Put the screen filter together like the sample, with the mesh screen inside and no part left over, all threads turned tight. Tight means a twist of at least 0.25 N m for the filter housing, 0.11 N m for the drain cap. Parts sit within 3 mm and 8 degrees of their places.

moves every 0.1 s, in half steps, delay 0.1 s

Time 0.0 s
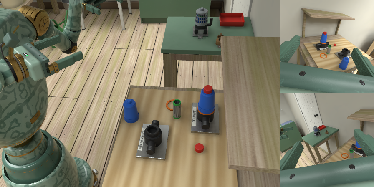C542 R444599414575506566566499425110e380644328 L460622518573507432432501427110e392684555

hold
B502499504
B508495514
R500500500 B515491526
B520488536
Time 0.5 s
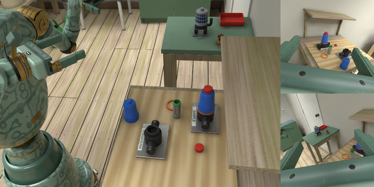C542 R446599415573506568568499427110e384644327 L459622520575507434434501425110e391684555

L502500498 B523487541
B523487541
B520488535
B514491525
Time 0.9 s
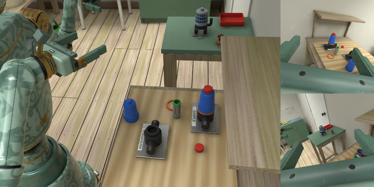C542 R458599419564506576577499436110e406644325 L459622524582507443443501418110e386684551

B507496512
hold
hold
hold
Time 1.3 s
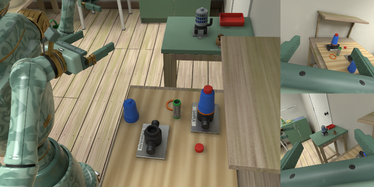C542 R461599421562506579579499438110e415644324 L458622526584507446446501416110e384684550

hold
hold
hold
L518514494502502502472
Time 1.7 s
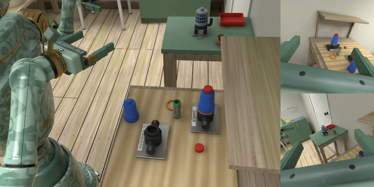C542 R461599420562506578579499438110e414644324 L458622526584507446446501416110e384684550

L542532487504504506500
L562550479506506512500
L570560469510508514500
L571568455514510518500
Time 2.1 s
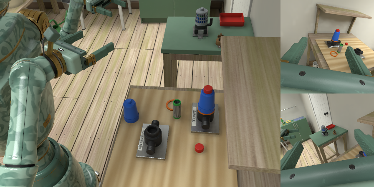C542 R461599420562506578579499438110e414644324 L471632521580516442442501419082e386683551

L569572441514512520500e534480518
L563572429516512520500e544478519
L555570423518512520500e550470521
L549568419518512522500e560468517
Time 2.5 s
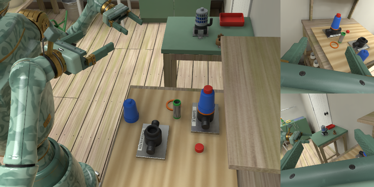C542 R461599420562506578579499438110e415644324 L485648506571534438434501425082e395678555

L547568417518512522500e570468509
L545568417520512520500e576474497
L545568419518512516500
L545568419516512514500
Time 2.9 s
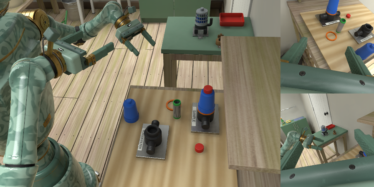C542 R461599420562506578579499438110e414643324 L494661490560551438428500431082e407673556

L547570421514510514500
L547572423510506510500
L547574425506502504500
L545572433e531536432
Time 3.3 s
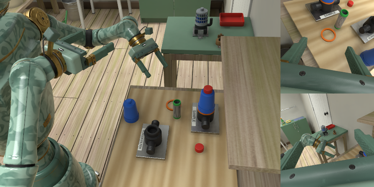C542 R461599420562506578579499438110e414643324 L504677472551561439423500436082e422674547

L539566443500500500500e521534436
L531550454e515522450
L522534470e508512466
L510516486e504506482
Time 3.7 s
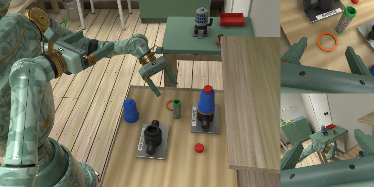C542 R461599420562506578579499438110e414643324 L512690460550562439423500436082e428680532

Le502504494
L500498500
hold
hold
hold
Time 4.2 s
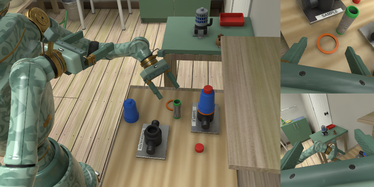C542 R461599420562506578579499438110e415644324 L513691460550561439423500436082e428681532

hold
L498498500
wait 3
L504516488
L508532474
L512536470
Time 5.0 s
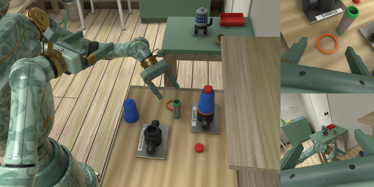C542 R461599420562506578579499438110e415644324 L513693458550561439423500436082e428682529

L514532474
L514524482
L510516488
L504508494
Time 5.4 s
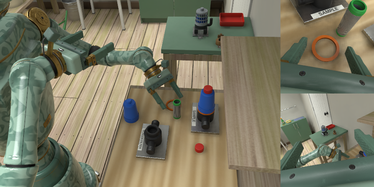C542 R461599420562506578579499438110e415644324 L516699453550561439423500436082e429683525

L500502498
hold
L498500500500500500476
hold
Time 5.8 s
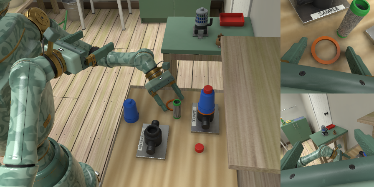C542 R461599420562506578579499438110e415644324 L517700452551561439423500436082e429684524

hold
hold
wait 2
L500478500
L498454500500502500500
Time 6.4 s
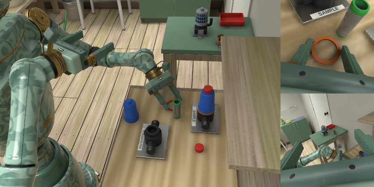C542 R461599420562506578579499438110e415644324 L517700452550561439423500436060e429684524

L486444492500506500500
L472448482500512500500
L452444465500520500500
L437440445500526500500e518484496
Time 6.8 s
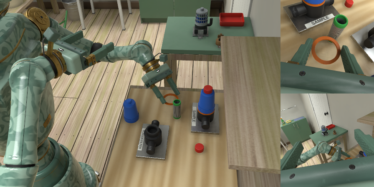C542 R461599420562506578579499438110e415644324 L513689449547561436419500441060e433680526

L433446419500532500500e526484474
L439456399500538500500e537484454
L454474387500538502500e541484437
L466490384500536502500e537484424
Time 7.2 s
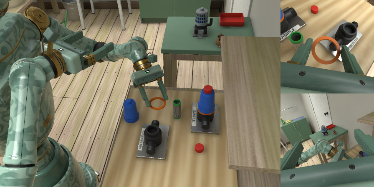C542 R461599420562506578579499438110e414644324 L499678431529562427407501463060e438677521

L475498396498528500500e527488426
L483504414498520500500
L491510444
L496514472
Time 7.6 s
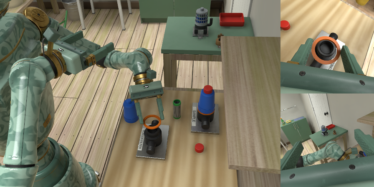C542 R461599420562506578579499438110e414644324 L494679409514562423402500481060e445673504

L498510490500500498500
hold
hold
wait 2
L502502502
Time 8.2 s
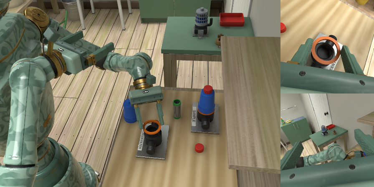C542 R461599420562506578579499438110e414644324 L494680407515562423402500482060e445674503

L504506502
L502512500
L500518500
L498520500
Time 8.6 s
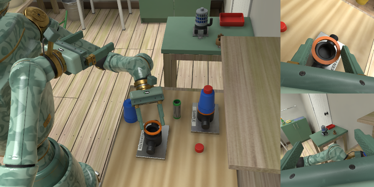C542 R461599420562506578579499438110e414644324 L495682408515562423402500481060e444674503

L498518500
L500516502
L500514502
hold
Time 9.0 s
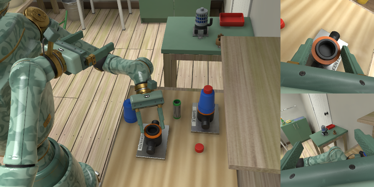C542 R461599420562506578579499438110e414644324 L495686408515562423402500482060e443676503

hold
L500500500
hold
L500500500500500500516
hold
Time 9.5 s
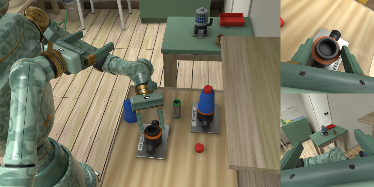C542 R461599420562506578579499438110e414644324 L495687408515562423402500482062e442676503

hold
L498498500
L498494502
L496478516
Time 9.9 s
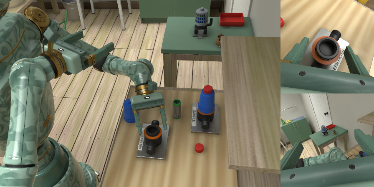C542 R461599420562506578579499438110e414644324 L495687408515562423402500482076e442676503

L492458532
L485436548e507486538
L479422560
L479412566
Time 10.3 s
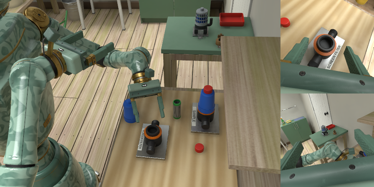C542 R461599420562506579579499438110e414644324 L493677416515562423402500481076e444674509

L481408568502500498500
L489406570512494480500
L497408572525486462500e523434556
L489414578541480453500
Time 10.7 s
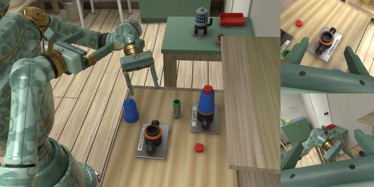C542 R461599420562506579579499438110e414644324 L490655433529565430404517476076e448662524

L477422582553478451500e529366566
L465436584555480459500e519340566
L457452579550484473500e505346550
L461468561538488487500e498386532
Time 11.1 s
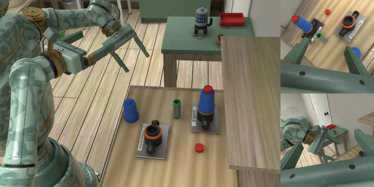C542 R461599420562506579579499438110e414644324 L484642448556572459417551476076e452639535

R502504500500500500460 L473478542524494494500e494430516
R516524504498502502460 L486488522512498498500e496468506
R532548508494504506460 Le498486502
R550576513490506510476
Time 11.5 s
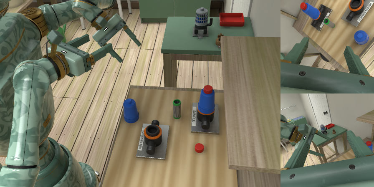C542 R464603421562508578578499438070e414645325 L479638456561574472421558481076e451622540

R562594513486508512500
R568604513484510514500
R570606513482512516500
R574608513480514520500
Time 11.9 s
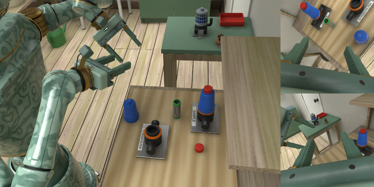C542 R478623424566522572574500433056e416650328 L480638456561574472421558481076e451622540

R576608511480514520500
R574606511482514520500
R572606513484514520500
R570604517484512518500
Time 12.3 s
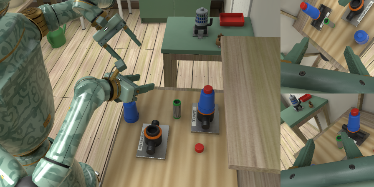C542 R496650427567543560566500425056e422655339 L480638456561574472421558481076e451622540

R568604523486510516500
R562598527490508512500
R556588527494506506500
R542566523496504502500
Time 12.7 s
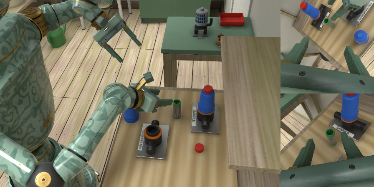C542 R509669432566554553562500422056e426658348 L480638456561574472421558481076e451622540

R526546518
R512522510
R504506502
hold
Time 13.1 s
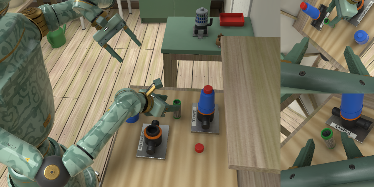C542 R514678435566555551562500421056e428661355 L480638456561574472421558481076e451622540

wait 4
R498496500
hold
hold
hold
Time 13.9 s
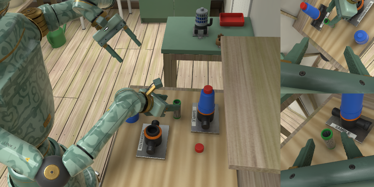C542 R514678435566554551561500421056e428661355 L480638456561574472421558481076e451622540

R512510512
R526520522
R528528524
R522532518
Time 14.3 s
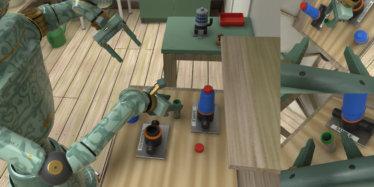C542 R518682439566555551561500421056e429662361 L480638456561574472421558481076e451622540

R514528512
R510518508
hold
R500500502
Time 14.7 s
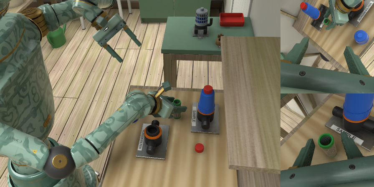C542 R521686441566555551561500421056e430663365 L480638456561574472421558481076e451622540

hold
R498500500500500500469
hold
R500498500
hold
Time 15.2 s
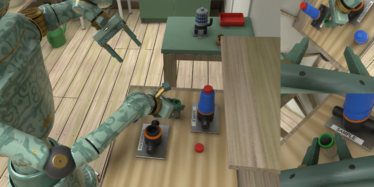C542 R521686441566555551561500421028e430663365 L480638456561574472421558481076e451622540

hold
hold
R498476500
R498452498
R490444490
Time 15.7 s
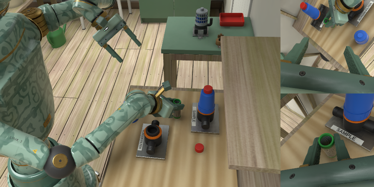C542 R521683441566554551561500421028e431661364 L480638456561574472421558481076e451622540

R480444478
R465440456 L498500500
R449438435500502500500
R437448419
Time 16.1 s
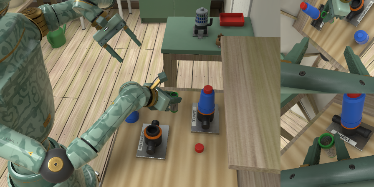C542 R517672436567554551561500421028e430657357 L480638456561574472421558481076e451622540

R433462413 L498498500
R437482421500500502500
R445500439
R463512461
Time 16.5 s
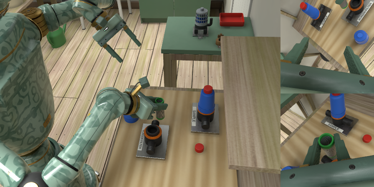C542 R503663418567554550560500420028e421655338 L480638456561574472421558481076e451622540

R478516480
R492512492
hold
hold
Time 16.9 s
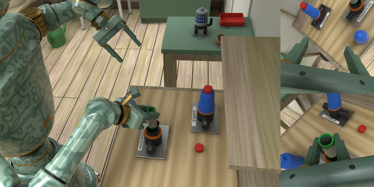C542 R498666413567555550560500420028e416657332 L480638456561574472421558481076e451622540

hold
R498500498
R498502494
R498506494
R498508498
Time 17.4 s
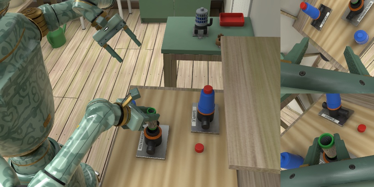C542 R498667412567555550560500420028e415657331 L480638456561574472421558481076e451622540

R498510500
R498510500
R498510500
R498510500
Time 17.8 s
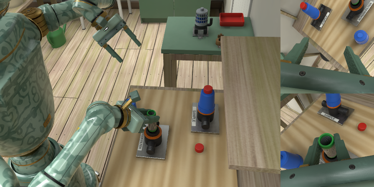C542 R498669412567555550560500420028e414658331 L480638456561574472421558481076e451622540

R500510500
R500510500
R498510500e498500498
R498512500e498500498
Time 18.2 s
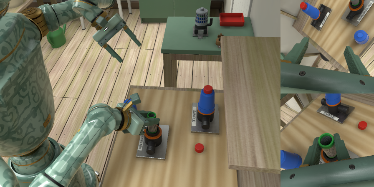C542 R498671412567555550560500420028e414659332 L480638456561574472421558481076e451622540

R498510500
hold
hold
hold
R500500500500500500519
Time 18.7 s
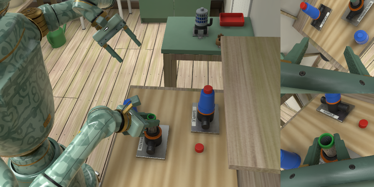C542 R497673412567555550560500420028e413660331 L480638456561574472421558481076e451622540

hold
hold
R498498500
R490486494 L498510490498494508497
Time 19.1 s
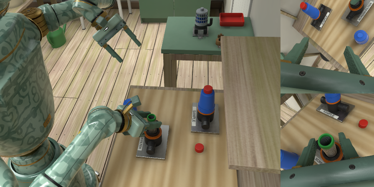C542 R498673412567555550560500420047e413660331 L480638456561574472421558481076e451622540

R476466482496502498500 L496532474494484522500e516500472
R464446464482502494500 L493552458491472538500e527504450
R455428443460504489500 L489564450489460552500
R445428423440504491500 L483572450493448560500
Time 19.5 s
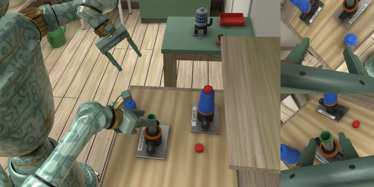C542 R492665406569557544559490420047e412655327 L479647450548585477415539465073e455622533

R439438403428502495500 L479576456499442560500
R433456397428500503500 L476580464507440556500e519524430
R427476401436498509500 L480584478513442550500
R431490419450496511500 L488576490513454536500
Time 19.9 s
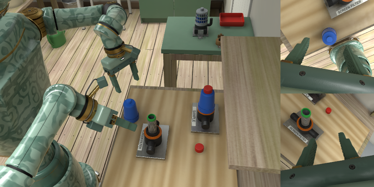C542 R478653386572569511557451434047e409633317 L475664441514599493429505429073e460628517

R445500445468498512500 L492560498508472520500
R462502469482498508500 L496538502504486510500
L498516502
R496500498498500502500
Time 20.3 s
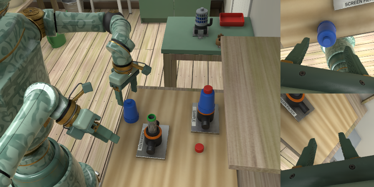C542 R468653375567574497562442447047e401625312 L473676440500600500444500417073e461635511

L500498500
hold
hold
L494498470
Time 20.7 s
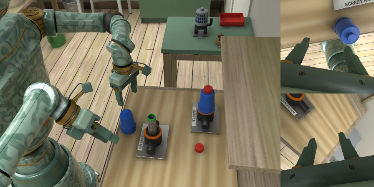C542 R468653375567574497562442447047e401625312 L473676440500600500444500417073e461635511

L491500440
L491518440e505498446
L493540456
L496554480
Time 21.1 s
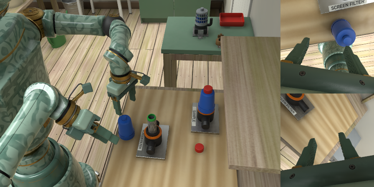C542 R468653375567574497562442447047e401625312 L472679429500600500444500417073e462635502

L498568496
L502582500
R508504494 L508502494502500500500 B500500500
L504502496
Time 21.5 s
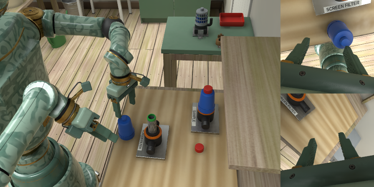C542 R468653375567574497562442447047e402625312 L472679428499600494443495418073e461637502

hold
hold
hold
hold
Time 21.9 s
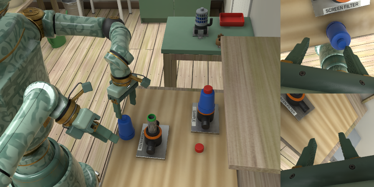C542 R468653375567574497562442447047e402625312 L472679427500600496444496418073e461637501

L498484494
L494468484504500500500
L490474470508500498500
L489492460510500498500
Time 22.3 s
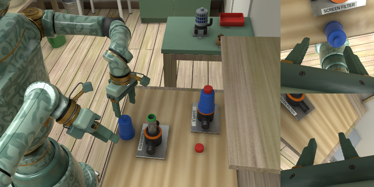C542 R468653375567574497562442447047e402625312 L472675425500600498444498417073e462634498

L492498472
hold
L498500502
hold
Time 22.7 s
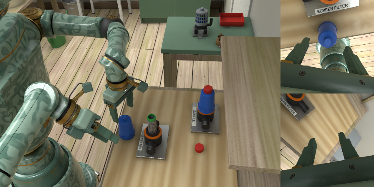C542 R468653375567574497562442447047e402624312 L470675420501600502444502417073e462631491

hold
hold
L500500500
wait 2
L500526500
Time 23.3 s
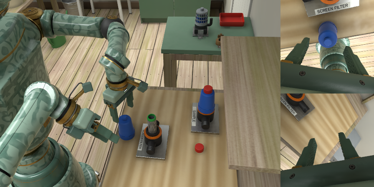C542 R468653375567574497562442447047e402624312 L470675420501600501444502417073e462631491

L500552500
L500562502
L500558502
L498546502
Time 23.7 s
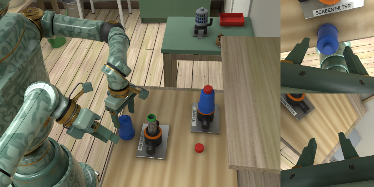C542 R468653375567574497562442447047e402625312 L471686420501600501444501417073e461639492

L498530502
L500514500
L500504500
hold
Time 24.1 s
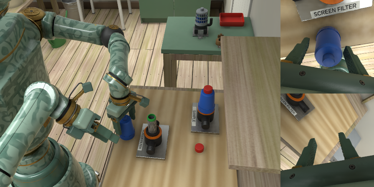C542 R468653375567574497562442447047e402624312 L471692420501600501444501417073e460641492

L498498500500500500472
hold
hold
hold
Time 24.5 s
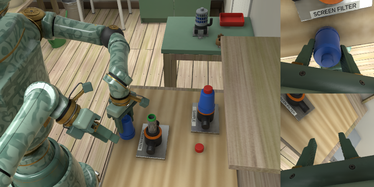C542 R468653375567574497562442447047e402625312 L471692420501600501444501417051e460641492

hold
L500498500500500500494
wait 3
L498478500500496500500
L498456500500488500500
L500448500500466500500
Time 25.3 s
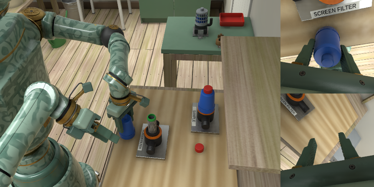C542 R468653375567574497562442447047e402625312 L471690420501600501445501417051e460640492

L502450498500444500500
L506450496500426500500e502470492
L512450496502414500500e502462490
L514452494502410500500e502466490
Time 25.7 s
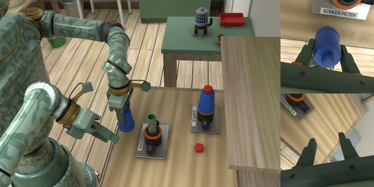C542 R468653375567574497562442447047e401624312 L472678420500600501489501401051e461632490

L514454494500410498500e502470490
L514456494500410498500e500472490
L512458494500410500500e500468490
L512460494500410500500e498472490
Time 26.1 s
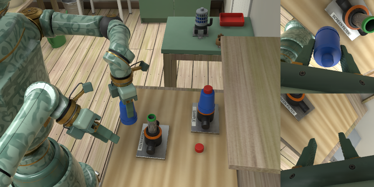C542 R468653375567574497562442447047e402624312 L475669418501600501548501412051e461628488

L514462494500410500500e498472488
L516462494502410500500e496474486
L516462494502410498500e496472486
L518462494500408498500e496474488
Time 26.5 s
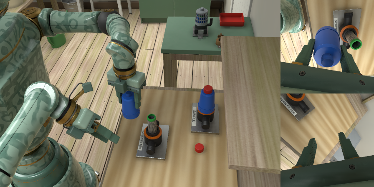C542 R468653375567574497562442447047e402624312 L478661417500600501593501463051e461621485

L522464496500408500500e494472488
L528470494500410500500e494476478
L534478491500410498500
L538492483500410498500
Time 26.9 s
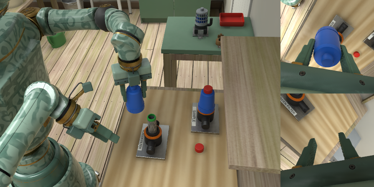C542 R468653375567574497562442447047e402624312 L484653416500600501592499539051e459615480

L540502475500412500500
L534510473500422500500
L528516474500438498500
L520520482500458498500
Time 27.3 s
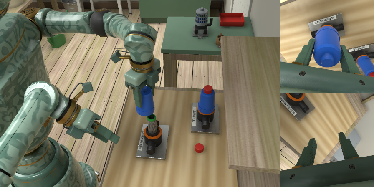C542 R468653375567574497562442447047e402624312 L492653411499600501557499582051e457615472

L510518490500476498500
L504510496
hold
L498500502500500500500
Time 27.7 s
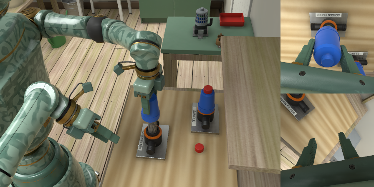C542 R468653375567574497562442447047e402624312 L495657408501600501538499593051e455617467

hold
hold
L502514504
L506532508
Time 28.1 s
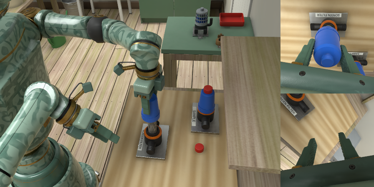C542 R468653375567574497562442447047e402624312 L495657409501600501538499593051e455617467

L506546508
L502552504
L498554502
L498548502
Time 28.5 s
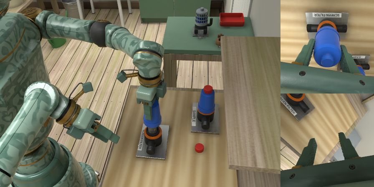C542 R468653375567574497562442447047e402624312 L496666410500600501538499593051e456624469

L500528502
hold
hold
hold
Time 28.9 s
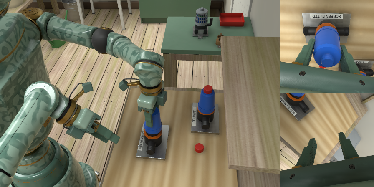C542 R468653375567574497562442447047e402624312 L496673410500600501538499593051e456630469

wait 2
L498498498
L498500496
L498504498
L498508500
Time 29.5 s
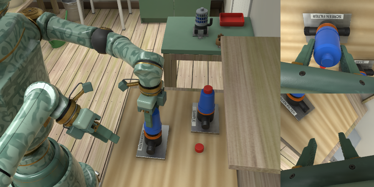C542 R468653375567574497562442447047e402624312 L496673409501600501538499592051e456631469

L498510502
L498510500
L500510500
L500508500
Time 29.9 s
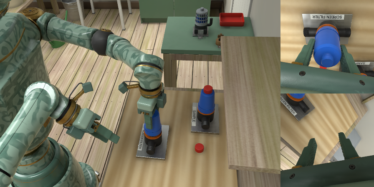C542 R468653375567574497562442447047e402624312 L495675409500600501538499593051e456632469

hold
hold
hold
hold
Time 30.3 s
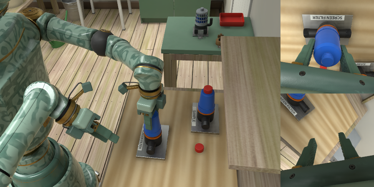C542 R468653375567574497562442447047e402624312 L495676409500600501538499592051e455633469

L502504500500548500500e502488504
L502504500500598500500e504472510
L502504500500618500500
L502504502500618500500
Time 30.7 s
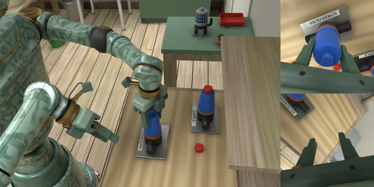C542 R468653375567574497562442447047e402624312 L495676409500600501583499556051e456628469

L502504502500620500500
L502504502498620500500
L504504502498620500500
L504504502498620500500
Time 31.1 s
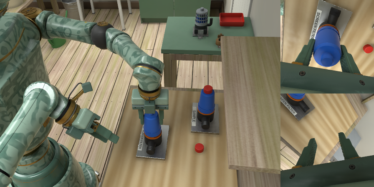C542 R468653375567574497562442447047e401624312 L495676409500600501595501470051e457625470

L506502502498618498500
L506502502500618498500
L506502502498620498500
L506502500498620498500
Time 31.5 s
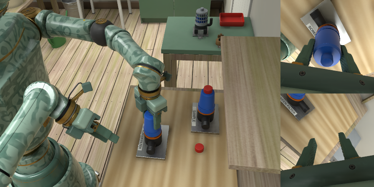C542 R468653375567574497562442447047e402624312 L494676409499600502547502412051e457623470

L508502500498620498500
L508502498496620498500
L508502498496620498500
L506502498496620498500
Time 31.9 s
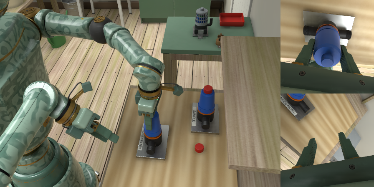C542 R468653376567574497562442447047e402624312 L495676410499600502460502408051e456621470

L506502496496620498500
L504502496496620498500
L504502496496620498500
L504502496496620500500e502502498
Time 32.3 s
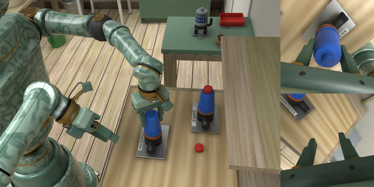C542 R468653376567574497562442447047e402624312 L495677410500600502403501474051e456619470

L504502496498620500500
L502502496498620500500
L502502496498620500500
L502502496498616500500
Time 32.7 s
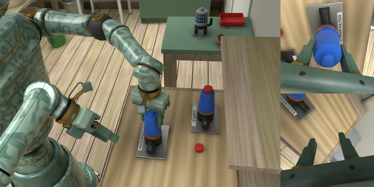C542 R468653376567574497562442447047e402624312 L495677410501600502419499559051e456618470

L502502496498600500500
L502502496498578500511
L502502496498544500500
hold
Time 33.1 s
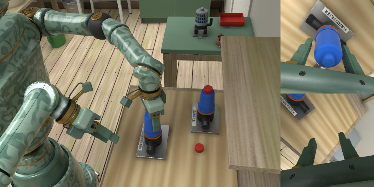C542 R468653375567574497562442447047e401624312 L496677410501600501474499596062e456617470

L498498500500502500500
L498498502500492500500
L498498502500452500500
L500500500500408500500
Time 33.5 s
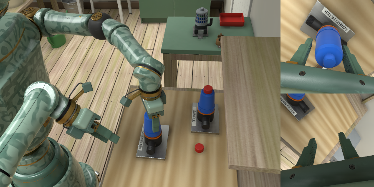C542 R468653375567574497562442447047e401624312 L495677409500600501469499595062e456617470

L500500500502388500500
L498498500502384500500
L498498500500384498500e504512506
L500500502500384498500
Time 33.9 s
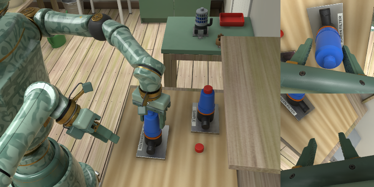C542 R468653375567574497562442447047e402624312 L495677409500600502409500541062e456617470

L500500502500384500500
L500498500500384500500
L498498500502384500500
L498500500502384500500
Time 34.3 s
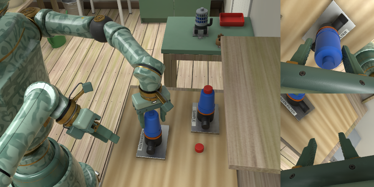C542 R468653375567574497562442447047e401624312 L496677409500600501410501456062e457620470

L498500500500386500500
L500500502500386500500
L500498502502384500500
L500498500502384500500
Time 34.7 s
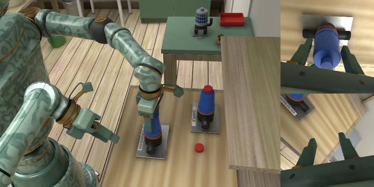C542 R468653375567574497562442447047e401624312 L496677410500600501477501403062e457621471

L498500500502386498500e500516500
L498500502502386498500
L500500502500384500500
L500500500500384500500
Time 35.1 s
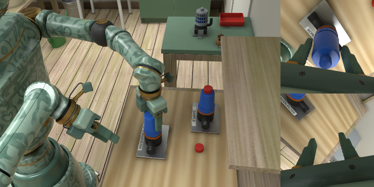C542 R468653375567574497562442447047e401624312 L496677410501600501560501420062e457624470

L498500500502384500500
L498498500502384500500
L498498500502386500500
L498500500500386500500
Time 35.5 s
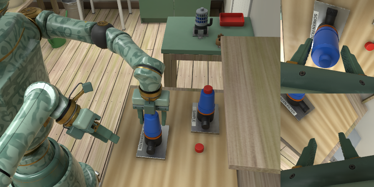C542 R468653375567574497562442447047e401624312 L495677409500600502600500506062e456626470

L500500500500384498500
L500498502502388500500e498518498
L498498502502404500500
L498500500500426500500
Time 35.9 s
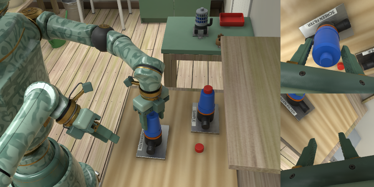C542 R468653375567574497562442447047e402624312 L495677410500600501570499571062e456628470

L500500500500460500500
L500500502500488500500
hold
hold
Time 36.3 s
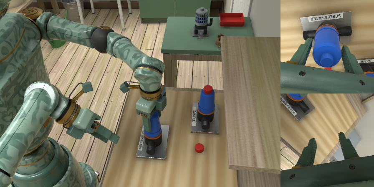C542 R468653375567574497562442447047e402624312 L496677410500600501549499587062e456630470

L494494500500500500500
L492488500500500500483
L494490500
hold
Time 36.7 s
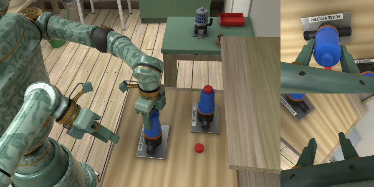C542 R468653375567574497562442447047e402624312 L495676410500600501549499587051e456630470

hold
L496494500500508500500
L496494500500550500500
L496494500500594500500
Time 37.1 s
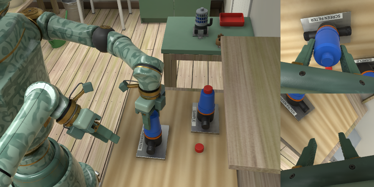C542 R468653375567574497562442447047e402624312 L495676410500600501562499578051e457629470

L496494500498616500500
L496494500498620500500
L496494500500620500500
L496494500500618502500
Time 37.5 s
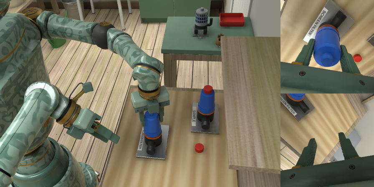C542 R468653375567574497562442447047e402624312 L495676409501600501600499502051e457626471

L496494500500618502500
L498494500498618500500
L498494500498620500500
L498494500498618500500
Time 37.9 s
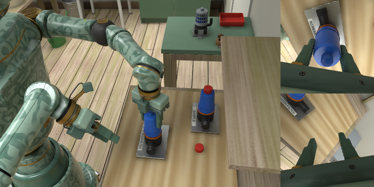C542 R468653375567574497562442447047e402624312 L495676410500600501572501431051e457624471

L498494500498618500500
L498494500498618500500
L498494500498620500500
L498494498498620500500e498496500
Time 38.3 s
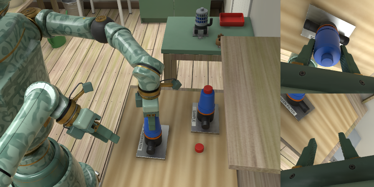C542 R468653375567574497562442447047e402624312 L495676410500600502491502400051e457621471

L498494498498618500500
L498494498498618500500
L498494498498618500500
L498496498498618500500
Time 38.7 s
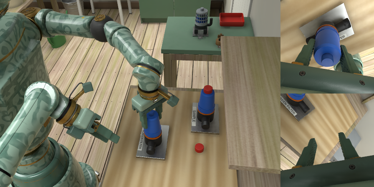C542 R468653375567574497562442447047e402624312 L495676410500600502416501445051e457620471

L496496498498618500500
L496496498498618500500
L496496498498618502500
L496496498498620502500
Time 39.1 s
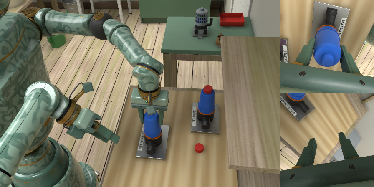C542 R468653375567574497562442447047e402624312 L495677410501600502405500531051e457617471

L496496498498620500500
L496496498498614500500
L496496498498598502500
L496496498500576502511
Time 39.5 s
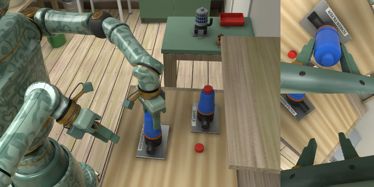C542 R468653375567574497562442447047e402624312 L495677410501600501462499593051e456616471

L496496498500544500500
hold
hold
L500500502500492500500
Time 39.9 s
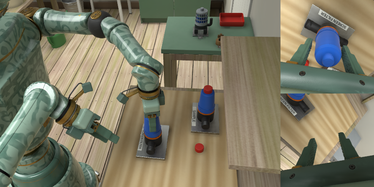C542 R468653375567574497562442447047e401624312 L495676409501600502489498599062e456615470

L498498500500450500500
L498498500500406500500
L500498502500388500500e504512504
L500500502500384500500
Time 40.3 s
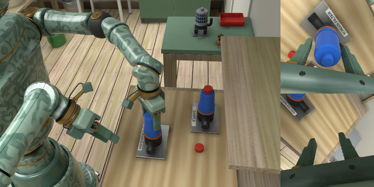C542 R468653375567574497562442447047e401624312 L495676410500600501436499577062e456616471

L498500500502384500500
L498498500502384500500
L498498500500382498500
L500500502500384498500
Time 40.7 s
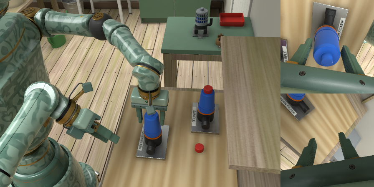C542 R468653375567574497562442447047e402624312 L495676409500600501401500510062e456617471

L500500502502384500500
L498498500502384500500
L498498500500384500500
L500500500500384498500e502516504
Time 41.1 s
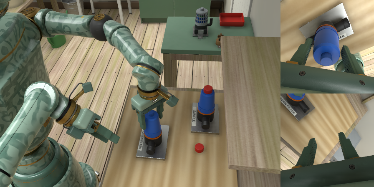C542 R468653375567574497562442447047e402624312 L494676409500600502429501430062e457619471

L500500502502382500500
L498500500502384500500
L498498500502384498500
L498498500500384500500
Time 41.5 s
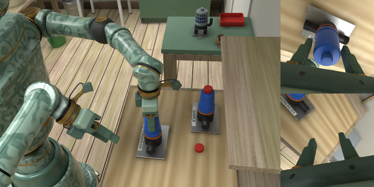C542 R468653375567574497562442447047e402624312 L495676409501600502520502402062e457622471

L500498502500384500500
L500500502502384500500
L498500500502384500500
L498498500500384500500e500518500
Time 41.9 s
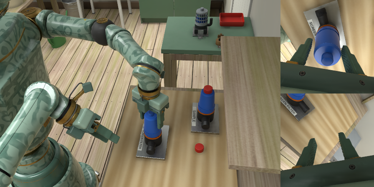C542 R468653375567574497562442447047e402624312 L495676409500600501589501454062e457624471

L500498502500384498500
L500500502502382500500
L498500500502384500500
L498500500502388500500
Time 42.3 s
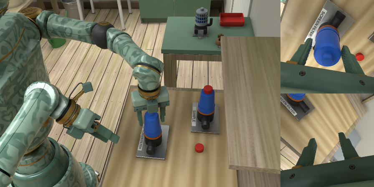C542 R468653375567574497562442447047e401624312 L495676410500600501596499529062e457626471

L498500500500404500500
L500498500500426500500
L500498502500458500500
hold
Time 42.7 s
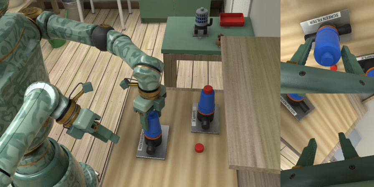C542 R468653375567574497562442447047e401624312 L495676410500600501559499581062e456628470

hold
hold
L498498500500500500483
hold
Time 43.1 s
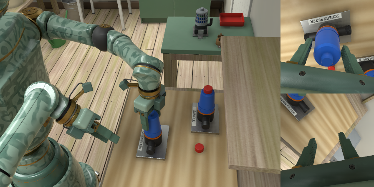C542 R468653375567574497562442447047e401624312 L495676410500600501556499583051e457629471

hold
hold
L498498500500528500500
L498498500500574500500
L498498500500606500500
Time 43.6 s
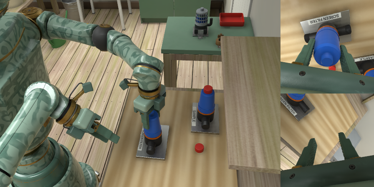C542 R468653375567574497562442447047e401624312 L495676410500600501569499572051e457628471

L498498500498618500500
L498498498498618500500
L498498498500618500500
L498498498500618500500
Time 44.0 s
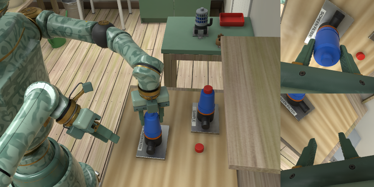C542 R468653375567574497562442447047e401624312 L495676410501600501600499504051e457625471

L496498498498618500500e502496502
L496498498498618502500
L496498498498618502500
L496498498498618500500
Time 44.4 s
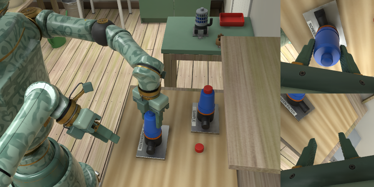C542 R468653375567574497562442447047e401624312 L495676410501600501566501425051e457623471

L496498498498620500500
L496498498498618500500
L496498500498618502500
L496498500498620502500
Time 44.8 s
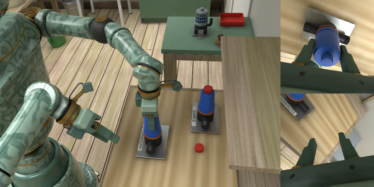C542 R468653375567574497562442447047e401624312 L495676410501600502471502404051e457620471

L496498500498618502500
L496498500498618502500
L496498500498618502500
L496498500498618502500
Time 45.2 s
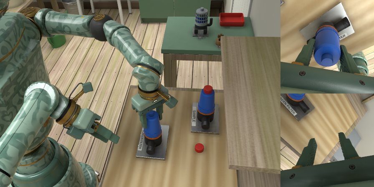C542 R468653375567574497562442447047e401624312 L495676410501600502412501453051e457618471

L496498500498618502500
L496498500500618500500
L496498500500618500500e500500500
L496498500500620502500
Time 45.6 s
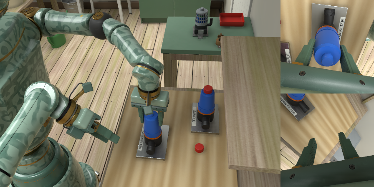C542 R468653375567574497562442447047e401624312 L495677410501600501408500539051e456617471

L498498500498620502500
L498498500498608502500
L498498500500588500500
L498498500500560500511
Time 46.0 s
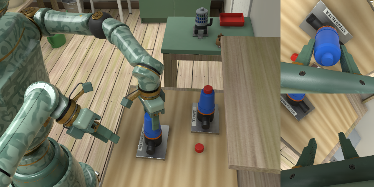C542 R468653375567574497562442447047e401624312 L495677410500600501478499598051e456616470

L498498498500528500500
hold
hold
L500500502500476500500
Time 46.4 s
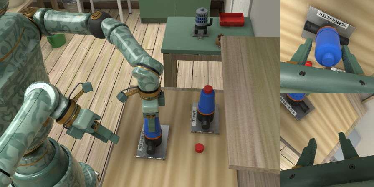C542 R468653375567574497562442447047e401624312 L495676409500600502498498600062e456616470

L498500502500434500500
L498498502500408500500
L500498500500400498500
L500500500502398498500
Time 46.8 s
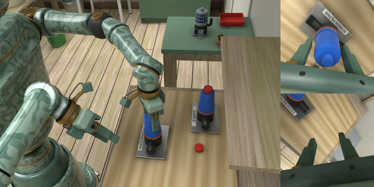C542 R468653375567574497562442447047e401624312 L494676410500600501458499591062e456616471

L498500502500398500500
L500498500500400500500
L500498500500398500500e502512500
L498500500502398500500
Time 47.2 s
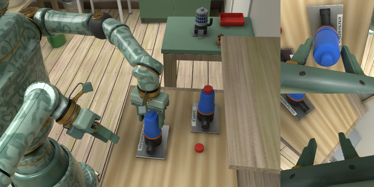C542 R468653375567574497562442447047e401624312 L495676409500600501404500526062e456618471

L500500502502400500500
L500498500500400498500
L498498500500398498500
L498498502500408500500
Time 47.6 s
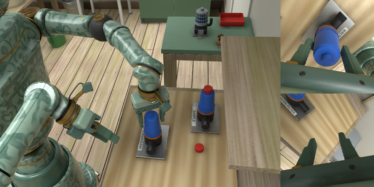C542 R468653375567574497562442447047e401624312 L495677409500600501408501461062e457619471

L500498502500424500500
L500500500502450500500
L498500500502478500500
hold
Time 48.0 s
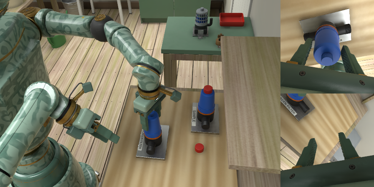C542 R468653375567574497562442447047e401624312 L495676410500600501444501417062e457620471

hold
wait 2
L500500502
L502500502500500500481
hold
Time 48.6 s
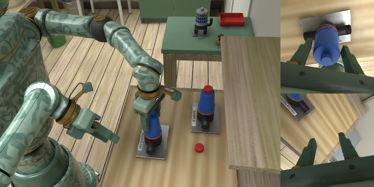C542 R468653375567574497562442447047e401624312 L495677410500600502446502416059e457620471

hold
hold
L500500500498506500492
L500500500498542500500
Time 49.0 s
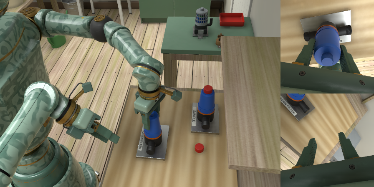C542 R468653375567574497562442447047e401624312 L495677410500600502445502416050e457620471

L500500500498580500500
L500500500498598500500
L498500500498600500500
L498500500498600502500
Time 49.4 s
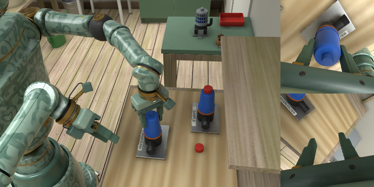C542 R468653375567574497562442447047e401624312 L495677410501600502408501461050e457619471

L498500500498600502500
L498500500498600502500
L498500500500598502500
L498500500500584502500
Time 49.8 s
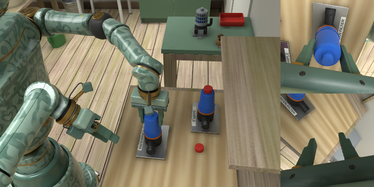C542 R468653375567574497562442447047e401624312 L495677410501600501406500535050e457617471

L498500500500568502500e500504500
L498502500500560502500
L498502500500554502500
L498504500500546500500
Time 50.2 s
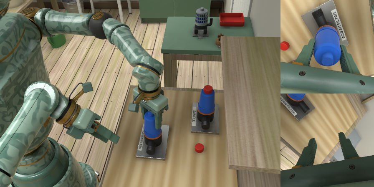C542 R468653375567574497562442447047e402625312 L495677410501600501436500577050e457617471

L498506500500538500500
L498506500500530500500
L498506500500524500500
L498506500500522502500
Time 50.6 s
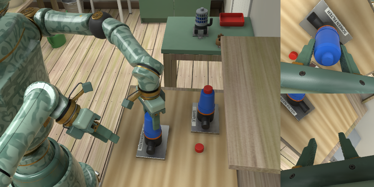C542 R468653375567574497562442447047e402624312 L495677410501600501461499592050e456616471

L498506500500520502500
L498506500500520500500
L498506500500520500500
L498506500500522500500
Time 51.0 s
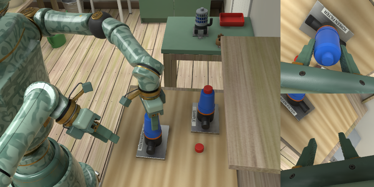C542 R468653375567574497562442447047e402624312 L495677410501600501473499596050e456616471

L498506500500524500500
L498506500500520500500
L500500500500500500500
L500500500500494500500
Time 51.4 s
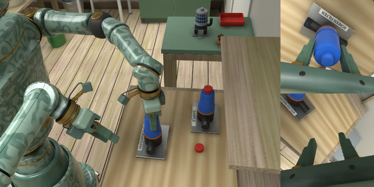C542 R468653375567574497562442447047e402624312 L495677410501600501484499599051e456616471

hold
hold
hold
L500500500500498500512
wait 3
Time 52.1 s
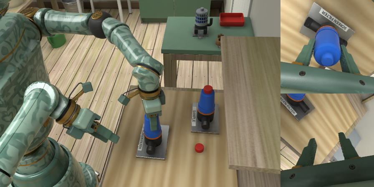C542 R468653375567574497562442447047e402624312 L495677410501600501482499598050e456616471

hold
hold
hold
L498480500
L498454500500498498500
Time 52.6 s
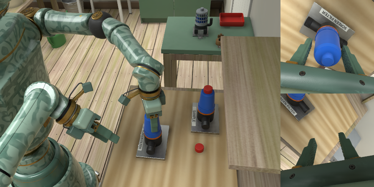C542 R468653375567574497562442447047e402624312 L495677410501600501481499598063e456616471

L500440504496490492500
L504436512492482484500
L512430532484468474500
L515420552475454464500
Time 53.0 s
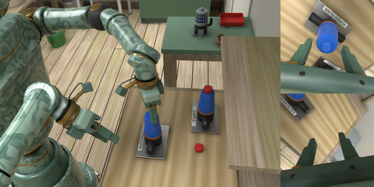C542 R468653375567574497562442447047e402624312 L495666411507600499474503597063e457609475

L517422568467444459500
L515432580459442457500e498486640
Re502502502 L507442586451444459500e490504646
Re500500500 L497446590447446461500e480514640
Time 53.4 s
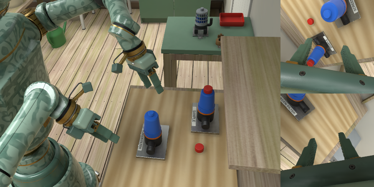C542 R468653375567574497562442447047e402625312 L499648427545588481444543571063e458602512

L485448590446452467500
L477454586448460473500
L479464572460472479500
R500500500500500500504 L483478552474484488500
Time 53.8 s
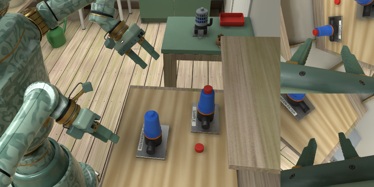C542 R468653375567574497562442447047e402625312 L496637446571563469443578526063e450606537

R518506498504502498500 L490488528486492494500
R546516497510504496500 L496496510
R576530499520506496500
R598540501532508494500
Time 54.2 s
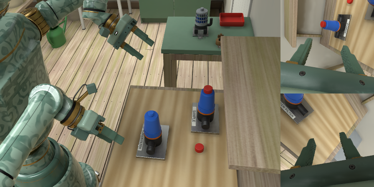C542 R473655375568574499560443444051e402627313 L494634451576557467445582516063e448608542

R606548512540510493500
R608554522546510495500
R605560534550510497500
R601564540550510501500
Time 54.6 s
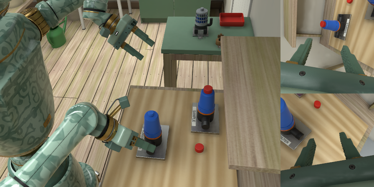C542 R495665378570570515555460426051e408640318 L494634451575557468445582516063e448608541

R595566547548508505500
R591566551544508505500
R579560553532506504500
R563552553520502502500
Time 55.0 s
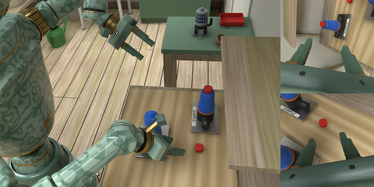C542 R519681389569564536550494414051e420656336 L495634451575557468445582516063e448608541

R545540543510502500500
R532530526
R518516512
hold
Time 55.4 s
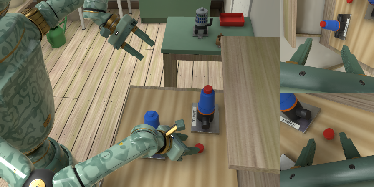C542 R528689396568562539550500413051e424659345 L495634451575557468445582516063e448608541

hold
hold
hold
R512514504
R524528508
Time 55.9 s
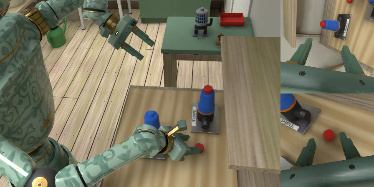C542 R529690397569562539549500413051e425659347 L495634451575557468445582516063e448608541

R526532514
R524528514
R518520510
R512512506
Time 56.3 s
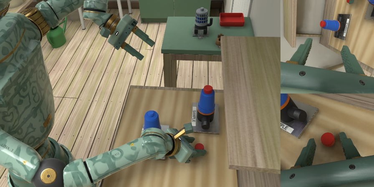C542 R534697399568562539550500413051e428660354 L495634451575557468445582516063e448608541

hold
R500500502
hold
R500500500500500500472
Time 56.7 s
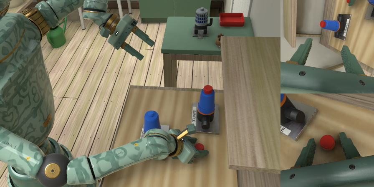C542 R536698400568562539549500413051e429660356 L495634451575557468445582516063e448608541

hold
hold
R498498500
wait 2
R500472500
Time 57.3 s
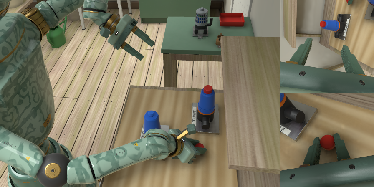C542 R536698400568562539549500413029e429660356 L495634451575557468445582516063e448608541

R498440500
R494414500
R486398502
R470392510
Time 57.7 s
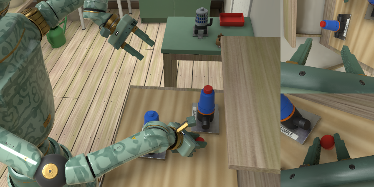C542 R535687400569562539549500413029e430655353 L495634451575557468445582516063e448608541

R450396515
R432404523
R418416529500500500500
R404436531
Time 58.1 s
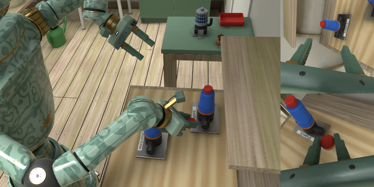C542 R525665403569561539549500413029e428647343 L495634451575557468445582516063e448608541

R395460532500500502500
R404478529
R420492523
R448506515
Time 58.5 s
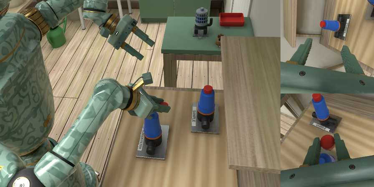C542 R502655410569561538548500412029e423644333 L495634451575557468445582516063e448608541

R472514510
hold
hold
R498500500
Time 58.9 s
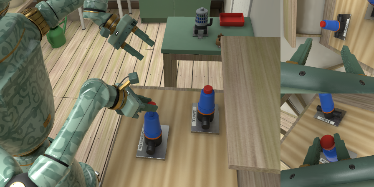C542 R497656412569562538549500413029e422645332 L495634451575557468445582516063e448608541

hold
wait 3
R500502500
hold
hold
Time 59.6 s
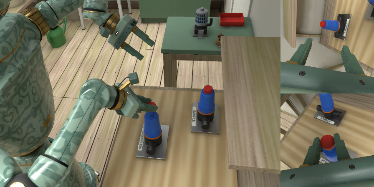C542 R497657411569562538549500413029e422645332 L495634451575557468445582516063e448608541

R498498502
hold
R498500498
R496502494
R496504494
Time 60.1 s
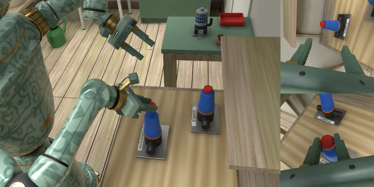C542 R497657412569562538549500413029e422645332 L495634451575557468445582516063e448608541

R496508496
R498510500
R500510500
R500510500
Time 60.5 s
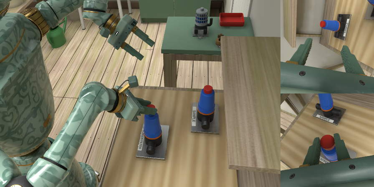C542 R496659411569562538549500413029e420646331 L495634451575557468445582516063e448608541

R498510500
R498510500
hold
hold
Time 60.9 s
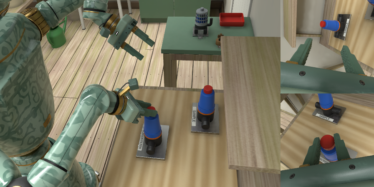C542 R496661411569562538549500413029e420648331 L495634451575557468445582516063e448608541

hold
R500500500500500500519
hold
R498498500
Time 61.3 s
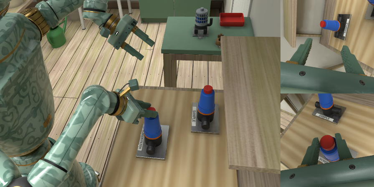C542 R497662411569562538549500413047e420648331 L495634451575557468445582516063e448608541

hold
R498498500498500504500
R500502500488500520500
R500504500477500540500
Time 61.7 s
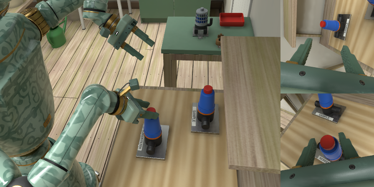C542 R496662410567565537549500413048e420647332 L495634451575557468445582516063e448608541

R498504500471500554500
R494502498467500560500
R494498498465500561500
R494494498467500560500
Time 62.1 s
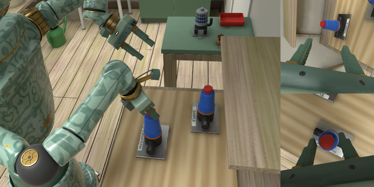C542 R496663410534592519549500413048e431631342 L495634451575557468445582516063e448608541

R494494498471500552500
R494494496477490538500
R496494496486448518500
R498498498496408504500
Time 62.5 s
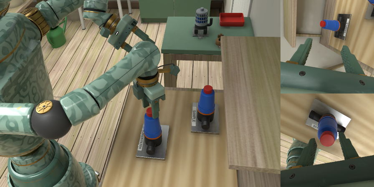C542 R495662410500600501556500417048e439616362 L495634451575557468445582516063e448608541

R500500498500390500500
R500498498502386498500
R500498500502386498500
R500500500502386500500e498496500
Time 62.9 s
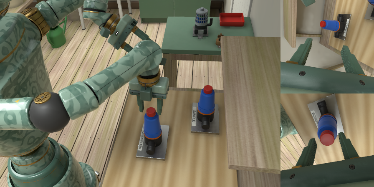C542 R495662410500600500599500485048e439612364 L495634451575557468445582516063e448608541

R500500500500386500500
R498500500500386500500
R498498500502386500500
R498498500502390500500
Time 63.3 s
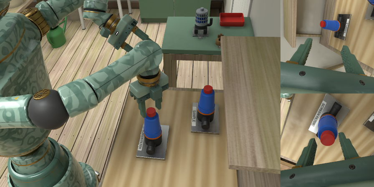C542 R495662410500600500568500573048e438609364 L495634451575557468445582516063e448608541

R500498500500408500500
R500498500500432500500
R498498500500462500500
R498498500
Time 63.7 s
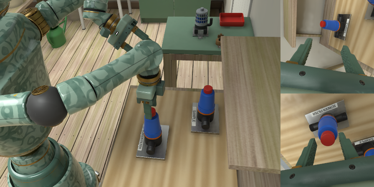C542 R495662410500600500524500597048e438608365 L495634451575557468445582516063e448608541

hold
hold
R500506502
R500510504500500500476
R500508502
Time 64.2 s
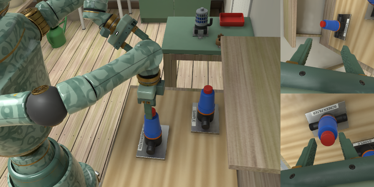C542 R495662410500600500522500598048e438608365 L495634451575557468445582516063e448608541

R498502500
hold
R498500500500508500500
R498500500500550500494
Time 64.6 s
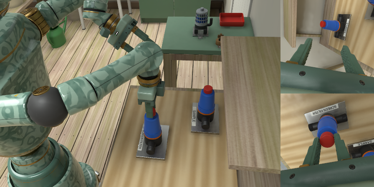C542 R495663410500600499522501597029e438609365 L495634451575557468445582516063e448608541

R498500502500594500500
R498500502500614500500e502516496
R498500502498618500500
R498500502498620500500
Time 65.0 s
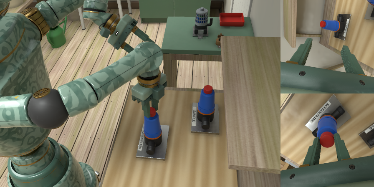C542 R495663410500600500572500569029e439610364 L495634451575557468445582516063e448608541

R498500502500618500500
R498500502500618500500
R500500502500618500500e502522498
R500500502500618500500
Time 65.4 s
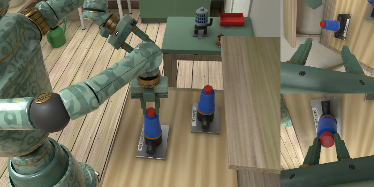C542 R495663410500600500599500486029e439612364 L495634451575557468445582516063e448608541

R500500502500618500500
R500502502498618500500
R500502502498620500500
R500502502500620500500
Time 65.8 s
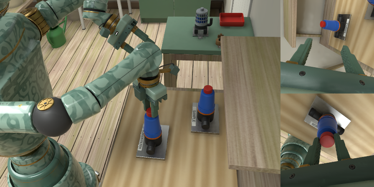C542 R495664410500600500551500414029e439616364 L494634451575557468445582516063e448608541

R500500500500618500500
R500500500498618500500e502522502
R500500500498618500500
R500500502498618500500
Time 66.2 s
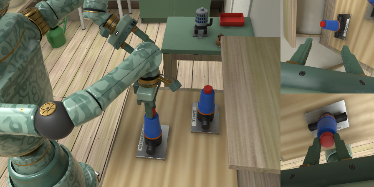C542 R495664410500600500454500411029e440621364 L495634451575557468445582516063e448608541

R500502502498618500500
R500502500498618500500e500508504
R500500500500618500500e500500500
R500502500500618500500
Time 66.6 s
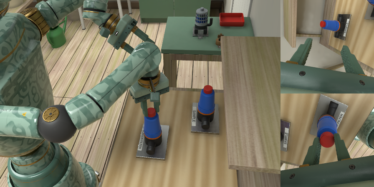C542 R495664410500600500405500469029e440623365 L495634451575557468445582516063e448608541

R500502500500620502500e500502502
R500502500500620502500e500494500
R498500500498614500500
R498500500498598500500
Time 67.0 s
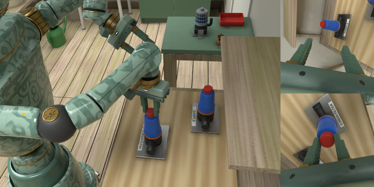C542 R495664410500600500417500555029e440622365 L494634451575557468445582516063e448607541

R498500500500576500511
R498500500500544500500
hold
hold
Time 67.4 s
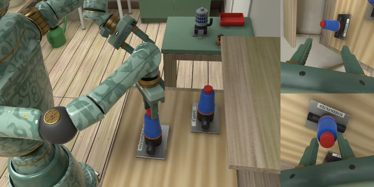C542 R495664410500600500460500592040e440624365 L495634451575557468445582516063e448608541

R500500500500492500500
R500500500500450500500
R498498500502404500500
R498498500502384500500
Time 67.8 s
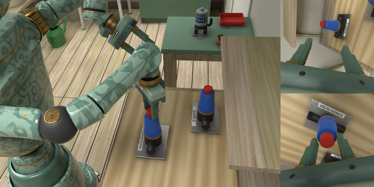C542 R495664410500600500447500584040e440624365 L495634451575557468445582516063e448608541

R498498500500382500500
R500498500500382500500
R500498500502382500500
R500498500502382500500
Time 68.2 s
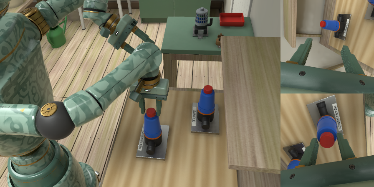C542 R495664410500600500401500512040e440619364 L495634451575557468445582516063e448608541

R498498500502382498500
R498498500502382498500e500490498
R498500500500382500500
R500500500500382500500
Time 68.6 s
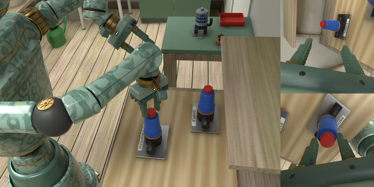C542 R495664410500600500429500430040e439616364 L495634451575557468445582516063e448607541

R500498500502382500500
R498498500502382500500
R498498500502382500500
R498498500502382500500
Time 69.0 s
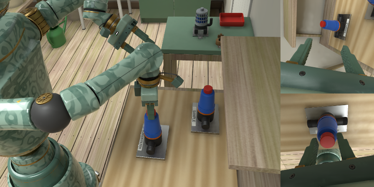C542 R495664410500600500521500402040e439612365 L495634451575557468445582516063e448607541

R500498500502382498500
R500498500502382498500e500498498
R498500500500382500500
R498500500500382500500
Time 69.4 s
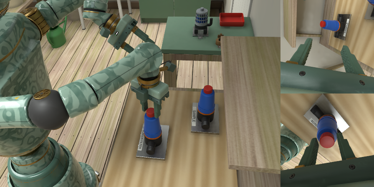C542 R495664410500600500584500446040e439611364 L495634451575557468445582516063e448608541

R500498500502382500500
R498498500502382500500
R498498500502380500500
R500500500500382500500
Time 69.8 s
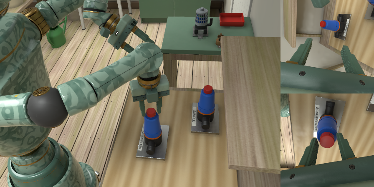C542 R495664410500600500591500543040e438608365 L495634451575557468445582516063e448608541

R500498500500386500500
R498498500502402500500
R498498500502424500500
R498500500500458500500
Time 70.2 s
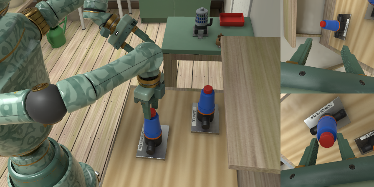C542 R495664410500600500540500592040e438607365 L495634451575557468445582516063e448608541

R500500500500486500500
hold
R498498500
R498498500500500500483
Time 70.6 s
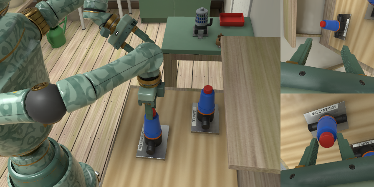C542 R495664410500600500522500598040e438606366 L495634451575557468445582516063e448608541

hold
hold
hold
hold
hold
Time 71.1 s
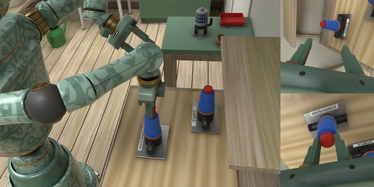C542 R495664410500600500522500598029e438606366 L495634451575557468445582516063e448608541

R498500500500508500500
R498500500498550500500
R498500500498594500500
R498500502498614500500
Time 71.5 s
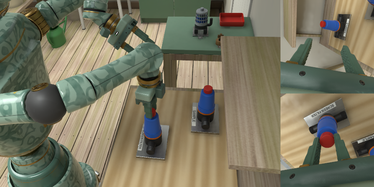C542 R495664410500600500546500589029e438606365 L495634451575557468445582516063e448608541

R498500502498618500500e502514498
R498500502500618500500
R498500502500618500500
R498500502500618500500
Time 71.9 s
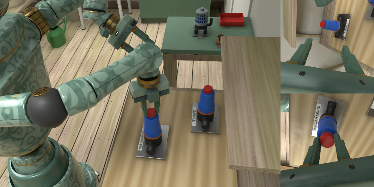C542 R495664410500600500600500509029e438609365 L495634451575557468445582516063e448607541

R500500502500618500500
R500500502500618502500
R500500502498618500500
R500500502498618500500
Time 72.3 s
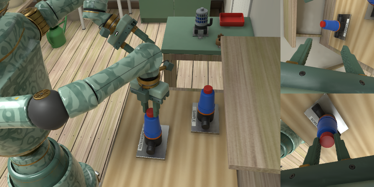C542 R495664410500600500577500436029e439610364 L494634451575557468445582516063e448607541

R500500502500618500500
R500500502500618500500e502520496
R500500500498618500500
R500500500498618500500
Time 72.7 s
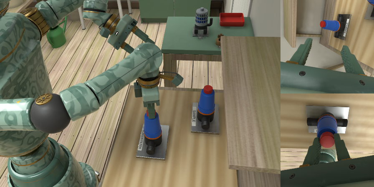C542 R495664410500600500498500400029e439613364 L495634451575557468445582516063e448608541

R500500500498618500500
R500500500498618500500
R500500500498618500500
R500500500498618500500
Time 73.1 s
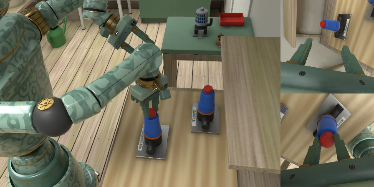C542 R495664410500600500421500438029e439616364 L495634451575557468445582516063e448608541

R500500500498618500500
R500500500498618500500e502522504
R500500500500618500500
R498500500500618500500
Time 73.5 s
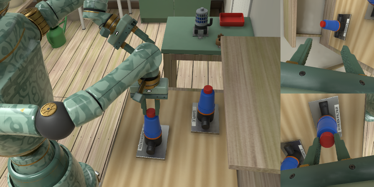C542 R495664410500600500406500534029e440621364 L495634451575557468445582516063e448608541

R498500500500614500500
R498500500500598500500
R498500500500576500511
R498500500500542500500
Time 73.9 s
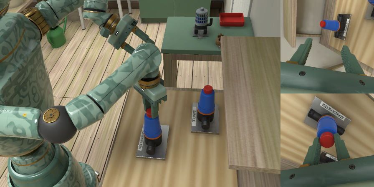C542 R495664410500600500453500588030e440624365 L495634451575557468445582516063e448608541

R498500500500514500500
hold
R500498500500490500500
R500498500500450500500
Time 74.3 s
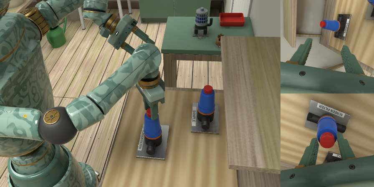C542 R495665410500600500458500591040e440624365 L495634451575557468445582516063e448608541

R498498502500406500500
R498498500500386500500
R498498500502382500500
R500498500502382500500
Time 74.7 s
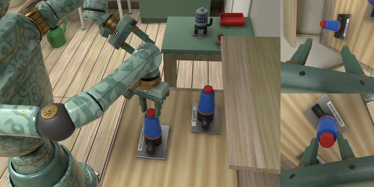C542 R495664410500600500410500543040e440621364 L495634451575557468445582516063e448608541

R500498500500382500500
R498498500500382500500e500490502
R498498500502382500500
R498500500502382500500
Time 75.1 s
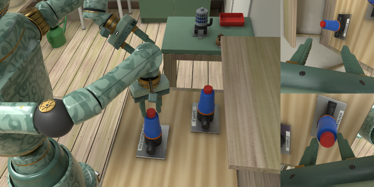C542 R495664410500600500410500456040e440617364 L495634451575557468445582516063e448608541

R500500500502382498500
R500498500502380500500
R498498500500382500500
R498498500502382500500
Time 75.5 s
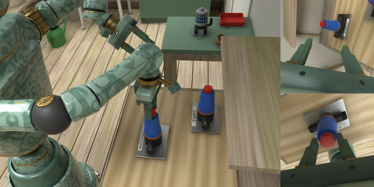C542 R495664410500600500479500402040e439614364 L495634451575557468445582516063e448608541

R498498500502382500500
R500498500502382498500
R500498500502382498500
R498498500502382500500
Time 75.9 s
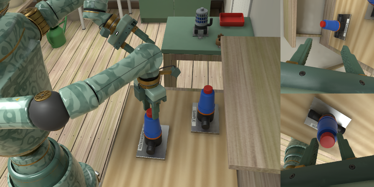C542 R495664410500600500563500422040e439611364 L495634451575557468445582516063e448608541

R498500500500382500500
R500498500500382500500
R500498500502382500500e500496502
R498500500502382500500
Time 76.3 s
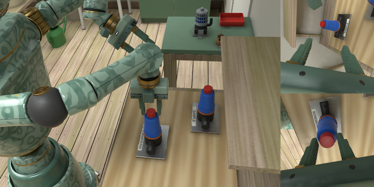C542 R495664410500600500599500512040e438609365 L495634451575557468445582516063e448608541

R498500500500382500500
R498498500500382500500
R500498500502386500500
R500498500502402500500
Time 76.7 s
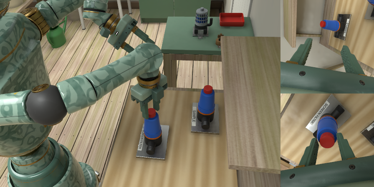C542 R495664410500600500553500585040e438607365 L495634451575557468445582516063e448608541

R498500500500424500500
R498500500500456500500
hold
hold
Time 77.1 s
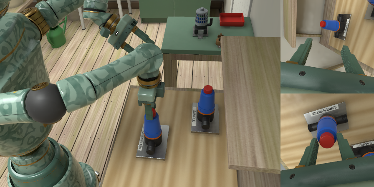C542 R495665410500600500519500598040e438606366 L495634451575557468445582516063e448608541

hold
R498498500500500500484
hold
hold
hold
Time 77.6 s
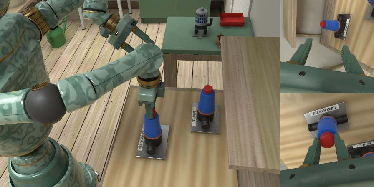C542 R495665410500600500519500598029e438606366 L495634451575557468445582516063e448608541

R500498500500528500495
R500498500500576500500
R500498500498606500500
R500498500498616500500e502512498
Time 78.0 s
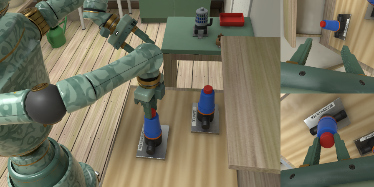C542 R495665410500600500563500578029e438607365 L495634451575557468445582516063e448608541

R500498500498618500500
R500498500498620500500
R498498500498618500500
R498498500498618500500
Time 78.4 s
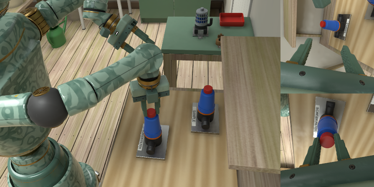C542 R495665410500600500599500511029e438609365 L495634451575557468445582516063e448607541

R498498500498618500500
R498498500498618500500
R498498500500618500500
R498498500500618500500e504516498
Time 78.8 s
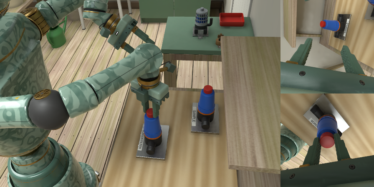C542 R495665410500600500562500422029e439611364 L495634451575557468445582516063e448607541

R498498500498618500500
R498498500498620500500
R498498500498620500500
R498498500498618500500
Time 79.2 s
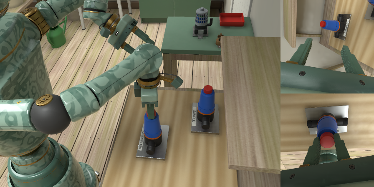C542 R495665410500600500488500401029e439613364 L495634451575557468445582516063e448607541

R498498500498618502500
R498500500498618502500
R498500502498618500500e504520504
R498500502498618500500
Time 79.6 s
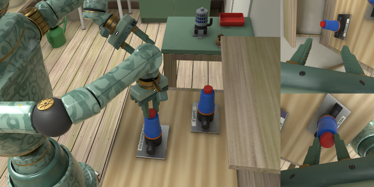C542 R495665410500600500410500457029e439617364 L495634451575557468445582516063e448607541

R498500502500618502500
R498500502500618502500
R498500502500618500500
R500500502500618500500
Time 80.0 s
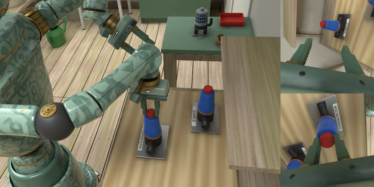C542 R495665410501600500410500543029e440621364 L495634451575557468445582516063e448607541

R500500502500608502500
R500500502500588500500
R500500502500558500511
R500498500500526500500
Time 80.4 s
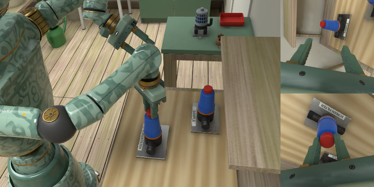C542 R495665410500600500452500588029e440623365 L495634451575557468445582516063e448607541

hold
R498498500500500500500
R498500500500476500500
R498500500500434500500
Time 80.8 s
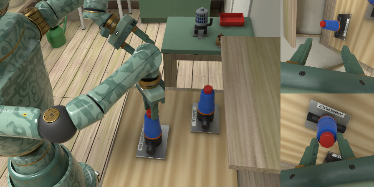C542 R495665410500600500456500590040e440623365 L495634451575557468445582516063e448607541

R498500500500406500500e500492498
R500498500502396500500
R500498500502394500500
R498498500502396500500
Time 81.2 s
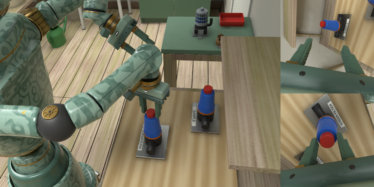C542 R495665410500600500408500540040e440621364 L495634451575557468445582516063e448608541

R498498500500396500500
R500498500500396498500
R500498500502396500500
R498498500502396500500
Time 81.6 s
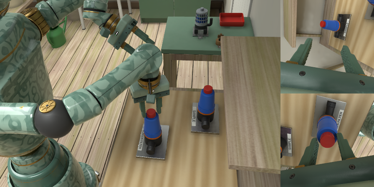C542 R495665410500600500407500463040e440618364 L495634451575557468445582516063e448608541

R498500500502396500500
R498498500500396498500
R500498500500406498500
R500498500500422500500
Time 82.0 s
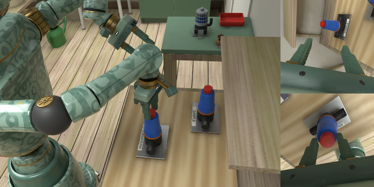C542 R495665410500600500460500408040e439614364 L495634451575557468445582516063e448608541

R498498500502448500500
R498500500500476500500
hold
hold
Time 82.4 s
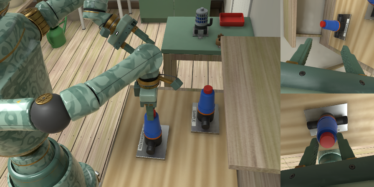C542 R495665410500600500492500400040e439613364 L495634451575557468445582516063e448608541

R500498500500502500483
hold
hold
hold
R498498500500506500493
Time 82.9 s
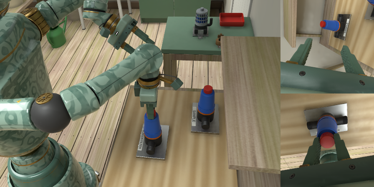C542 R495665410500600500491500400029e439613364 L495634451575557468445582516063e448608541

R498498500500542500504e500514496
R498498500500578500500
R498498502500594500500
R498498502500598500500
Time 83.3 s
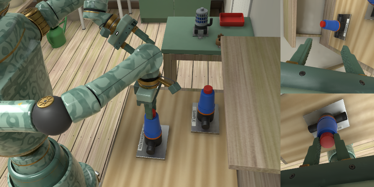C542 R495665410500600500461500408029e439615364 L495634451575557468445582516063e448608541

R498498502500598500500
R498498502498598500500
R498498502498598500500
R498498502500598502500
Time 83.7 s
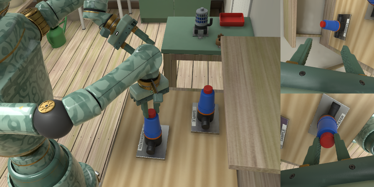C542 R495665410500600500409500458029e439617364 L495634451575557468445582516063e448608541

R498498502500598502500
R498498502500596500500
R500498502500582500500
R500500502500566500500
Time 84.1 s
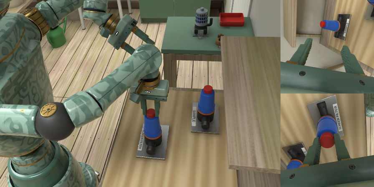C542 R495665410500600500405500530029e440620364 L495634451575557468445582516063e448608541

R500500502500552500500
R500500502500542500500
R500502502500538500500
R498502500500538500500
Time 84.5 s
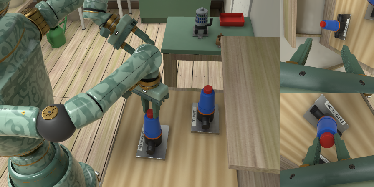C542 R495665410500600500425500566029e440622364 L495634451575557468445582516063e448608541

R498502500500534500500
R498502500500528502500
R498502500500516502500
R498502500500506500500
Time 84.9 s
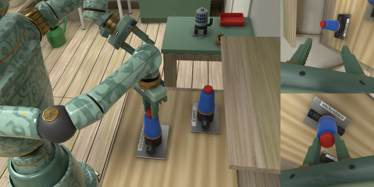C542 R495665410500600500443500582029e440623365 L495634451575557468445582516063e448608541

hold
hold
R498502500500510500500e502512504
R498502500500520500500
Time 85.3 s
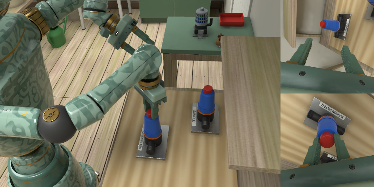C542 R495665410500600500446500584029e440624365 L495634451575557468445582516063e448608541

R498502500500522500500
R498502500500522500500
R498502500500524500500
R498502500500522502500
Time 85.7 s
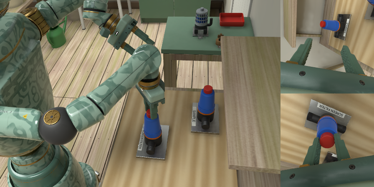C542 R495665410501600500461500592029e440625365 L495634451575557468445582516063e448608541

R498502500500514502500
hold
R500502500500502500500
hold
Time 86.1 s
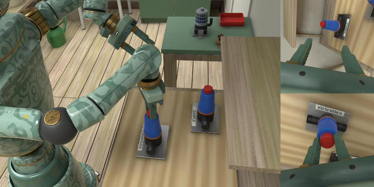C542 R495665410500600500469500595029e440625365 L495634451575557468445582516063e448608541

R500502500500502500511
hold
R500500500500500500500
R498498500
R498494500
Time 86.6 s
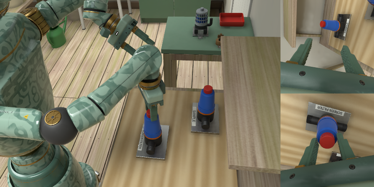C542 R495666410500600500469500595040e440625365 L495634451575557468445582516063e448608541

R500478500502498498500
R500462500502494494500
R494458496504484486500
R486462492508474478500
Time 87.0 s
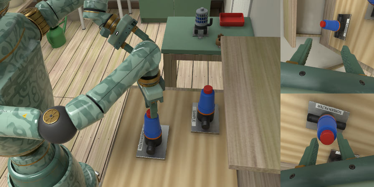C542 R495660410503600501466500594040e439622362 L495634451575557468445582516063e448608541

R478470480512462468500
R470476472513452456500
R464484467509448448500
R464490467505446444500
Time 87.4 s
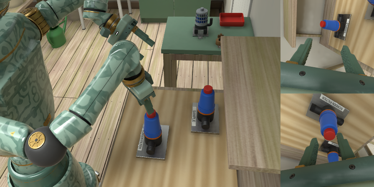C542 R491655406524596512443504582040e434627347 L495634451575557468445582516063e448608541

R464492467501448442500
R463494465497450440500
R463496463493456440500
R467496463491466446500
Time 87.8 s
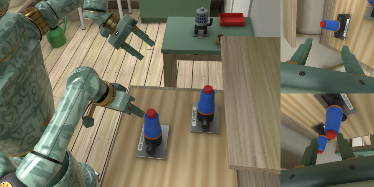C542 R482653398559575530424539552040e412643322 L495634451575557468445582516063e448608541

R472496468493476460500
R478498476494484472500
R488500486496492486500
hold
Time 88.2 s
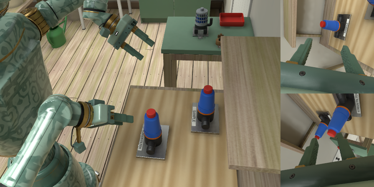C542 R477652391572559537430561537040e400647315 L495634451575557468445582516063e448608541

R500500500500500500500
hold
hold
hold
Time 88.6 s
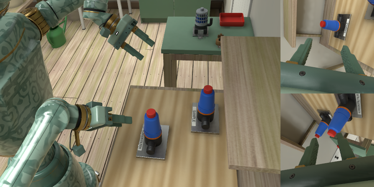C542 R477652391573558538431563536040e399647314 L495634451575557468445582516063e448608541

hold
hold
hold
hold
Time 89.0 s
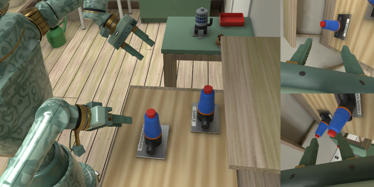C542 R477652391573558538431563536040e399647314 L495634451575557468445582516063e448608541

done
